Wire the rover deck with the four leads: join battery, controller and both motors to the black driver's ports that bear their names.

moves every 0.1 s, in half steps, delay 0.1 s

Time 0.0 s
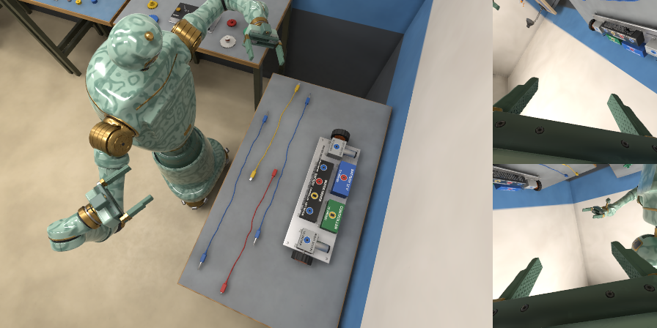C568 R415673304575506566434503575110e363738287 L509680415516507402589543518110e463703525

hold
R498496501 L498494501
R497486502e485484502 L498484501e501494497
R497472502e475468505 L497470502e499482498
R497458502499500498500e472454507 L494458501499500498500e499466498
R497450502e474446503 L496452500e500456500
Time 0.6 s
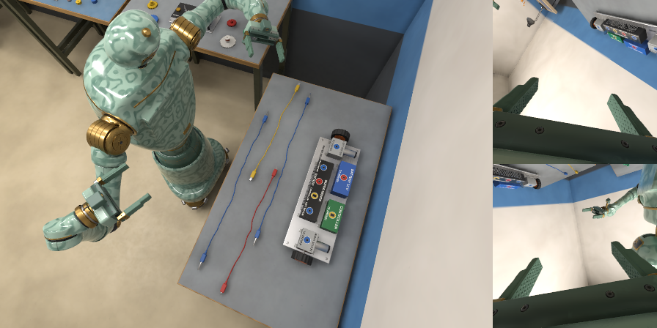C568 R415668305575506566433504574110e359732288 L508674415516506402589542517110e463700525

R498444501e477440500 L500444500e503448501
R500448500e481444499 L500446500e501446502
R500454500e485450502 L498454501e498450501
R500456500e486452504 L498458501e497450502
R498456501e484452505 L500458500e497450502
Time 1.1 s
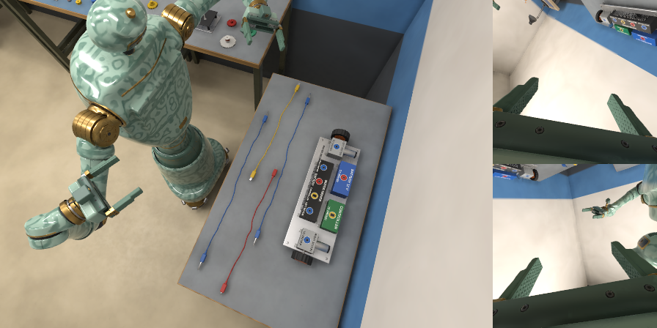C568 R415655305575506566433504574110e354718288 L508661415516506402589542517110e463686525

R498458501e484452505 L500456500e498448501
R500458500e486452504 L500456500e498448501
R502458499e488452503 L500458500e497448502
R500458500e488452503 L500460500e498450501
R500458500e488452503 L500458500e498448501
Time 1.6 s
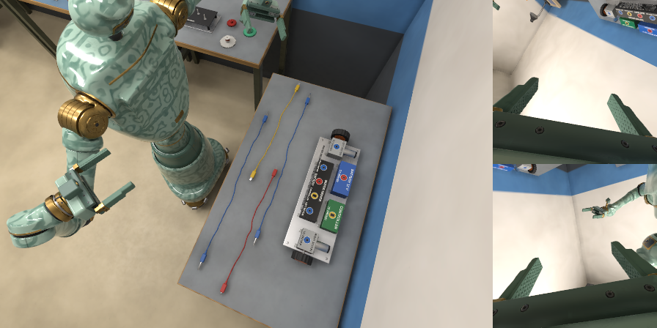C568 R415644305575506566433504574110e351705289 L508650415517506402589542518110e462673526

R499458498e488452503 L500460500e498450501
R501458497e488452503 L502460499e498450501
R502464499e484454505 L502464499e500452500
R503474501e484462509 L502474499e497464499
R500486500501500502500e488478507 L500488500501500502500e499484498
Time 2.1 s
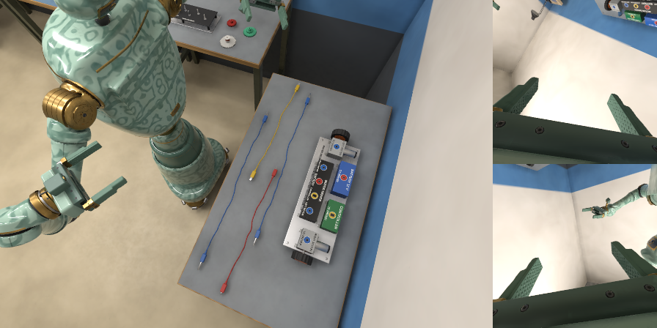C568 R415634304575506566433504575110e347694290 L509641415517506402589542518110e462661526

R500496500
hold
L502498499
hold
hold
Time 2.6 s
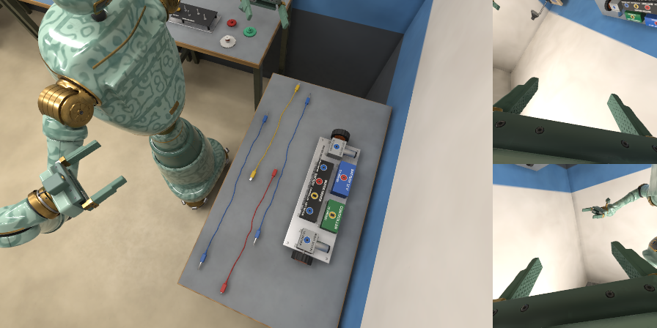C568 R415634304575506566433503575110e346693290 L509640415517507402589543518110e462660526

B501500500
B504499501
B508497501
B513495502
B517494503
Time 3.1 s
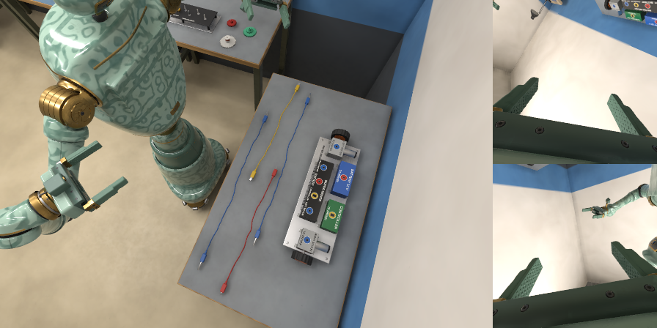C568 R418634303574506567433503574110e349693288 L511640413517507402588543518110e464660524

B520493504
B523492504
B526492504
B528491504
B530490505
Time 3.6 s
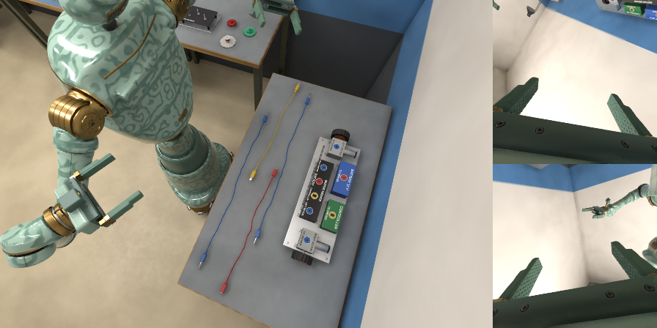C568 R429634294573506568432503573110e360693278 L520640405518507402588543519110e472660516

B533489506
B535488506
B535488505
B535488506
B535488506
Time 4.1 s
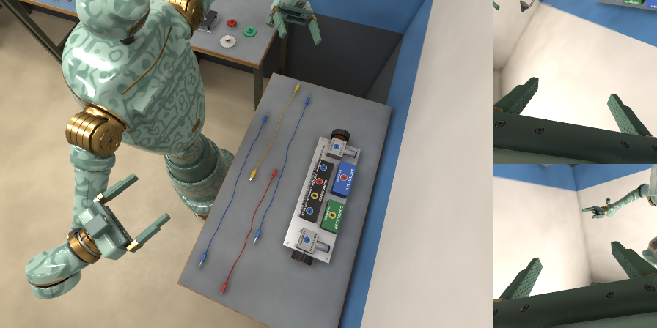C568 R445634281572506569431503572110e376693265 L534640395520507402588543521110e483660504

B535488506
B534489505
B532489505
B530490505
B528490505
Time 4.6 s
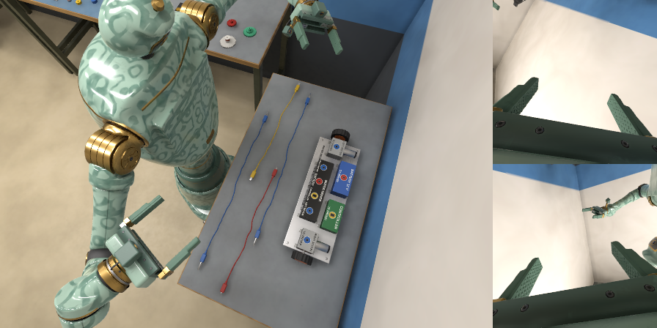C568 R461634270571506571429503571110e392693252 L547640385522507403587543523110e494660494

B526491504
B522492504
B519494503
B515495503
B511496502
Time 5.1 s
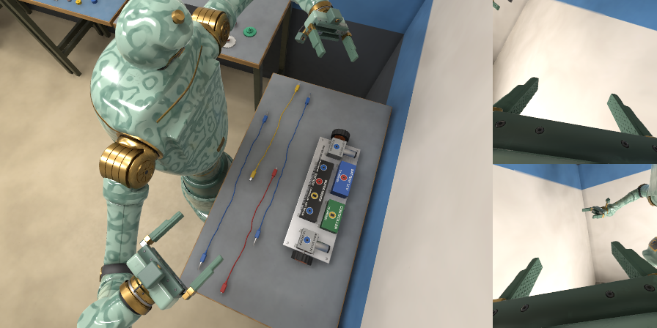C568 R471634262570506572428503570110e403693244 L556640379524507403587543524110e501660487

B507498501
hold
hold
hold
hold
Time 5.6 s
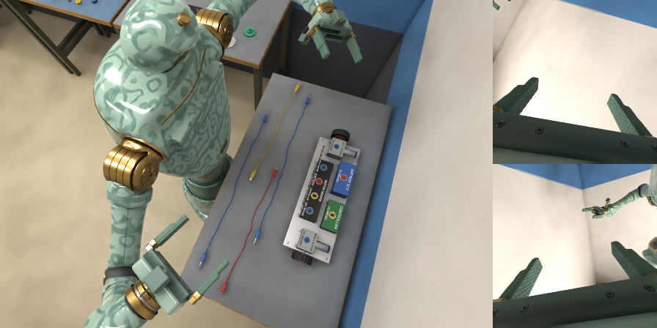C568 R472634262569506572428503569110e404693242 L557640378524507403587543524110e502660486

hold
hold
hold
hold
R502498508505496506500 L503504501495498504500
R506498517512490514500 L507510501487498511500
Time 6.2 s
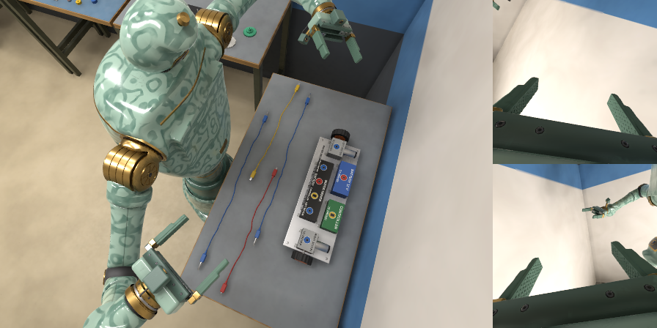C568 R472634262569506572428503569110e405692242 L557640378524506403587543524110e502661486

R514496533522482527500 L513520500478496520500
R518494547532476538500 L521526501468492527500
R522492554537472544500 L525534501464490531500
R524492553539472548500 L526536503465490533500
R526494554541476551500 L527538505468488534500
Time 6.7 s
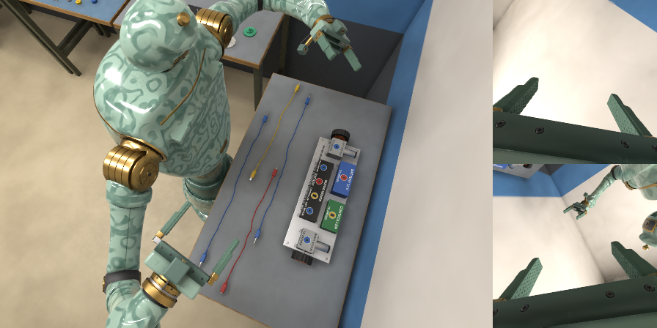C568 R477632272552505585421464550110e408687238 L562647378530489405574566515110e500678482

R528496553543478552496 L527542505471486532496
R530498552543480552500 L525544506474486533500
R536502551546482553495 L526546507476486532496
R541506551546486553500 L526546507480486532500
R544508550549488554495 L525548510482486531495
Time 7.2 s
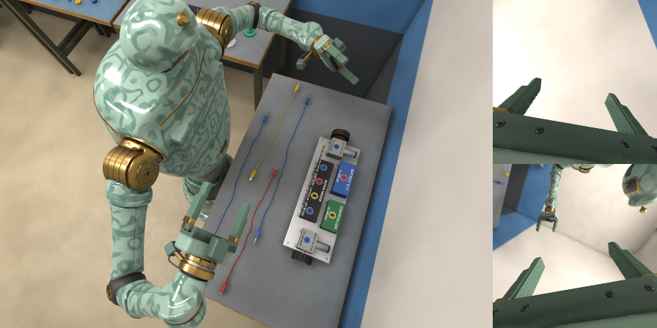C568 R486632285535490593444418512102e414687237 L570658380546477414550587503102e495690477

R548510548549490554500 L523550511484486530500
R550514547545492551495 L521550512487486529495
R554522547545496551500 L521552512490484529500
R559528547546500553494 L520554513493484530494
R560534546549502554500 L516556514494484529500
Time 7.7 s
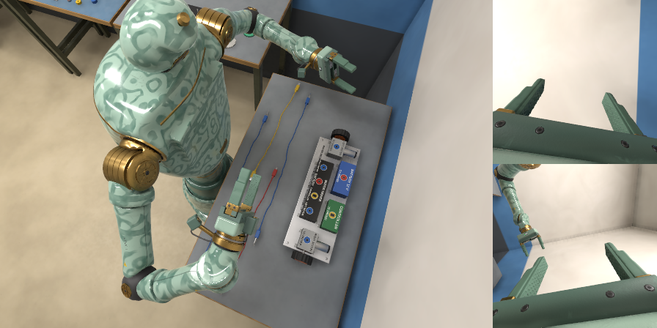C568 R499636298537469587489405471086e419694241 L576672383562482424525597497086e493691478

R563540547546504553495 L514558515496482529494
R565548546546506553500 L513560518501480529500
R562554545544508554493 L512562521502480528494
R560562544543510555500 L509564522505480529500
R557568543539512552494 L505564524507480528494
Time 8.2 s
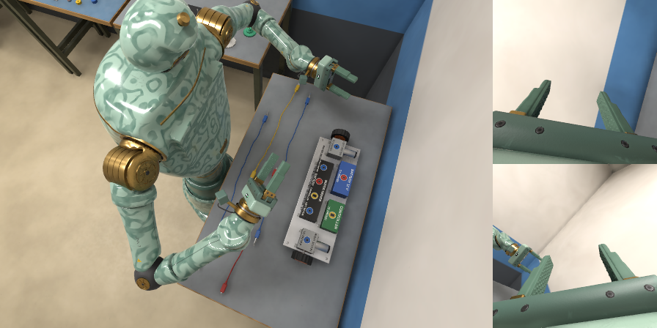C568 R516648310558459570529430435074e423700246 L580688387577498436500600497074e494685481

R552576543535514554500 L502564526510480529500
R548584543531516554494 L498564528512478530493
R540590541525516555500 L495564531515478531500
R534594541517514556494 L490562534517478530494
R527596540508514556500 L485560534519480529500
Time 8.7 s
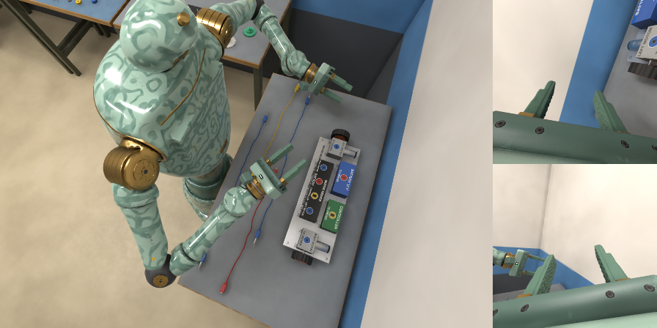C568 R529670321582475551544471415056e433699246 L580705395585526453473596504055e497680482

R519598540500512558495 L482558536519480531495
R510598538492508557500 L480556537521480530500
R502594537485506556500e566474503 L477550536521482530500
R495590531477502553500e570472506 L475546535520484528500
R490588529472498552500e571472512 L473544536522486527500
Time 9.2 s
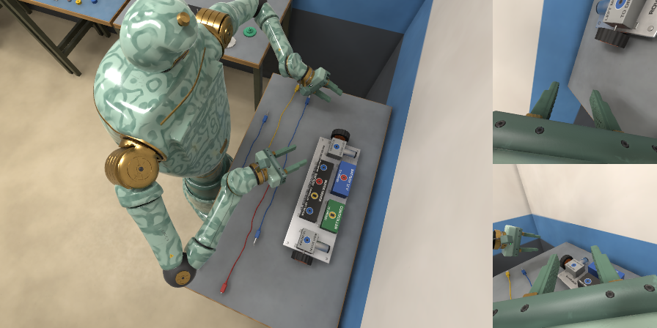C568 R532695332588521544546490412051e448694247 L575719404580554475448584514050e499678482

R482586527467496552500e573472518 L471542536524486526500
R477580525463492552497 L468538536525488528497
R470578521459488553500 L465536537527488527497
R467576519457486552500 L463532538527490527500
R461570515456486551500 L463532538527492527500
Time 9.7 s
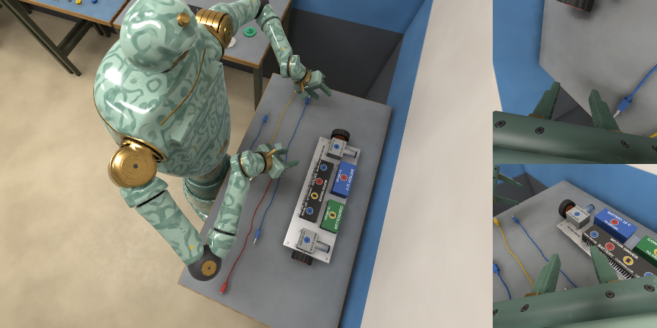C568 R527716338564569534557486419048e468687254 L566730414566575498427565523047e501680480

R457566512454484552500 L462530536528492526500
R454560507453482550500 L460528537528494526500
R451554504451480551500 L460524537529494523500
R448548503450482549500 L459522538529496523500
R445542502450482549500 L459520538529500523500
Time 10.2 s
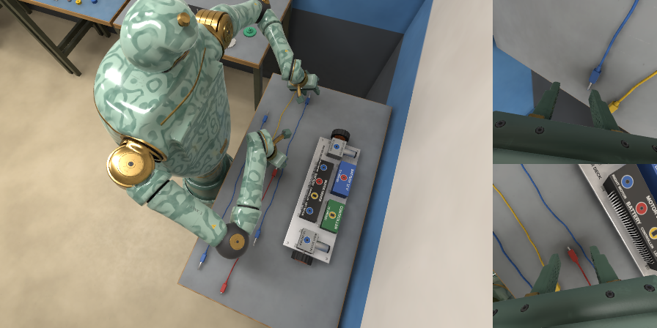C568 R515733341523597505576485437048e486677271 L556738423547586522414539532047e503684477

R444538499450484549500 L459518538530502525500
R443532497450484547500 L459516535532502524500
R444526494450486544500 L459516534531504523500
R448520494455488540500 L463514534528506522500
R461514497466492530500 L472510525523506515500
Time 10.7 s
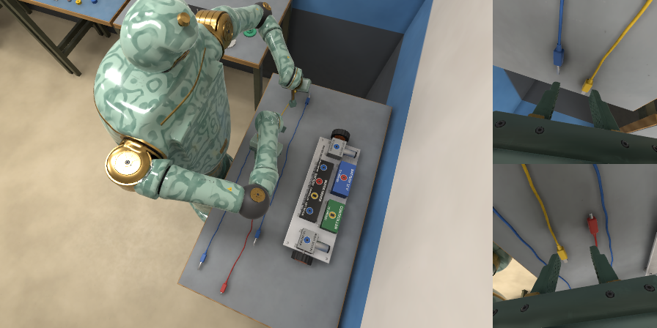C568 R501742340485591462588495453048e496670296 L546742433529585544409510541047e503686475

R473508500478496520500 L483504515516504510500
R486504498489498510500 L492500506507502505500
R495500498 L496500502
hold
hold
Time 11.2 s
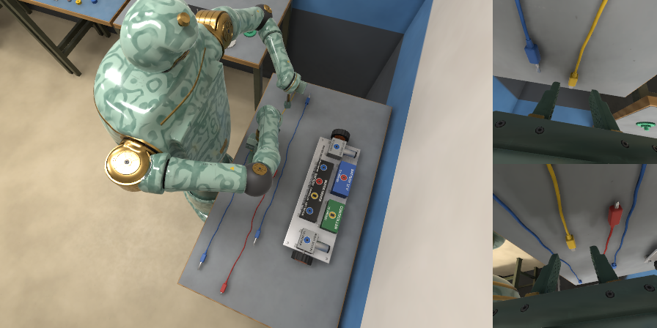C568 R496743340475582448590500457048e497669303 L542743436525582551410500544047e504687474

R493508495500502500492 L504506509500500500493
R488516488500502500482 L511514517500500500483
R484526486500502500500 L515522522
R484532486500504500500e489530483 L516528523
R488534488 L511530517
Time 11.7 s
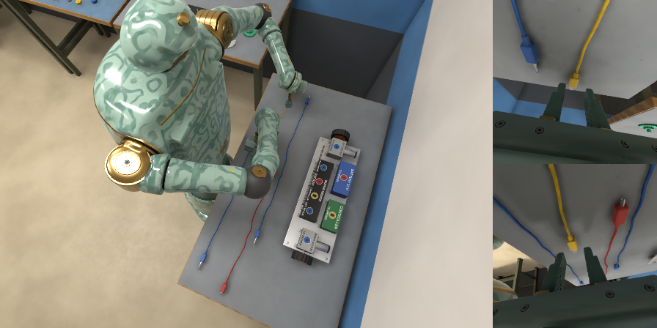C568 R494747338475582449590500456030e496673301 L545747439525582551410500544030e502687476

R494528492 L506528508
R498522496 L501522502
R499514498 L498516501
R500506500
L500502500500498500500
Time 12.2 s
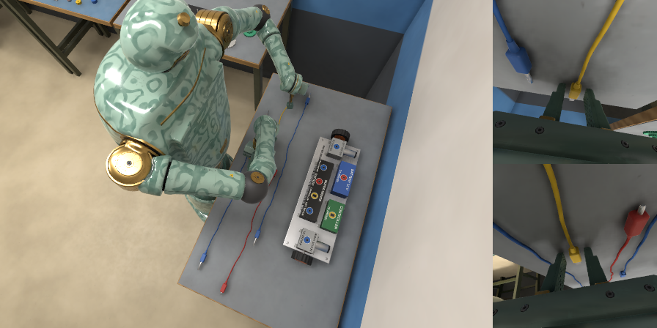C568 R493753336474582449589500454030e494678300 L546753441525582551410500544030e502688475

hold
hold
hold
R498500501502500499471 L500502500500500500470
hold
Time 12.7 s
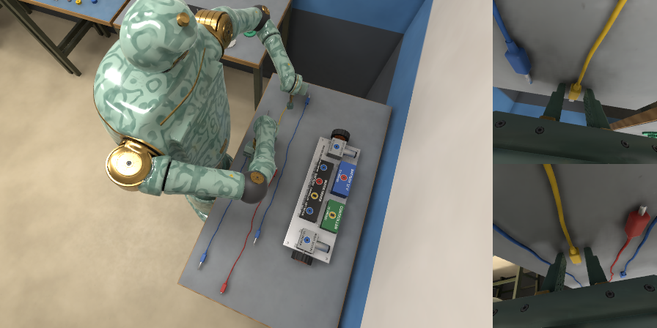C568 R493753336474582449589500455029e494678300 L546753441525582552410500543029e502688475

R500500500500500500500
hold
hold
hold
R500492500 L498494501
R503482501 L498484501
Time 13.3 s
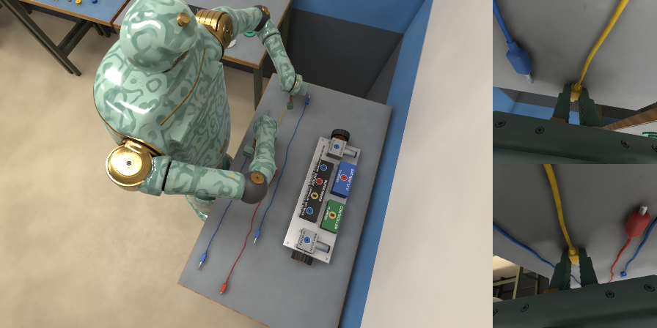C568 R493753336474582449589500455014e494677300 L546753441525582551410500543014e502688475

R510470502505500496500 L503472492496494495500
R522464505512500492500 L506468481490488489500
R541464507522502485500 L513474463481480480500
R557468512530502479500e493496445 L517484449476472474500
R571472514537506471500e484508436 L520492437471466468500
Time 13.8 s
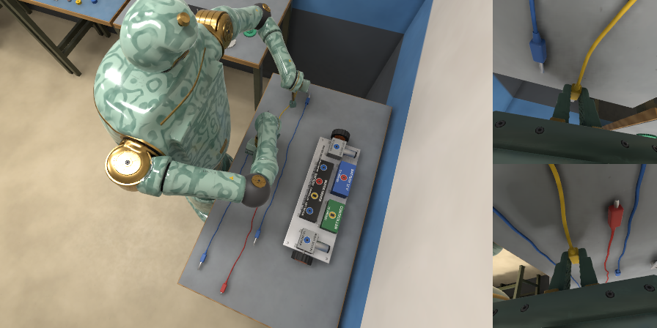C568 R499745338481589459589498454014e495672292 L548747436528584546406513532014e503689474

R578474513537510466500e478518437 L522496431467464465500
R580474510537514462500e476518438 L520498428466464463500
R580472505536520460500 L518498424465466466500
R579470501536524460500 L516496423466468468500
R576468496534528461500 L514492424464472468500
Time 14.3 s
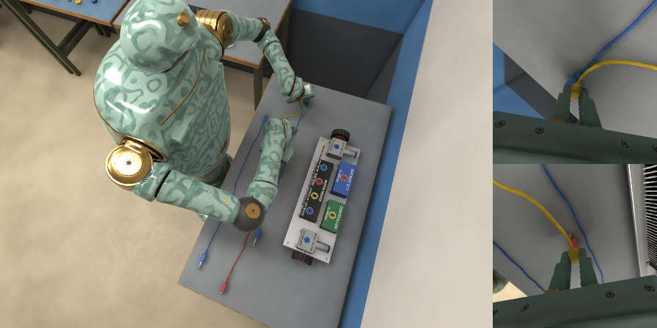C568 R520738340508599491579488441014e489676276 L554746417541585532411545493014e502700465

R573468489532532462500 L511490423464474468500
R570468484532536462500 L510488420464478471500
R566468476531538463500 L507484419463480474500
R562468467529540464500 L505482415459482476500
R558468458527544464500 L500478413455484477500
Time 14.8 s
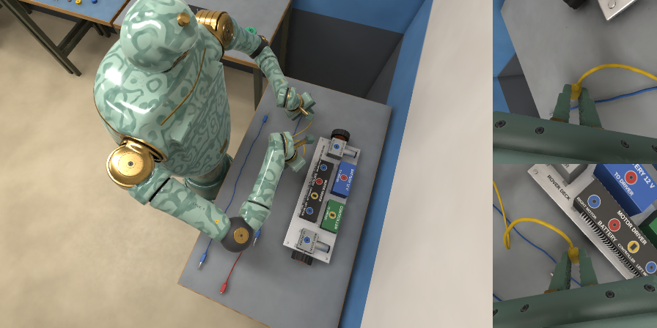C568 R539730336541591510552485416014e481681265 L557743396558580516430558458014e499710454

R555470449523546464500 L498474410452486479500e493520468
R551474435518548464500 L494470405447488484500e496516469
R546478426515550466500 L492466402445492487500
R539484416513552467500 L487460397440494491500
R533488408510554471500 L485456396439498494500
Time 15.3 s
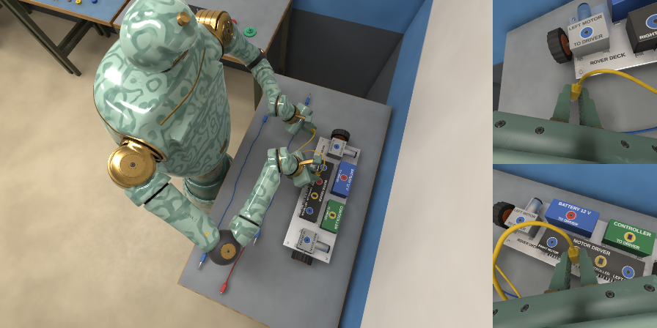C568 R553723319569572500508492401014e472687260 L556736372569571488445541427014e497715444

R525496405506552475500 L481456402441500498500e496512478
R521502412503548479500 L480458414445502502500
R522510427500538482500 L483466433457504503500
R525518446500528487500 L489474454470504502500
R526526467499514494500 L493486477483502502500
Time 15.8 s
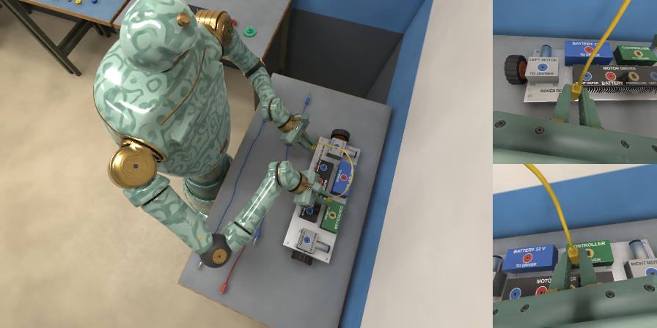C568 R560723297577558473467499406014e468693260 L551726350569559458445505416014e496718439

R526530481499506498500 L496494491
R520524490
R513514496
R506506499
hold
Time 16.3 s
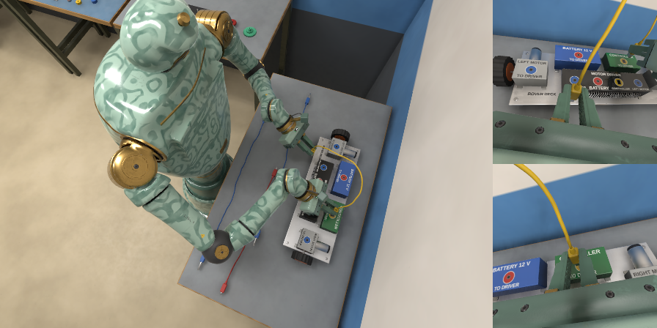C568 R565729293576557469462500407014e469694262 L551725347568557455445500417014e496718438

hold
L500500500
hold
hold
hold
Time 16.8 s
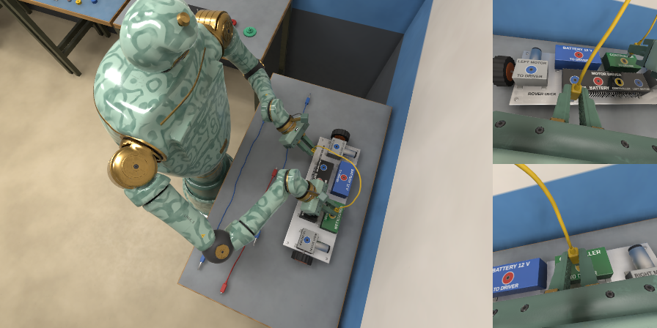C568 R565729293576557469462499407014e469694262 L551725348568557455445500417014e496718438

hold
hold
R499506498
R501512497503500501500
R500520496e500496496
R499524494504500503500
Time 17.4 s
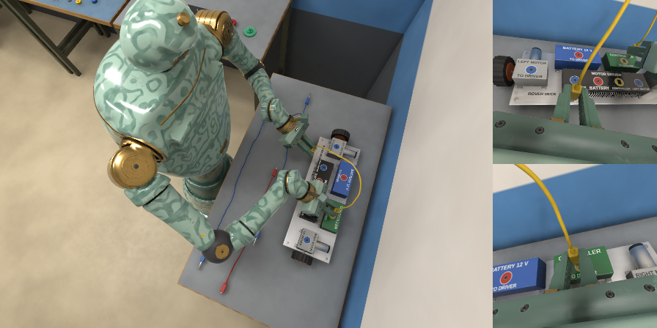C568 R565732292576557469462500407014e469694262 L551725348568557455445500417014e496718438

R499524494
R499520498
R498514501
R498510501
hold
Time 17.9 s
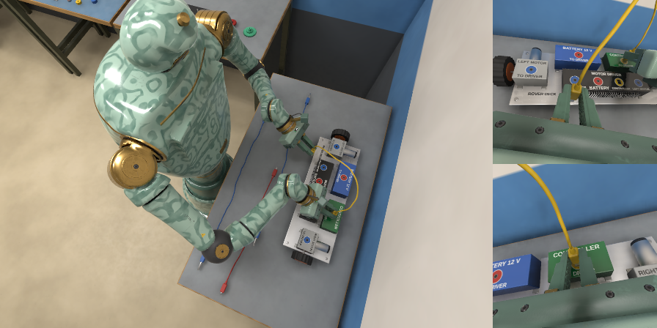C568 R565736292576558470462501407014e469694262 L551725348568557455445500417014e496718438

hold
hold
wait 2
R500516500502498504500
R502524499504498507500
R502528499
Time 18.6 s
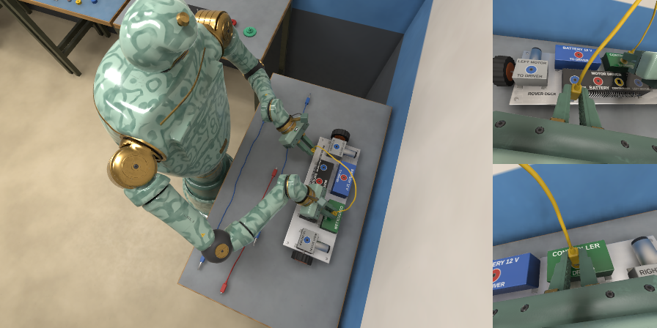C568 R565737292575559471463501407014e469694262 L550725348568557455445500417014e496718438

R504534498503500505500
R504534498
R502524499
R502518499
R500510500501500502500
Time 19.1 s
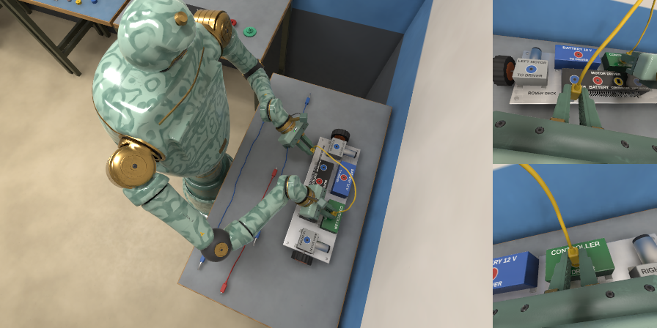C568 R565738292575559471463501407014e469695263 L550725348568557455445500417014e496718438

R498504501
R498500501500500500500
R498498501
hold
hold
R498498501500500500513
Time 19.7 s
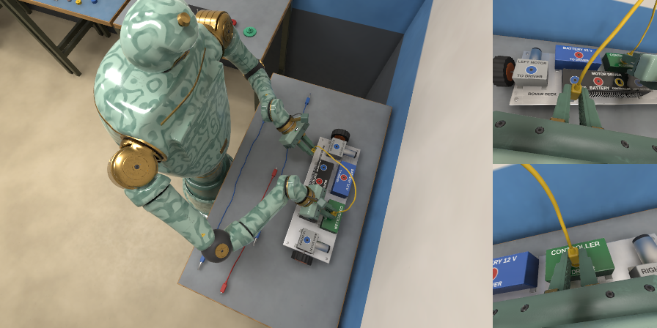C568 R565738292576558470463501407014e468695262 L551725348568557455445500417014e496718438

hold
hold
hold
R496496502
R491490504
R478480506e492496488 L498500496
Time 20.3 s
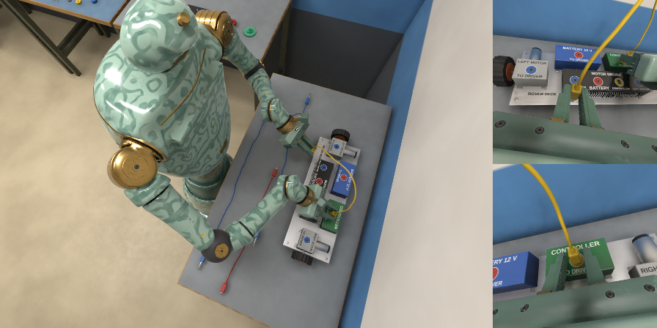C568 R565738292576558470463501407027e468695262 L551725348568557455445500417014e496718438

R463470507e485496478 L497498490
R449466501500498500500e471496468 L494496474500496500500
R434468488500494500500 L490496456500492500500
R422474469500490500500 L486496440499488498500
R413484454500488500500 L483496428499488498500e485516405
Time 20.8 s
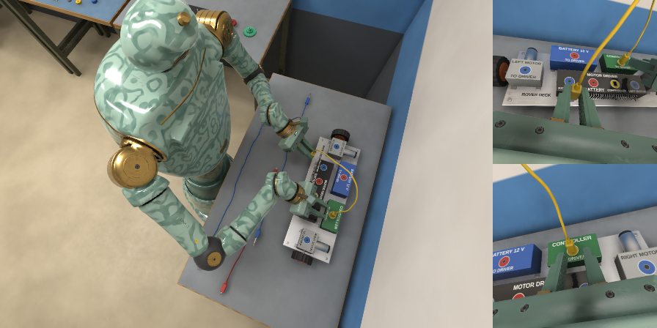C568 R552730291577558473466501406027e458694252 L550725341570557457448500415014e493722427

R411488446500486500500 L482494422500486500500e485510401
R410490444498484501500 L483494419500486500500e483502397
R413490445497486499500 L482494422500488500500e483496406
R417492449499486498500 L486496427500490500500
R431492458500488500500 L494504438500490500500
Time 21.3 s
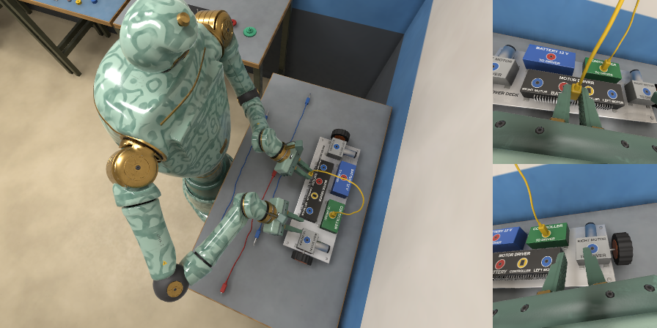C568 R530727277580557482478500403027e433683235 L545724320575557466459500409014e489722402

R453494472500492500500 L507514450
R474498484 L516522465499496498500
L523528480
L522526491
L515518495
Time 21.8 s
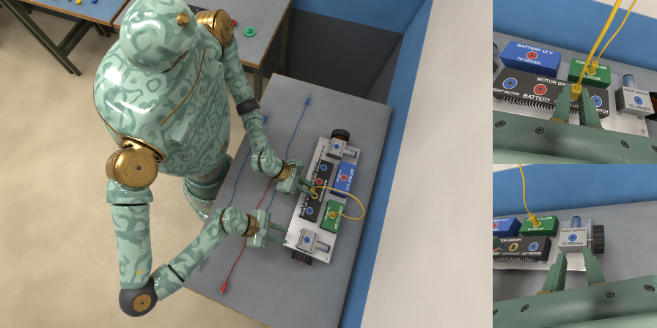C568 R521726272581557486483500402027e425678232 L549729310577557470463500407014e491720394

L510508497
hold
hold
hold
hold
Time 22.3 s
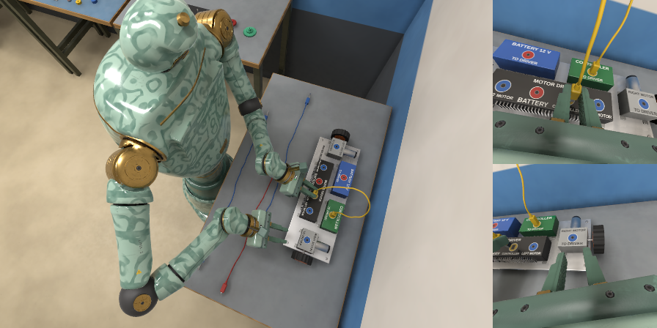C568 R521726272581557486482500402027e425678232 L550731310577556469463500407014e492719394

L498500501
hold
hold
hold
hold
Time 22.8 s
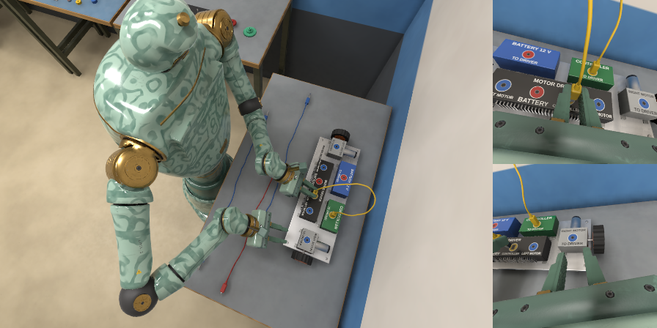C568 R521726272581557486482500402027e425678232 L550731310577557470463500407014e492719394

L503502501501500502500
L505506502
L508512503499500503500
L508516503
L505516502
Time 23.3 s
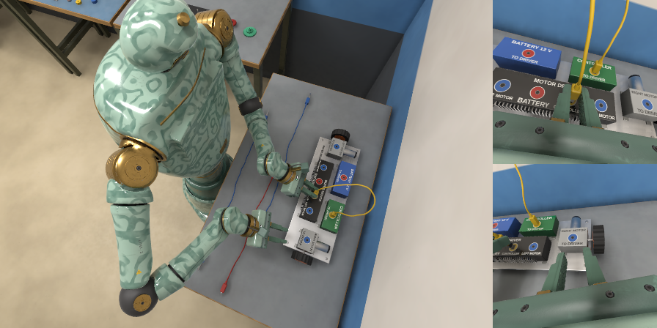C568 R521726272581557486482500402027e425678232 L552733310576558470463499407014e493719395

L502514499
L500512500e508498503
L500508500
hold
hold
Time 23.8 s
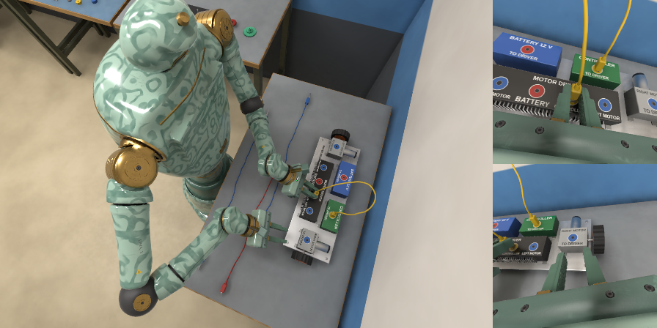C568 R521726272581557486482500402027e425678232 L552736310576557470463499407014e494719396

L500502500
R500498500
hold
L500504500501500502500
L502512499502500504500
L504520498503500505500
L504526498501500506500
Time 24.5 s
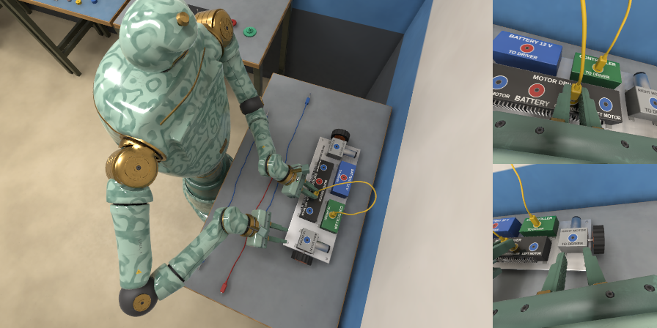C568 R521726272581557486482500402027e425677232 L552737310575559470463500407014e494719395

L504530498501500506500
L504524498
hold
L504516498502502504500
L502510499501502502500
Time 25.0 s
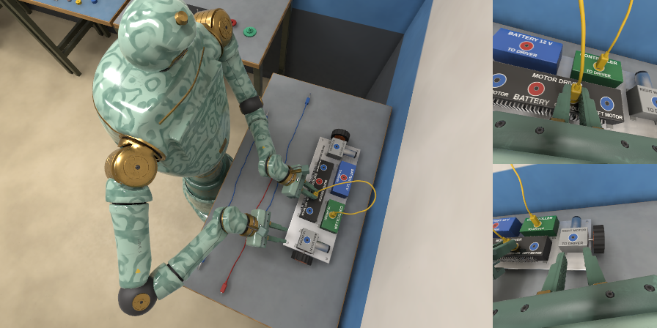C568 R521726272581557486482500402027e425678232 L552738310576558470463499407014e494719396

L500504500
L500498500500500500500
hold
hold
hold
L500498500500500500513
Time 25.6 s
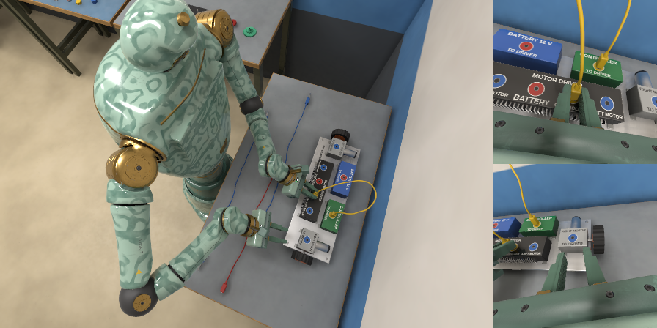C568 R521726272581557486482500402027e425678232 L552738310575558470463499407014e493719396

hold
hold
hold
L498498501
R497502499499498503500 L493492504
R496504497497498504500 L486484507
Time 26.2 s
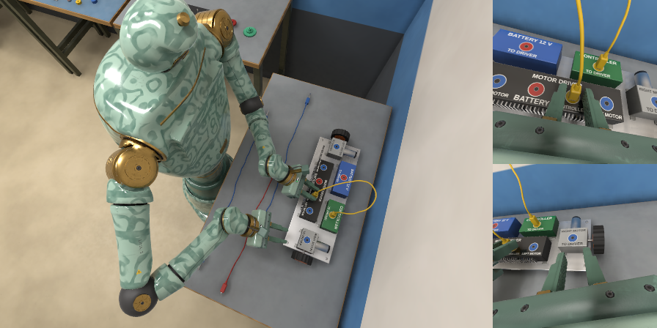C568 R521726272581558486483500401027e425677232 L552737310575558470463500407027e493719396

R495506494495498507500 L472474511500502500500
R494510492492498511500 L462468514500508500500e486510518
R492514488489496514500 L455472513502520499500e499510534
R490518485488496517500 L455482509504534500500e515506548
R484524477486494525500 L455496504507550501500e534500564
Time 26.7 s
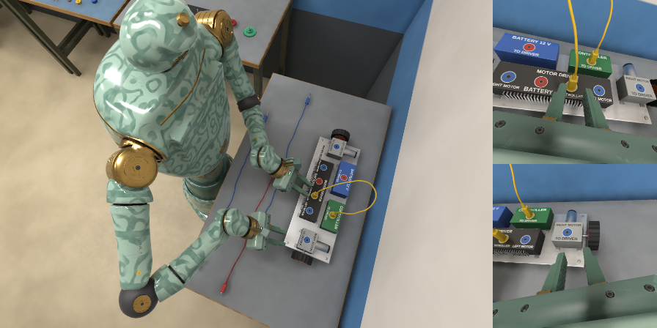C568 R519729269575564484486491401027e425676232 L542731313571559460451501413027e492722402

R480528472480490532505 L457504503508560503505e550490571
R472532469478486537500 L458512505512562505500e560480568
R468532467477484540504 L461512506515562508505
R463530465476482541500 L461514508520558508500
R460526464476480543503 L463514511522554509503
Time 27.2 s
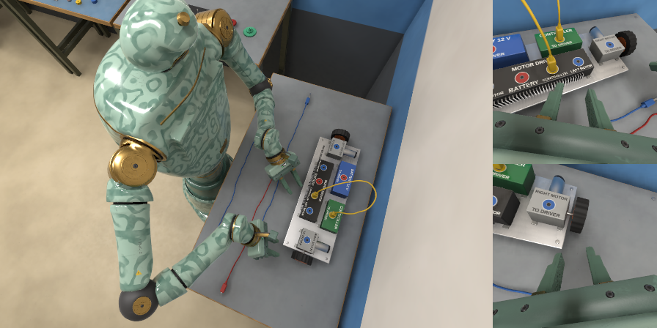C568 R512737261553582478505470405036e428672230 L532733314540568438413505450036e506717417

R457520467478480542500 L464516513528550511500
R456518468480480541504 L468516516533548513504
R451516468481478543500e509482496 L469516519537546513500
R448512467483476542504 L470516521541542511504
R447508468483474542500 L473516522546540508500
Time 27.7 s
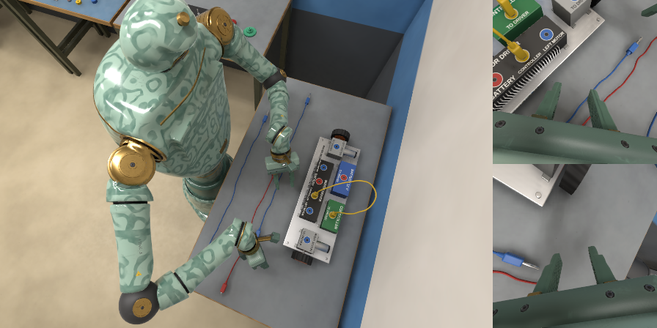C568 R500742253526592470537462415047e429668229 L523737319508587451401504491047e518707416

R445506469483474542500 L476516523552538506500
R445504469484474544500 L479514526555536504500
R445500469485472543500 L482512527558534500500
R444500472487472542500 L485510528560530495500
R444498472486472540500 L487508529562526490500
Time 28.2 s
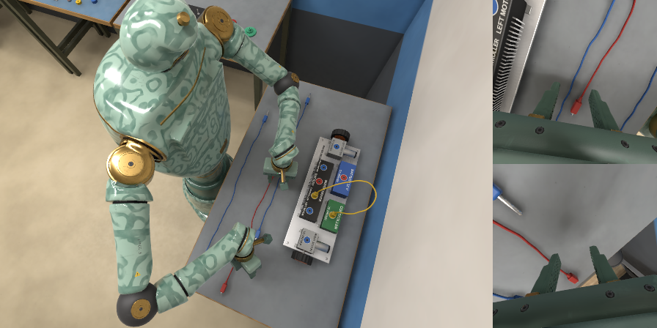C568 R485743245499592461570472434047e429666229 L517740325497600497403498523047e527695398

R445496474488474539500 L489506528561524483500
R447494473490474538500 L493504526559522480500
R450494475492476538500 L494502523553518476500
R455494477492478533500 L497500521547514477500
R468494485494482525500 L499498516533510481500
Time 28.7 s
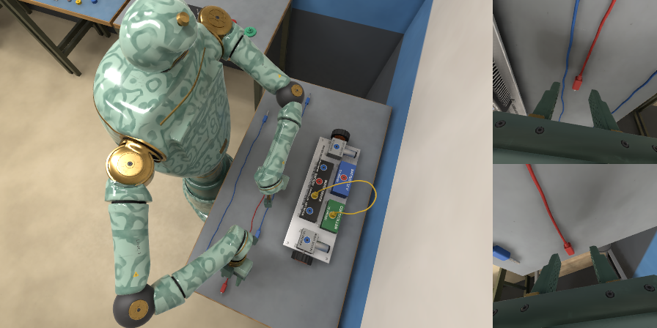C568 R472742238480585451589494454047e428665229 L515742331518588544408499539047e525680375

R480496490496490515500 L498496510521506488500
R489496496497496508500 L498498505511502495500
hold
L500498500500500500500
R501500502 L498498501
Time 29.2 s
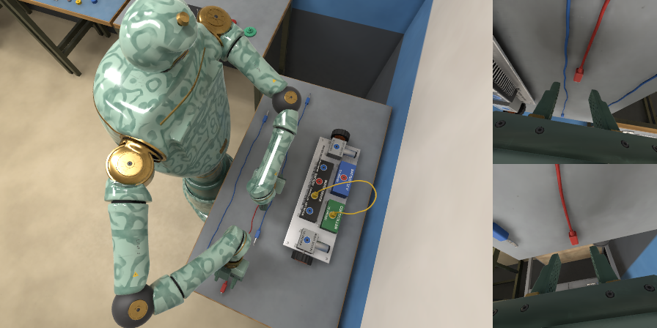C568 R469741236476582448591500459047e428665229 L515741332523582552409500541047e522677370

hold
R500502500500500500494 L499502503500500500494
R496510493 L502510508
R493520486500502500489 L503520514500500500485
R490530480 L503532521500498500500
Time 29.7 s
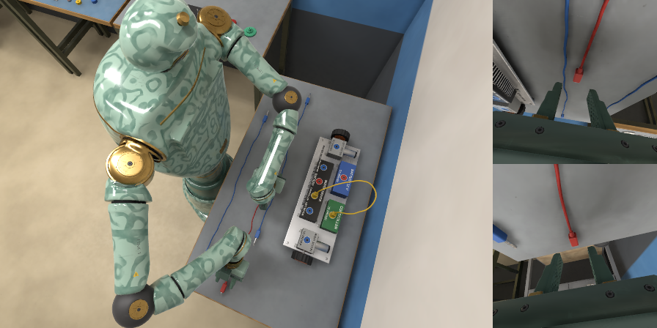C568 R469744235476582448591500458030e427665229 L515743334524582552409500541030e523678371

R488538479 L503540523
R490538485 L502538517
R494534492 L502532508
R498524496 L502524504
R499516498 L501516502
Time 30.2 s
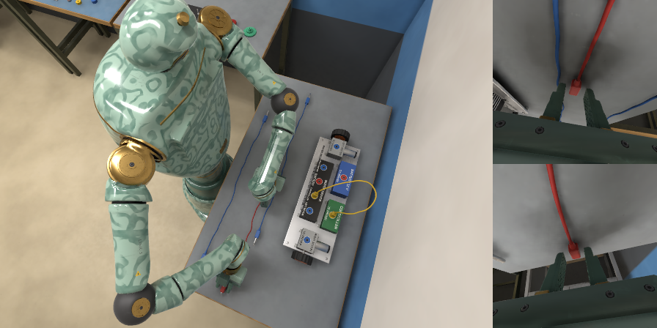C568 R467753231476582448591500458030e427669229 L516752337523582553408500540030e521685375

R500508500 L498508501
hold
hold
R500500500500502500470 L498502501498500501470
hold
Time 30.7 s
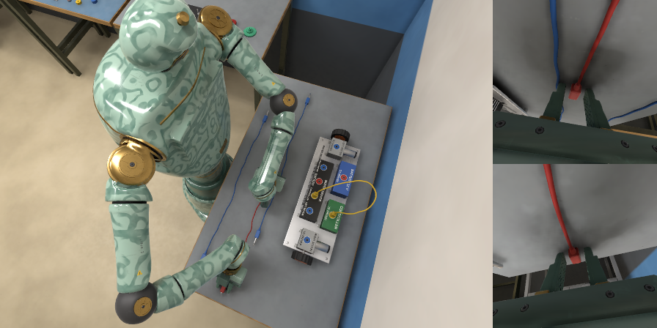C568 R467754231476582448591500458030e427669230 L516753338523582553409500541026e521686375

hold
hold
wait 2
R500492500 L500492500
R502482504502500499500 L500482500
R515472513504498494500 L503470496494496501500
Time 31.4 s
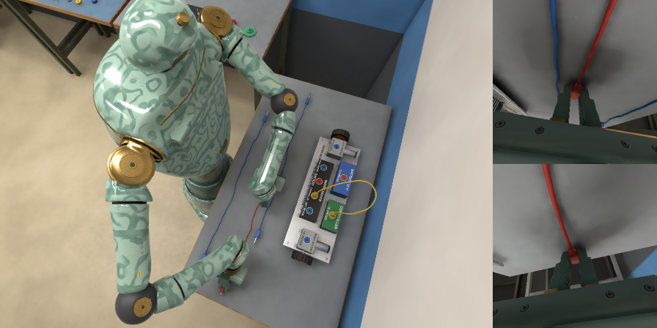C568 R467752231476582449590500457014e427668229 L516751337523582552409500541014e522684375

R531468527505496487500 L507464492487492504500
R554474547506496477500 L513464485475486508500
R576484565508496467500e530502503 L517470476463482511500
R590492578512498461500e538508506 L522474472457478512500e527520565
R596496587516498455500e538516510 L526474472453476512500
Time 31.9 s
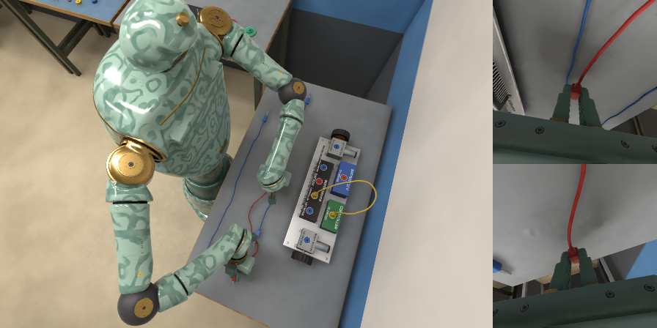C568 R483747244497589454589482459014e432668230 L520743333511594532404502528014e529683385

R596496591521502452500 L530472474449474509500
R595494594525506450500 L531468476445472507500
R591494594526512449500 L532466480445470505500
R585492592531516449500 L537464484444468503500
R578490586533522450500 L541462493445466500500
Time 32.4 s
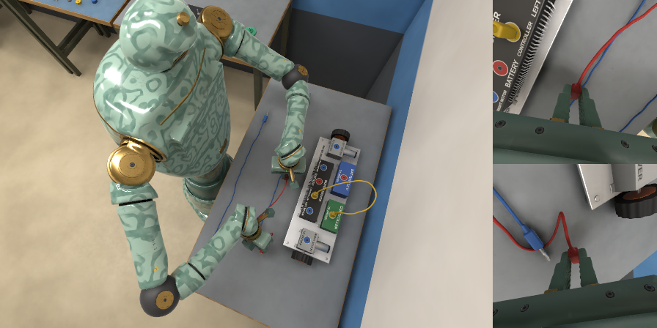C568 R507745268533590471571456445014e440675234 L529735327504599485400504500014e532690406

R568486580537526453500 L543460501445466498500
R559482576540530454500e512532516 L545460509446464495500e474538593
R551478568540532458500 L547460519450464493500e468538589
R544472558541534460500 L551464526455464491500
R538468550541536462500 L554468534459464489500
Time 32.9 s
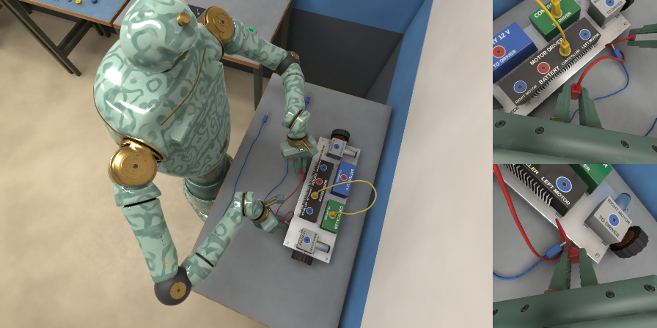C568 R522740287561578487534459416014e444684238 L541724330520582446405502468014e526698429

R532462542541536465500 L554476538464464486500
R526460534537536466500 L555484544470464484500
R522456527538536468500 L559494547475464485500
R520456522537536471500 L561504548480464487500
R514462515531530478500e498524519 L563510529486470489500
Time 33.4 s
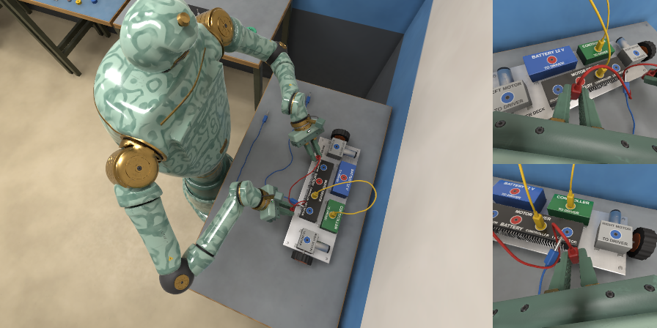C568 R529730295577562488495487401014e442694244 L556721342548563438421501439014e516703444

R510472511525524483500e500518513 L563514507489478492500
R505484506514514488500 L564514475495486494500
R501494502 L562514454
L557514443
L550518447
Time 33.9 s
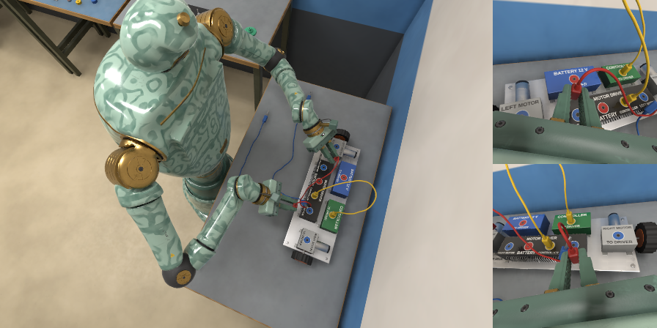C568 R530726296581557486483500401014e442696246 L573725336557557441428501431014e517706435

L540522454
L531524463
L519520475
L511512486
L504504494
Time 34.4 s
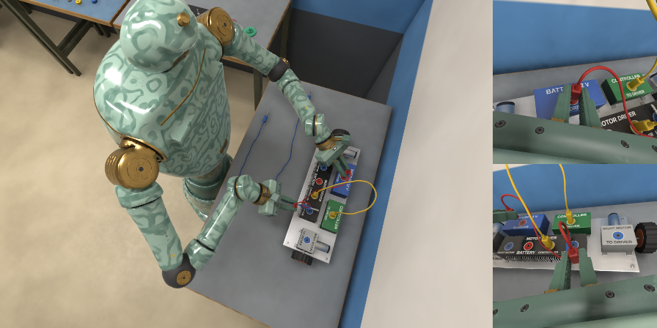C568 R530726296581557486483500401014e442696246 L581730328557557441428501431014e520706426

hold
L500500500
L500500500
hold
hold
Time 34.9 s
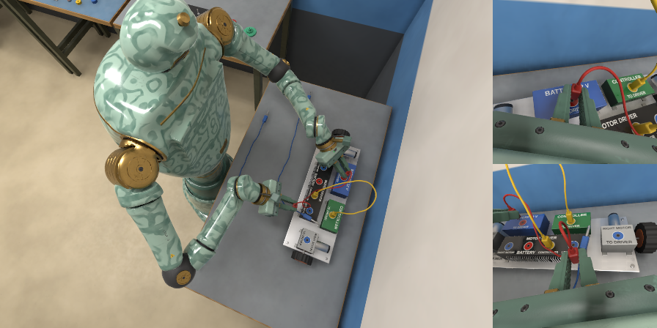C568 R530726296581557486483500401014e442696246 L581730327557557441428501431014e520706425

hold
hold
L498504501498500501500
L498510501
L498514501
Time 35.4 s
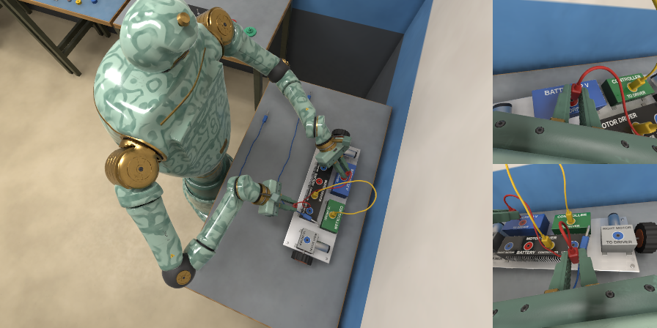C568 R530726296581557486483500401014e442696246 L581731327557557441428500431014e519706425

L499516498
L499514498
L498512501498498501500
hold
hold
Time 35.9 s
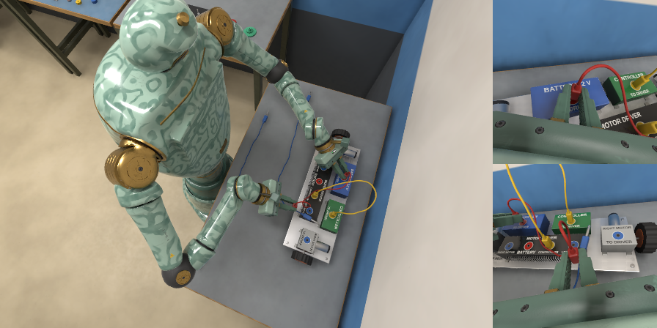C568 R530726297581557486483500401014e442696246 L581734327558556441429499430014e518707425

hold
L499514498504500503500
L501522497504502505500
L501528497505502506500
L503532496505500506500
hold
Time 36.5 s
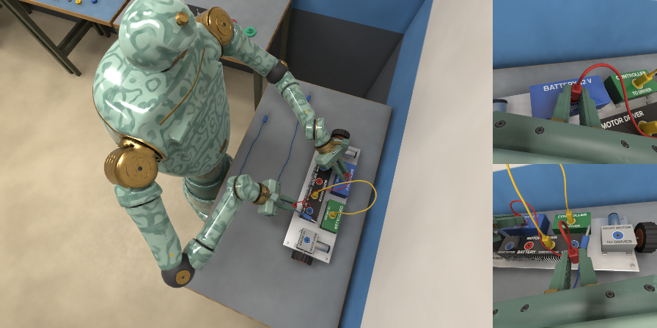C568 R530726297581557486483500401014e442696246 L581735327557558441428499430014e519707424

hold
L501518497504500503500
L500510500501500502500
L498504501500500500500
L498498501
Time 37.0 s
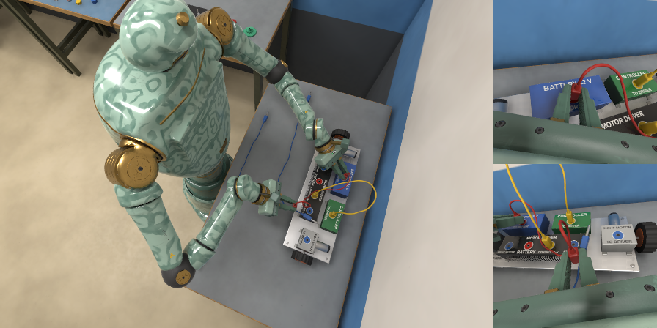C568 R530726296581557486483500401014e442696246 L581735327557557441428499430014e518707425

L498498501500500500500
hold
hold
hold
L498498501500500500513
hold
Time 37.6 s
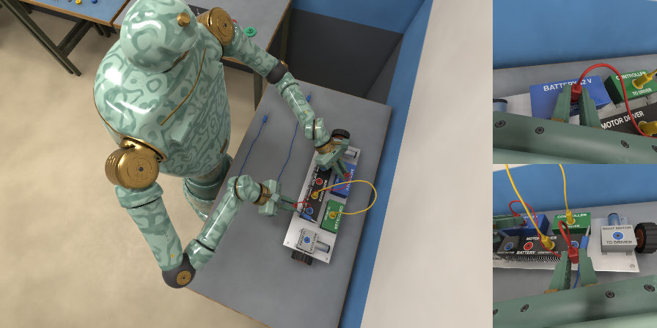C568 R530726296581557486483500401014e442696246 L581735327557557441428500430022e518707425

hold
hold
L498496501
L494490505
R503498505 L486482516
R508498516500502500500 L477474529e497496535
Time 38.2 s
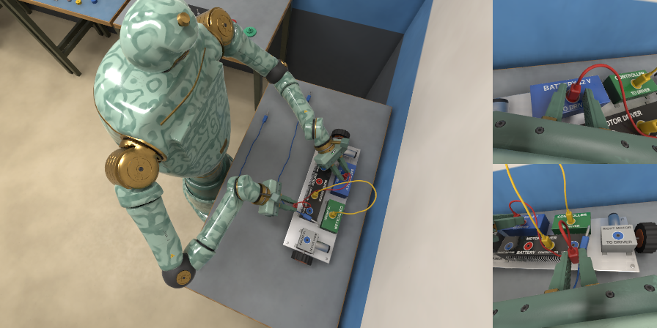C568 R530726296581557486483500401014e443697247 L580734328557557441428499430027e518707427

R519496533500504500500 L472468543500496500500e492496548
R532496551500508500500 L466470559500494500500
R541494565500510500500 L465480575500490500500
R545494574500510500500e565534582 L466488590500488500500
R547494577499510498500e565526586 L465494597500486500500
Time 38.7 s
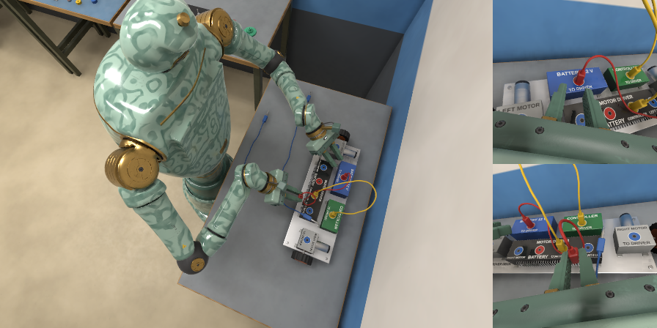C568 R538726308580558482477500403014e455705262 L572727342560557444432500427027e513707443

R549494576499510498500e559520589 L464494600500484500500
R545502565500508500500e550512580 L467496596500484500500
R543510546502506499500e540502558 L470496588500486500500
R541520524502504499500e528494535 L474498570501488502500
R538528506e520490514 L482498549501492502500
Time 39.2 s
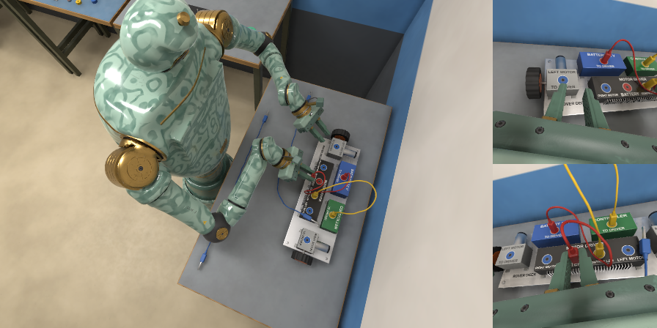C568 R550727324578557475470500405014e467707280 L563726367567557452442500419027e502702462

R530526494e513490500 L492500529
R521522492e507492496 L497500513502498499500
R511512495
hold
hold
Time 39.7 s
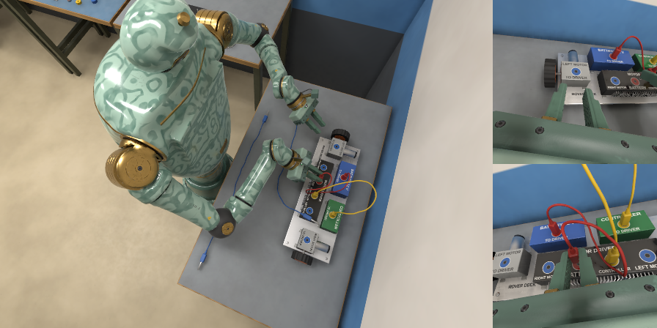C568 R556732324578557475469500405014e469705280 L561726372568558454444500417027e501700465

hold
R502506499
R502514499503500501500
R502520499
R502522499
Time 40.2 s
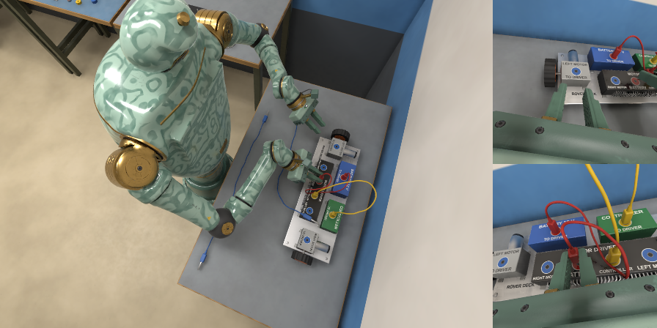C568 R557734324578558476469501405014e469706280 L561726372568558454444500417027e501700465

R500518500501500502500
R500512500
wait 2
R500506500
hold
R500508500 L500500500
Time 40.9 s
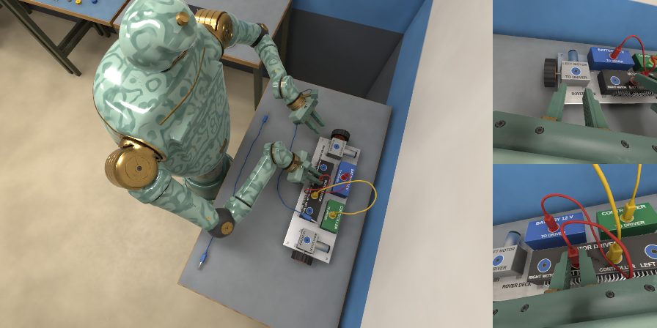C568 R557736324578558476469501405014e469706280 L561726372568558454444500417027e501700465

R502514499502500504500
R504522498503500505500
R504526498502500508500
R504530498
R504524498
hold
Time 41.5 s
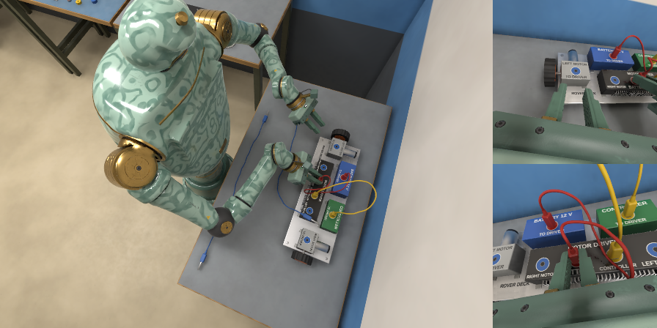C568 R557738323577559476469502405014e469706281 L561726372568557454444500417027e501700465

R502516499
R502510499501500502500e505496496
R500504500
R500498500500500500500
hold
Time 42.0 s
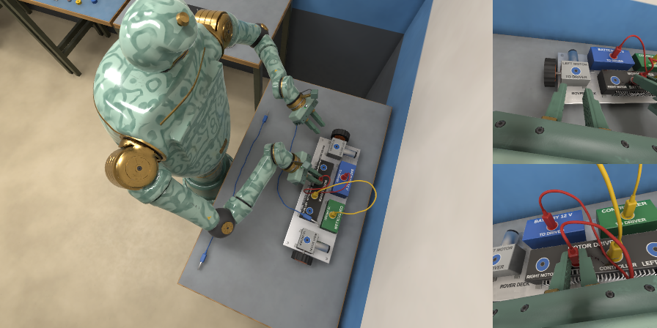C568 R557738323577559476469502405014e469706280 L561726372568558454444500417027e501700465

hold
hold
hold
R500498500500500500513
hold
hold
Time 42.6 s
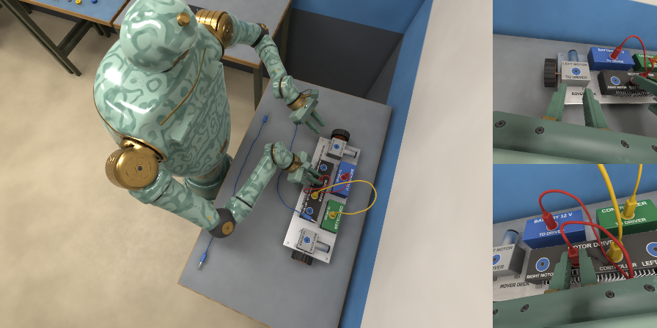C568 R557738323577559476469502405027e469706280 L561726372568558454444500417027e501700465

hold
R498498501
R492492502 L498502501
R484486503 L498504501503502501500
R472474507498498501500 L499506503507506501500
R462464510494496501500 L499508503510508502500
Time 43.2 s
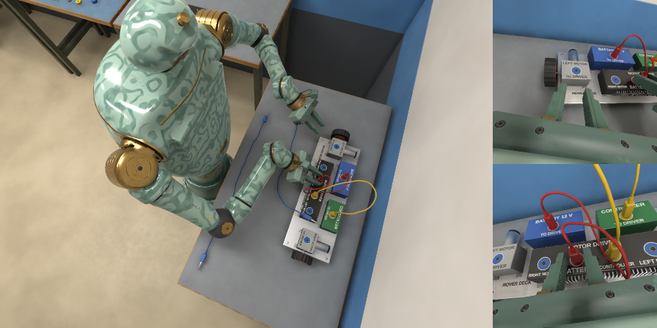C568 R555736324577559476469501405027e468707280 L561727372567558454443501418027e501700465

R460458509483492506500 L497512504513508503500
R462456503472484511500e503498496 L496516506517512503500
R470458497461476517500e513486491 L495520509521516503500
R480460490452472521503e519480489 L496524511525518506503
R485464487450468525500e522474489 L494528514530522507500
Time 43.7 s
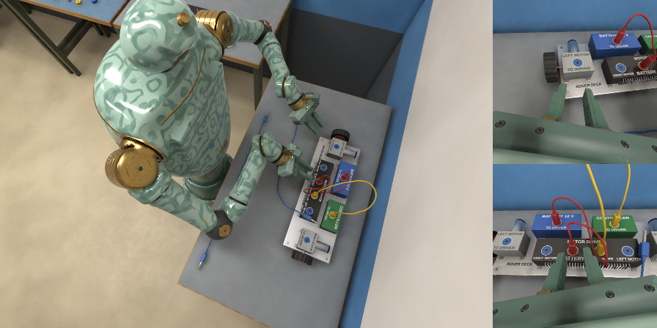C568 R545725325576560474484478404027e468705278 L560731374561567457435511425029e505696466

R488468486450466525504e522472485 L492528520532524507504
R489472481452466526500e520472481 L491526522534526506500
R489478481455464526503e518470478 L492526524535526507503
R489482478456462528500e518466473 L493524526536526509500
R493486477457462530503e518464473 L494522528535524507503
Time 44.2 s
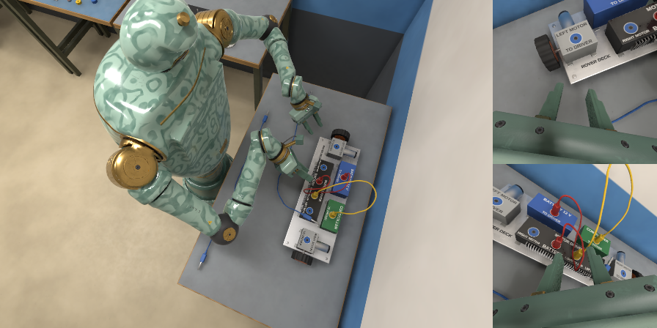C568 R542718321571564471523440423037e473697272 L559738379548582467419526447037e511691466

R494490474457462530500e515462472 L495518531535524507500
R492492475459460529503 L494516534535524507503
R491494473460458528500 L494512538536524509500
R491498473460458528503 L495510540537522507503
R492500470460458528500 L496508542537524507500
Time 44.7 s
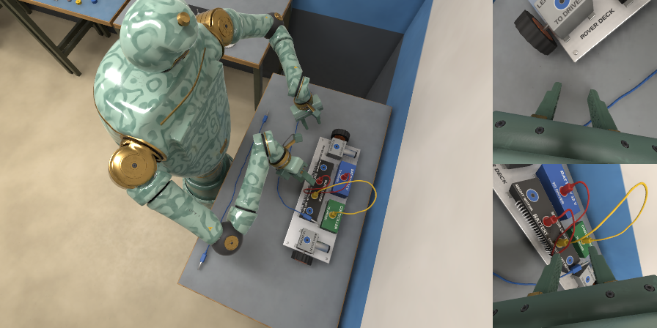C568 R540715314564571470562429465046e476687264 L557742388536592486408532476046e516688464

R490504471461456530500 L495506545536524509500
R492506470461456530500 L495504549536522509500
R496510469462456527500 L495502549536520509500
R498514468461456526500 L496500551536520509500
R496516469462456527503 L496496551534520510503
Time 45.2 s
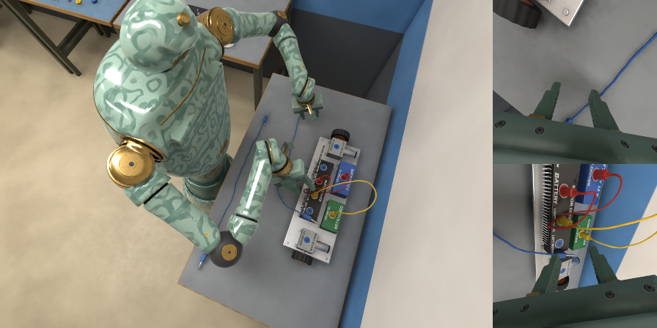C568 R539717306558575469582445517046e476679257 L556744400528595510404528505046e519685463

R496518469464456527500 L496496551534520510500
R496522469466458526500 L496494551532520511500
R498524468465456524500 L496494551532520511500
R498524470465456524500 L496492551530518512500
R497524470469460522500 L495492549530516512500
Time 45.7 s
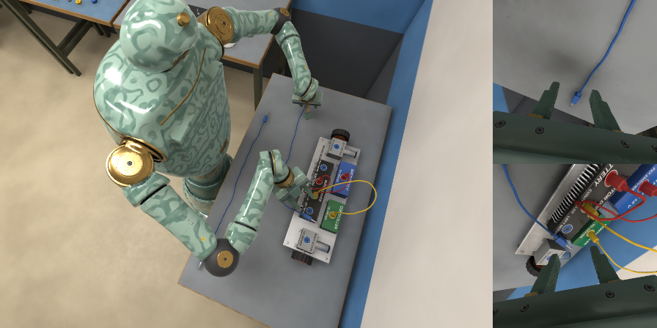C568 R538723298553578466574476563049e474675253 L555743413523592533405513529049e520682463

R498522474472464520500 L497492544527516509500
R498518479479474517500 L498496532520512508500
R498510487487484511500 L499496521512506505500
R499504494494492505500 L498498510505502502500
hold
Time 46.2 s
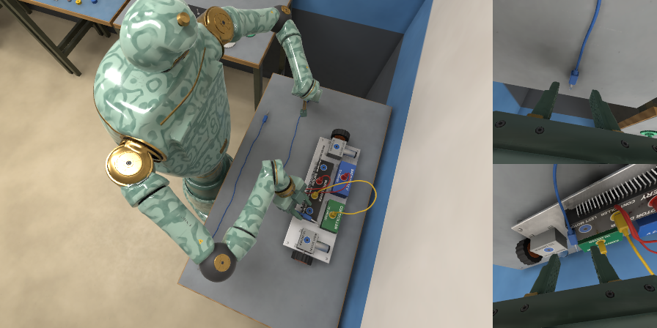C568 R538728293551578464558500582049e473673251 L555741422520586546408500540049e521681464

hold
L500498500500500500500
R500500500500500500492 L500500500500500500492
R505508497 L504508505
R510518493501500502489 L508520512500500500489
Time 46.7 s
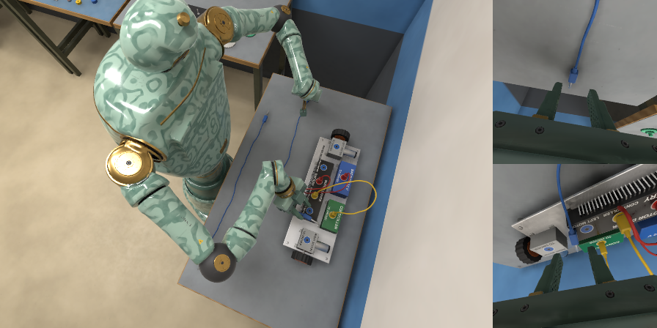C568 R538728292551578464558500582041e473673251 L555742422520586547408500540041e521681464

R515530490503502501500 L512532516
R519538489503502501500 L513540518
R513538491501502502500 L511538513
R506530495 L504530507
R502522499 L499522503
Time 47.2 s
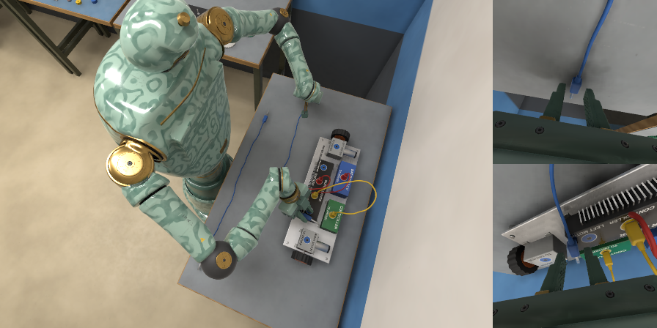C568 R542737290549580464559500581030e473677253 L558751426520586547408500540030e519684464

R500516500 L498516501500500500500
R500508500
L500502500
hold
R500498500500500500470 L500502500500500500471
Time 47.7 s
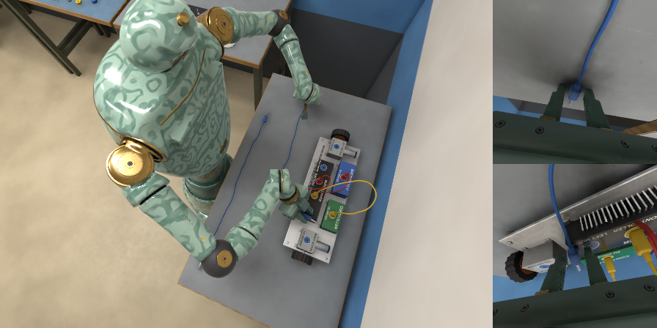C568 R542739290549580464559500581030e473678254 L558753426520586547408500540029e518685463

hold
hold
hold
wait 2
R500492500 L498492501
R498482501502500499500 L498484501500498500500
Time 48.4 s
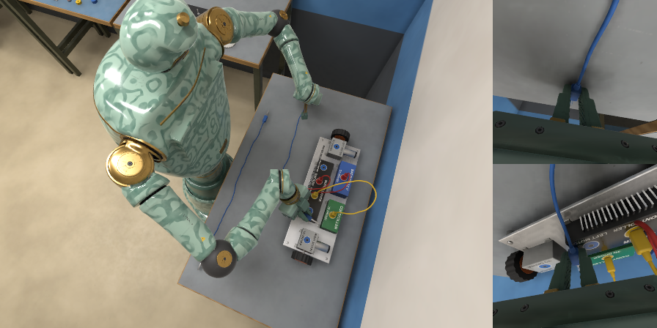C568 R542739290549580464559500581014e473678253 L558753426520586547408500540014e518685463

R499468503506504495500 L501472493496496497500
R500458504511512490500 L501466484490492494500
R503454505521522483500 L505468473483486488500
R503456510528528475500 L507476463477480485500
R503460512534534470500 L508482454472476483500
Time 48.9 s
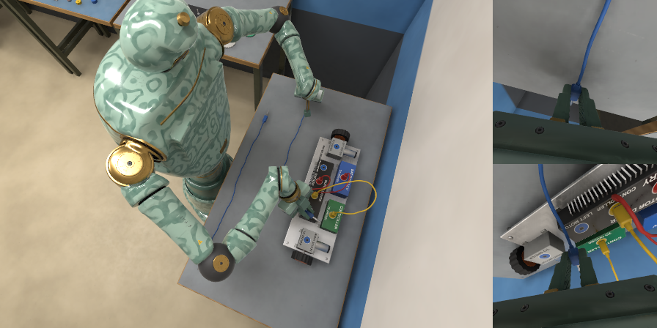C568 R543729291554578468568482571014e471676251 L559746421523589539405511530014e519682465

R504462513538536468500 L508486447468474480500
R504464513540538467500 L508488447466474481500
R503466512540538469500 L508488447466474481500
R503466512542536468500 L508486449467474483500
R501468511542536468500 L508486449467474483500
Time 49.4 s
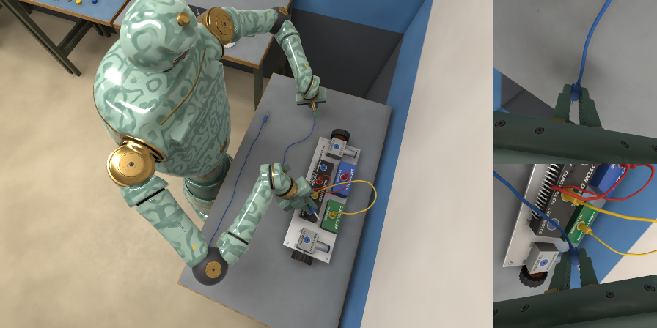C568 R544719294565572475575442532014e466680249 L561742407531593519405532501014e519683464

R501472511543536470500 L507486450465474484500
R501474511543534470500 L507484450465476484500
R498476510544534472500e482524500 L507482450466476485500
R497478508546534471500e481526503 L507480450466476485500
R497482508547534473500e479530508 L506480453466476485500
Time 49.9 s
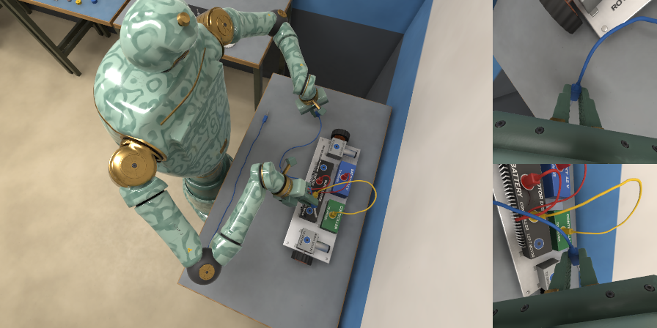C568 R544713297576562479559422482014e461687249 L563738394543591499414540469014e518686463

R497484508547534473500e477534511 L506478453464476486500
R495486507547532473500e477536511 L504476454464478486500
R492490506549532472500e473540513 L504474454463478485500
R491496504549532474500e472542516 L505472455463478485500
R491500504550532475500e472540520 L506470457463478487500
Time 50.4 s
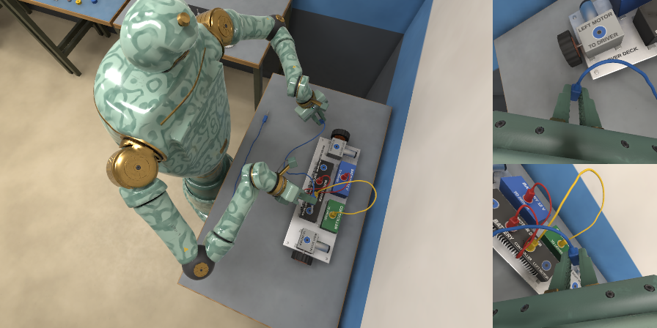C568 R543710298583552480528430435014e455697252 L565732382556581482429536439014e515690462

R491504504551532477500 L502470459463480487500
R490508503551532477500 L500468460463482487500
R487514502550530480500 L501468462464482486500
R489520501548530481500 L502468463465482488500
R491524500549528482500e466532526 L503468465463482489500
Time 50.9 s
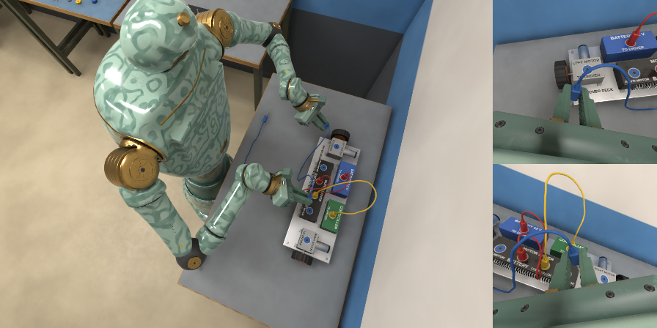C568 R540713299586545478494465407014e446708259 L566724372569566468444519419014e512697459

R494530496548528483500e467528523 L506468466463484489500
R499534494539524485500e474524519 L511476468469486491500
R508536494530520490500e483518520 L519490471476490492500
R520536490519512493500e497508513 L529506472484494495500
R527534491510506497500 L535516476
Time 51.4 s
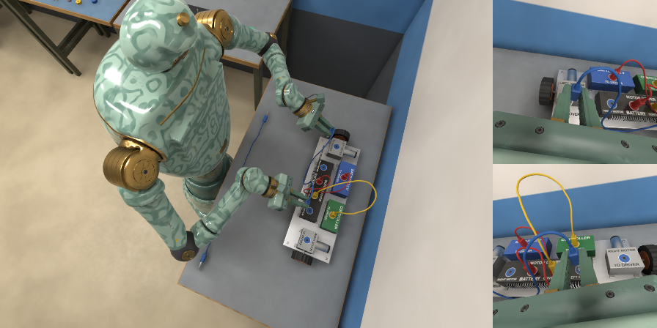C568 R542722297586543474473498404014e441713264 L570720364577551462455501411014e509703454

R525528492 L537522480
R520518495 L535522481500500500500
R508510498 L525516488
R502504499 L514510493
L505504497
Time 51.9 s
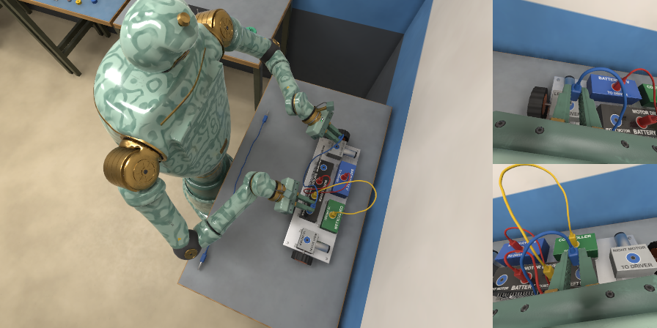C568 R546727296586543474472500404014e442713265 L578725360577551462455501411014e511705449

hold
hold
R500504500502500499500 L500506500499500498500
R500512500 L501512502498500496500
R498518501502498499500 L501518502496500495500
R498520501502498499500 L500520500
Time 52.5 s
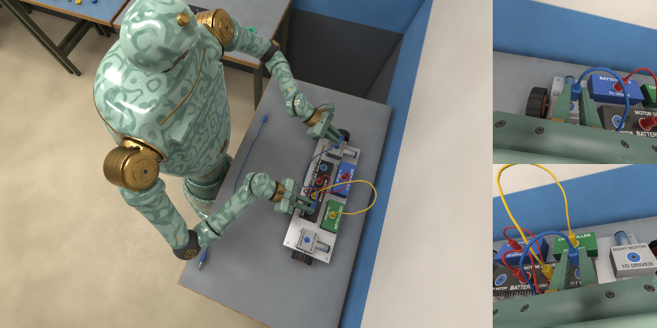C568 R546729296587543475472500404014e442713265 L578727360578549461455501411014e510705449

R498516501 L500518500499500498500
R499512498 L500512500
hold
hold
hold
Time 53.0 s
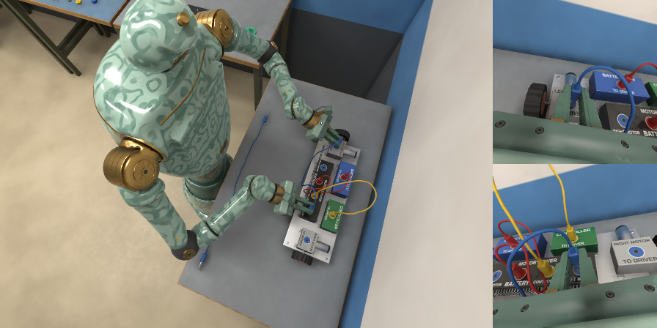C568 R546732295587543476473501404014e441713265 L578730360578548461455500411014e509706449

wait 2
R500510500 L498510501
R500522500 L498522501
R500528500501500502500 L499530498501500502500
R502532499503500505500e505500502 L501534497503500505500
R504534500502500508500e507498501 L503534496504500507500
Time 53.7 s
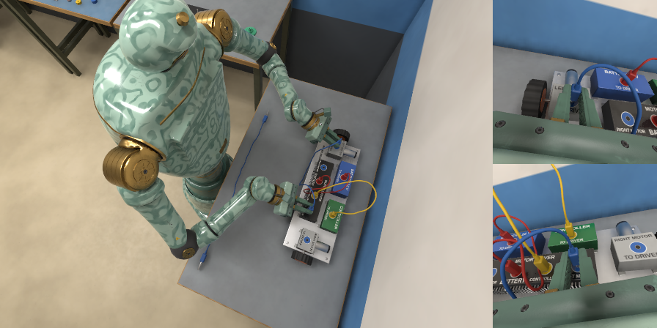C568 R546736295587543476472501404014e441713265 L578734360579548461455501411014e508707448

R504540500502500508500e506502504 L503542496503500510500
R504530500 L503532496
R504524500 L501524497
R502516499503500505500 L501516497502502504500
R500508500501500502500 L499510498501502502500e503496505
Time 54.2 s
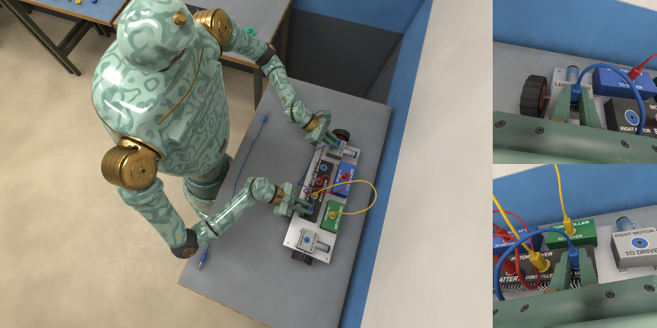C568 R546738295586544475472501404014e441714265 L579736360578548461455500410014e508708447

R500502500500500500500 L499504498500502500500
R500498500 L497498499
L499498498499500498500
R500496500499500498500
hold
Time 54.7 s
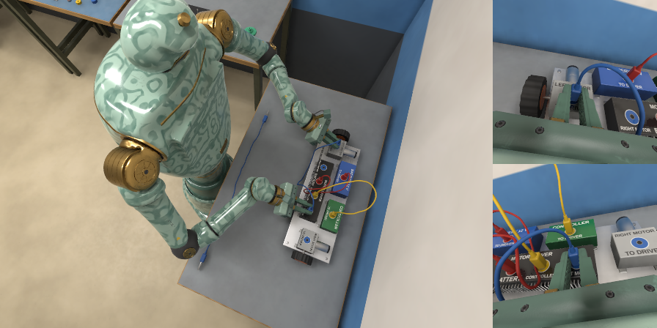C568 R546738295586544475472501404014e440714265 L578736360579548461455500411014e508708448

hold
R500498500502500499513 L499498498500500500513
hold
L500498500
R498500501
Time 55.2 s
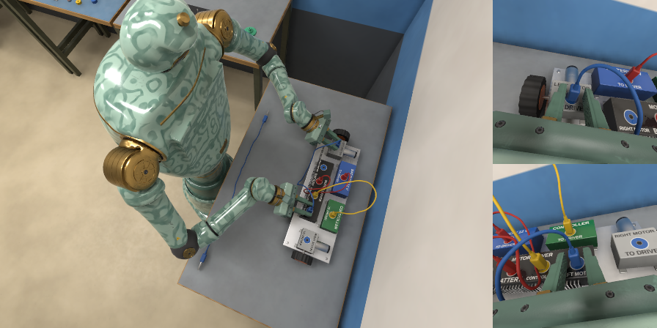C568 R546737295587544475472502404027e440714265 L578736359579548461455500411027e508708448

L499498503
R493494504 L493494504
R482488504 L484486508
R468482507498498501500 L471476514500502500500
R456478506497498504500 L462466518503506501500
R449486501495494513500e476492478 L456458515508512503500
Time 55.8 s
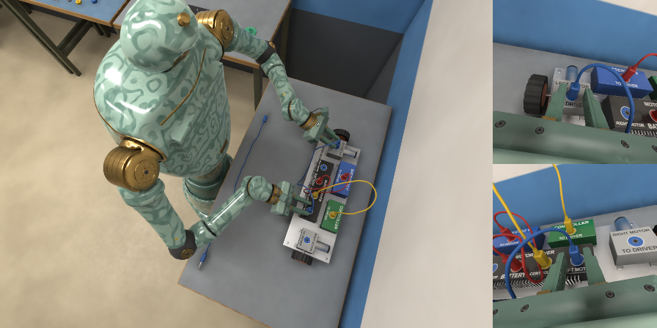C568 R541735297587544476473501404027e436714264 L574732361578548460454501411027e507706452

R448500494493490521503e480482468 L455454509513520505503
R449516483489486532500 L455458500521528507500
R449528474485482538505 L455464495525534510503
R450530467484480541500 L452478492525534515500
R450528467484480541503 L451492491528534520503
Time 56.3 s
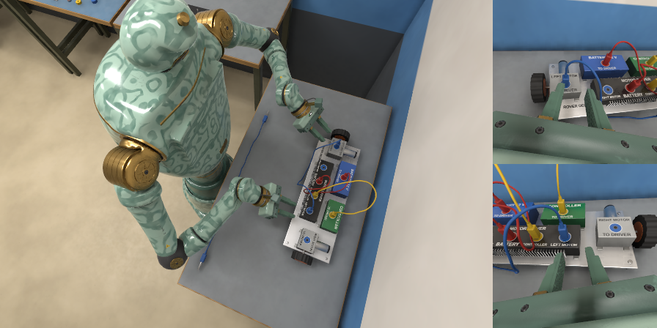C568 R527737293576562481486487402033e431708254 L562722362565560453436510424033e513696459

R449526465484480541500 L448508490529532523500
R447524464485478543504 L445520492533532526504
R441520462485476543500 L438528497536532529500
R437518462484474545504e497456462 L436534505541532529504
R431516460484474545500e498456463 L433536513544534525500
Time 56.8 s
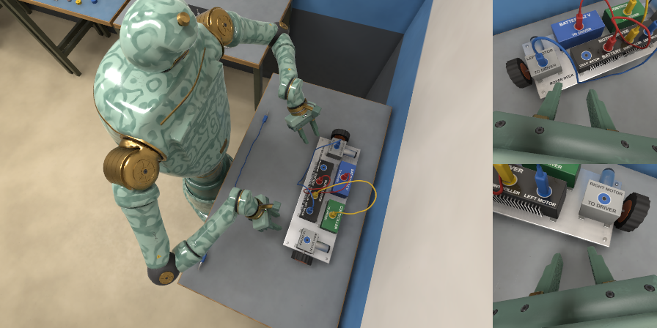C568 R513743284553584484513474404044e429698245 L548726361536584459415512449044e521691453

R427514460487474546503 L432536520547534524503
R421512461487472546500 L432534529550536520500
R416508461489472546500 L434530537551536517500
R409506460488472548500 L432528547551536513500
R403506461488470548500 L432526556552536510500
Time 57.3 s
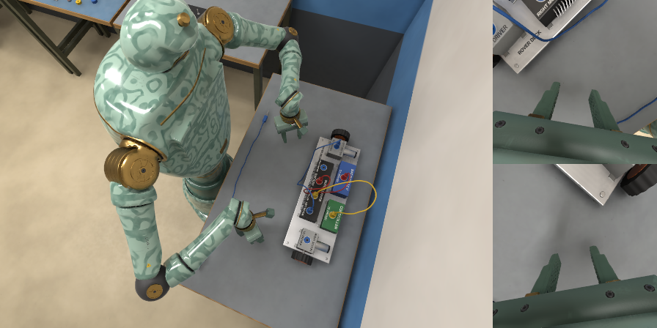C568 R493746274520596483547475415047e426688237 L530735368511599491402509482047e529688443

R398502461485468547500 L434524566550538507500
R393500463484466545500 L436520569549538505500
R389494465482462545500 L440514572546536502500
R391488469480460541500 L446510571542534499500
R403482474479460535500 L455506567535532498500
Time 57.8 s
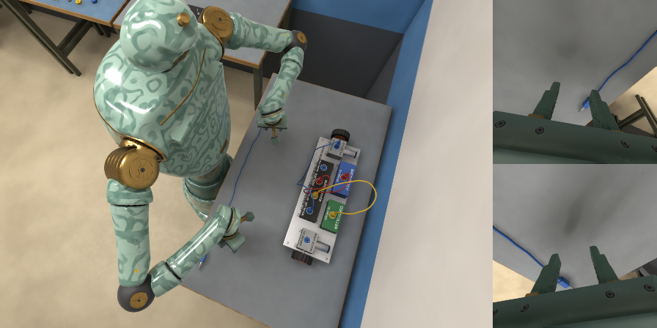C568 R466746265488595471578490438047e419680233 L514740385511595530402505519047e535683434

R418480478480462528500 L463504561529526499500e518474464
R439482485485470519500 L473502545522518500500e516478470
R462488490490480512500 L483500528513512500500e509488478
R482494495 L491500513506506499500
R495498498499498503500
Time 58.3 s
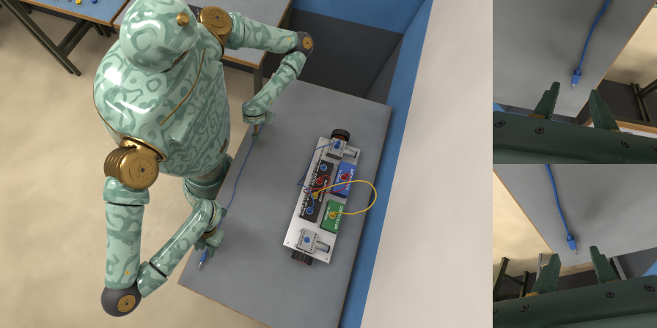C568 R450742261482587455593499462047e414677232 L506741396518587545407500537047e538680428

hold
hold
R495510494500500500493 L503510505501500502494e497500508
R491522487498502501483 L506522513501498502483e495504516
R490534480 L509536518500498500500e487516529
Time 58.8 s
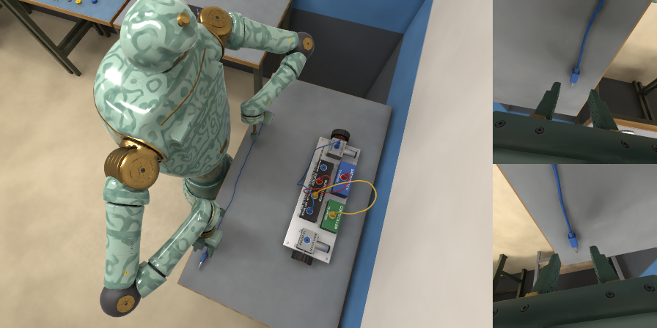C568 R449743260481587455593500462031e412676232 L506742397518587546407500537030e537680429

R490542480500502500500 L511542519
R493540486 L507540514
R496532493 L502532508
R499522498 L501524502
R500516500 L501516502
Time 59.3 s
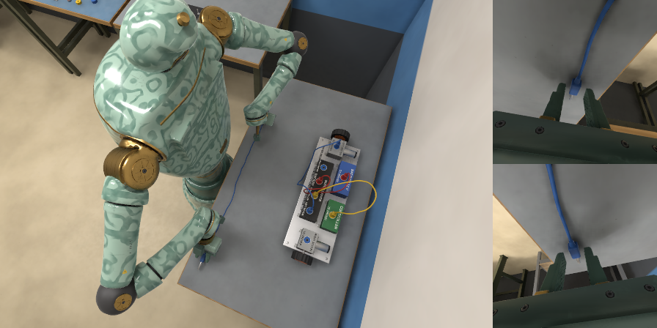C568 R447753256481587454592500461030e411678233 L508752401518587546407500536030e533686435

hold
L498502501
hold
R498500501500502500470 L500502500500500500470
hold
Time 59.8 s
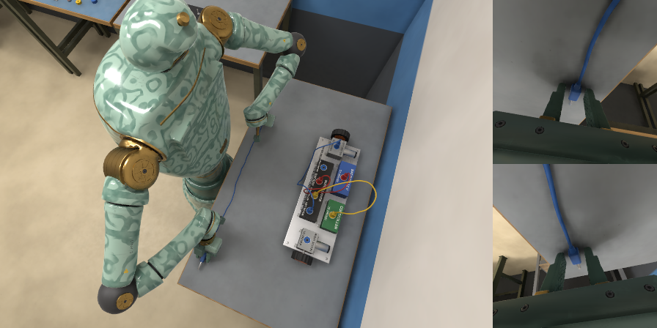C568 R447754256481587454592500461029e411679233 L508753401518587546407500536030e533686435

R500500500
hold
hold
hold
hold
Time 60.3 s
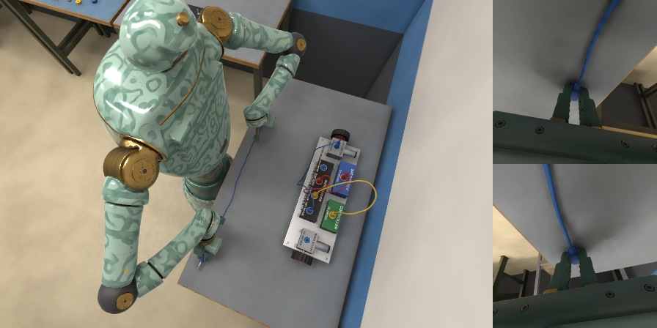C568 R447754256480587455592500460014e411679233 L508753401518587546407500537014e533686435

hold
R502494499 L498494501
R504484498 L499484498498498501500
R514474497500504496500 L505472488496496500500
R531468496501508488500 L515468475490490498500
R561474492499516476500 L526472454480484496500
R587482491499524467500 L538480432472476494500e499498507
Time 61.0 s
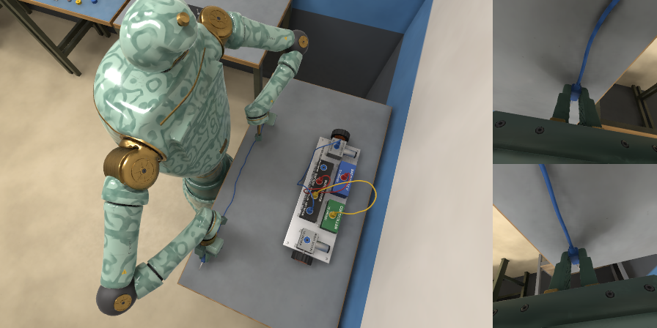C568 R452749255484588456590495456014e412676232 L510748397517589542405503532014e535682435

R607488492501530457500 L547486414462472492500
R615490495503530452500 L551490408457470490500
R614490502506530448500 L553490407454468487500
R613486507507530445500 L553486409452468488500
R605484513509530446500 L552484415451468486500
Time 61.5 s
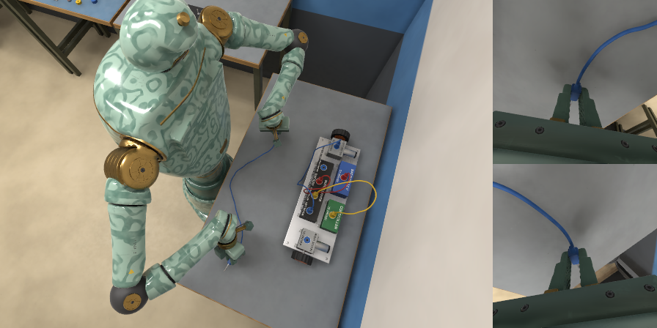C568 R480746254508591459566465434014e420681234 L523744375517598514402517502014e533684436

R597484517511530446500 L550482420450468484500
R588482521514528446500 L549478427450468484500
R582478527516528446500 L548476434450468484500
R577472529518528446500 L546472440450468484500
R571468532519526448500 L543468448452468484500
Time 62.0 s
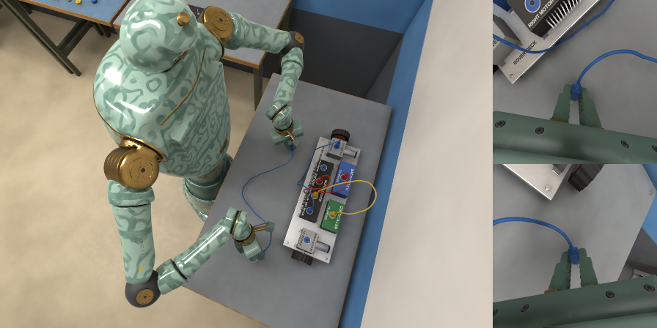C568 R504741259539584462525451416014e425688237 L536739356531593479409523465014e530689439

R563466534522524449500 L542464455454468483500
R558460536524524448500 L542460459455468482500
R552454537526524449500 L541456466455468482500
R547452537527524451500e509526518 L542454473455468482500
R544450536528522453500 L543452479457468481500
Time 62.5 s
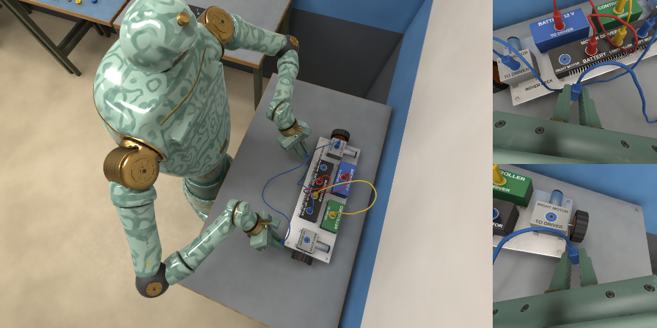C568 R520731267565568466485468406014e427695242 L548729345554573457427515434014e526694440

R544450532529520455500 L545454482460468482500
R542460522525518461500 L543468483466472485500
R542476513519512471500 L539484485474478488500
R543496501512506483500 L537504484485488492500e497508486
R543514492505502493500 L531520482494494496500e504502485
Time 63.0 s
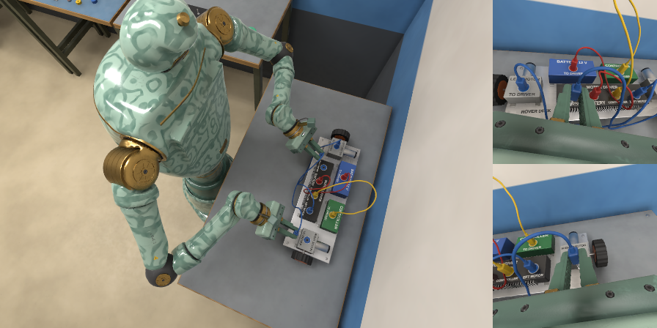C568 R531721273580550468464497407014e431702248 L559721341573551454446501416014e522700437

R540522487 L524524486497498499500
R536520487 L513518491
R526516489500500500500 L506510495
R515508495
R505504497
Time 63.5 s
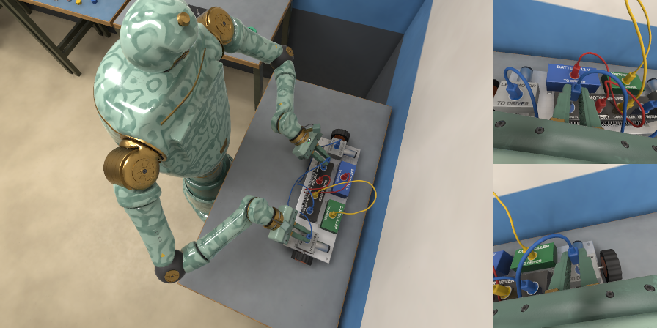C568 R541726270580550468463499407014e435702249 L564726338574550454447500415014e523700435

hold
hold
hold
hold
hold
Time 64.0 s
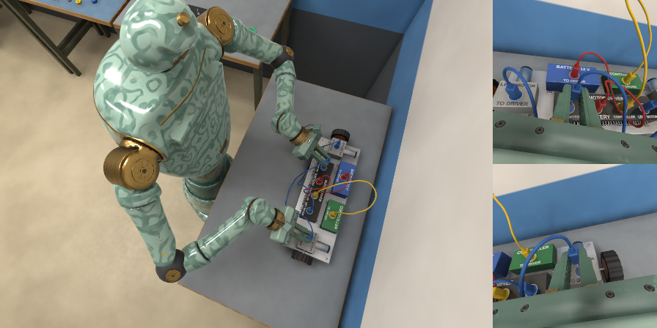C568 R541726270581550468463499407014e435702249 L564726338574550454447500415014e523700435

R500506500502500499500 L500506500499500498500
R500512500 L500514500
R497518499501500497500 L498520501499502498500
R498518501501500497500 L498520501497502499500
R498516501 L501516502
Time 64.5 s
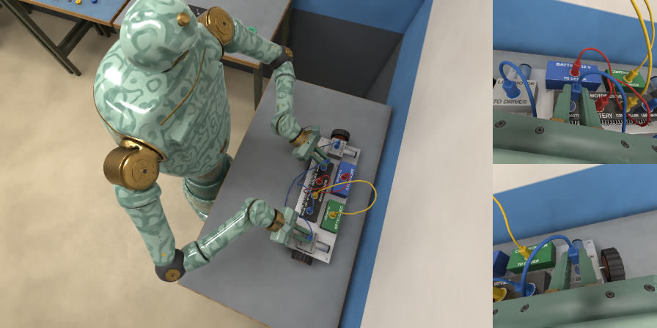C568 R541730270581549468463501407014e434703250 L564730338574548453447500415014e522701436

R500512500 L500512500
hold
R500502500
hold
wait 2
R500510500e500496496 L500510500
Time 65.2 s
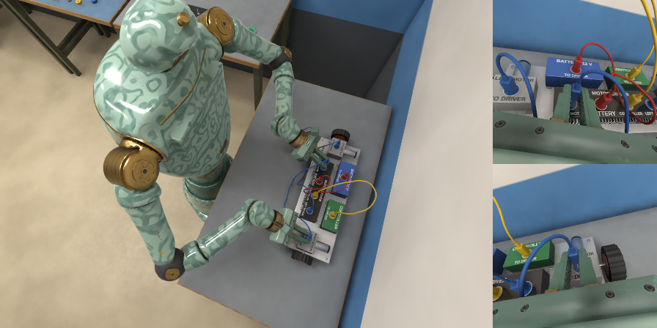C568 R541732270581549468463501407014e434704250 L564731338574548453447499415014e521702436

R500522500 L500522500
R502528499501500502500 L500530500501500502500
R502532499503500505500 L501534497503500505500
R504534498504500507500 L503536496504500507500e502502490
R504540498504500507500 L503542496505500506500e504502489
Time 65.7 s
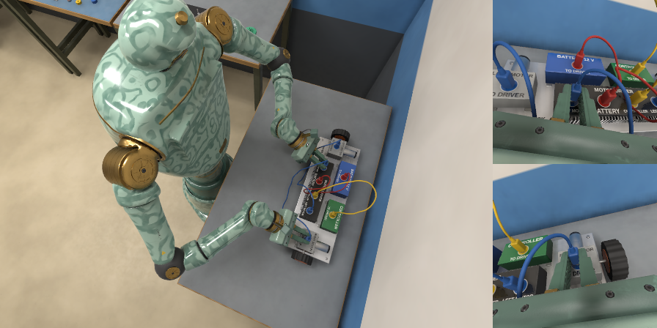C568 R541737270580550468463501407014e434704251 L564736338574549454447500415014e520703435

R504528498 L503530496
hold
R502516499502498504500 L501518497503500505500
R500508500501498502500 L500510500499500503500
R500502500500500500500 L500504500
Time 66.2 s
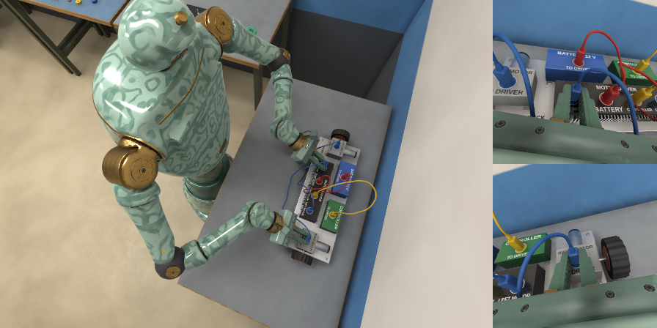C568 R541737270581550469463501407014e434704251 L564737338574548454447500415014e520703435

R500498500499500498500 L500500500500500500500
L499498498
hold
R500498500
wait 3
R500498500500500500513 L500498500500502500513
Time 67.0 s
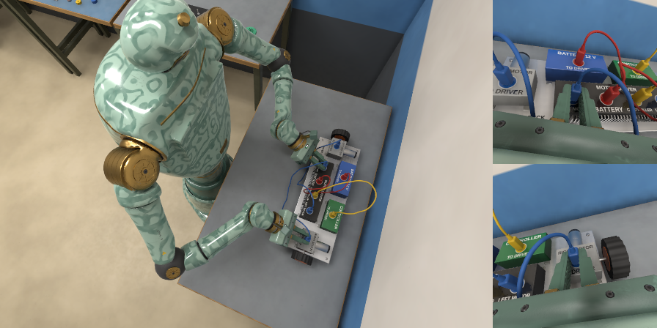C568 R541737270581549469463501407014e434704251 L564737338574548454447500415014e520703435

hold
L498500501500500500500
hold
R495498503 L496498502
R489492505 L494492505
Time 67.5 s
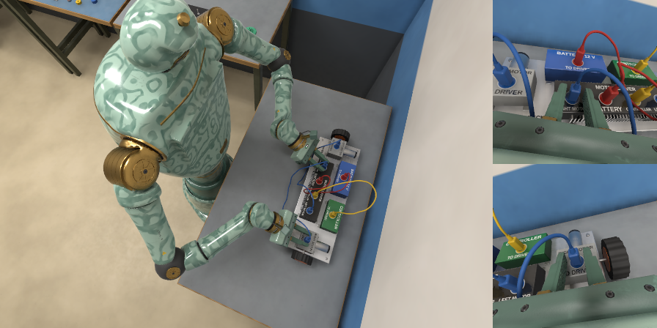C568 R541737270581549469463501407027e433704251 L564737338574548454447500415027e520703435

R481484507 L484484512
R470476511 L472474520
R453468514e471490485 L461466530
R440460514 L452460539
R428456513 L446456549e484492545
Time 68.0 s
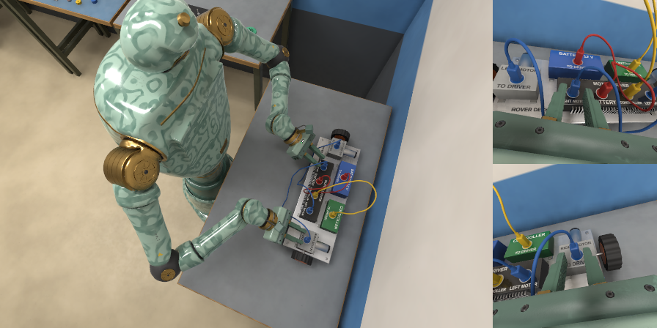C568 R533731272581549469463501407027e427703248 L557731343574548453447500415027e518703442

R419456511 L443456557e483488553
R419458511 L445456560e482486554
R426462507 L449462556498498501500e480488550
R440468505 L460468546
R459478502 L475478530
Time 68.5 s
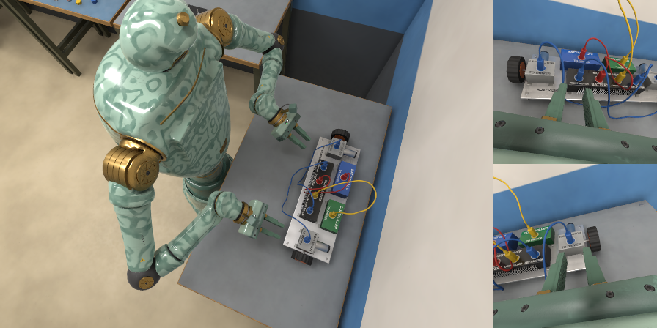C568 R513721275581549469464501407027e414697243 L543720357574548453447499415027e513699454

R477488503 L486488516
L495496507
R498500501
hold
hold
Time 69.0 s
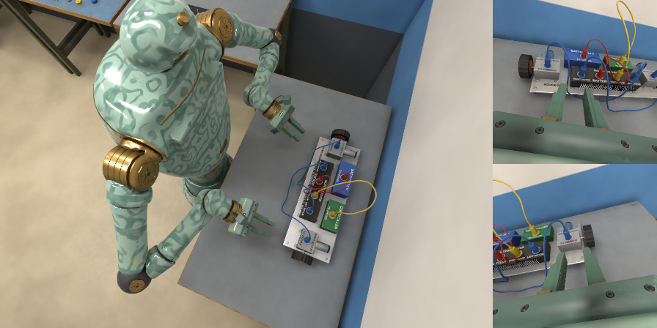C568 R509718275581549469463501407027e412696243 L540718360574548453447499415027e512699456

hold
hold
hold
hold
hold
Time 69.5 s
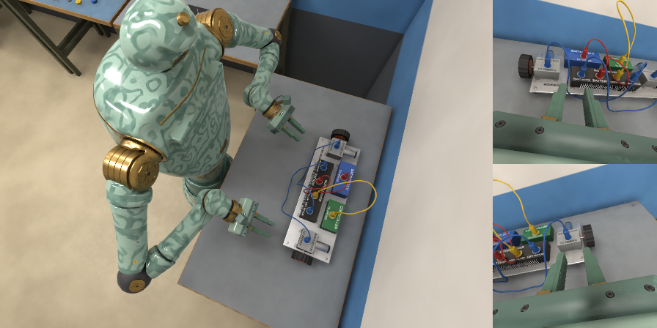C568 R509718275581549469463501407027e412696243 L540718360574548454447499415027e512699456

hold
hold
hold
hold
hold
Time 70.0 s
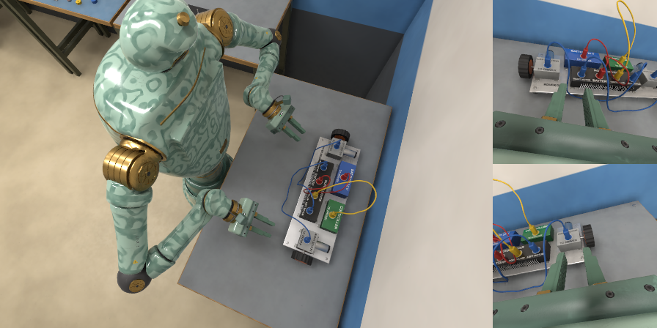C568 R509718275581549469463501407027e412696243 L540718360574548454447499415027e512699456

done
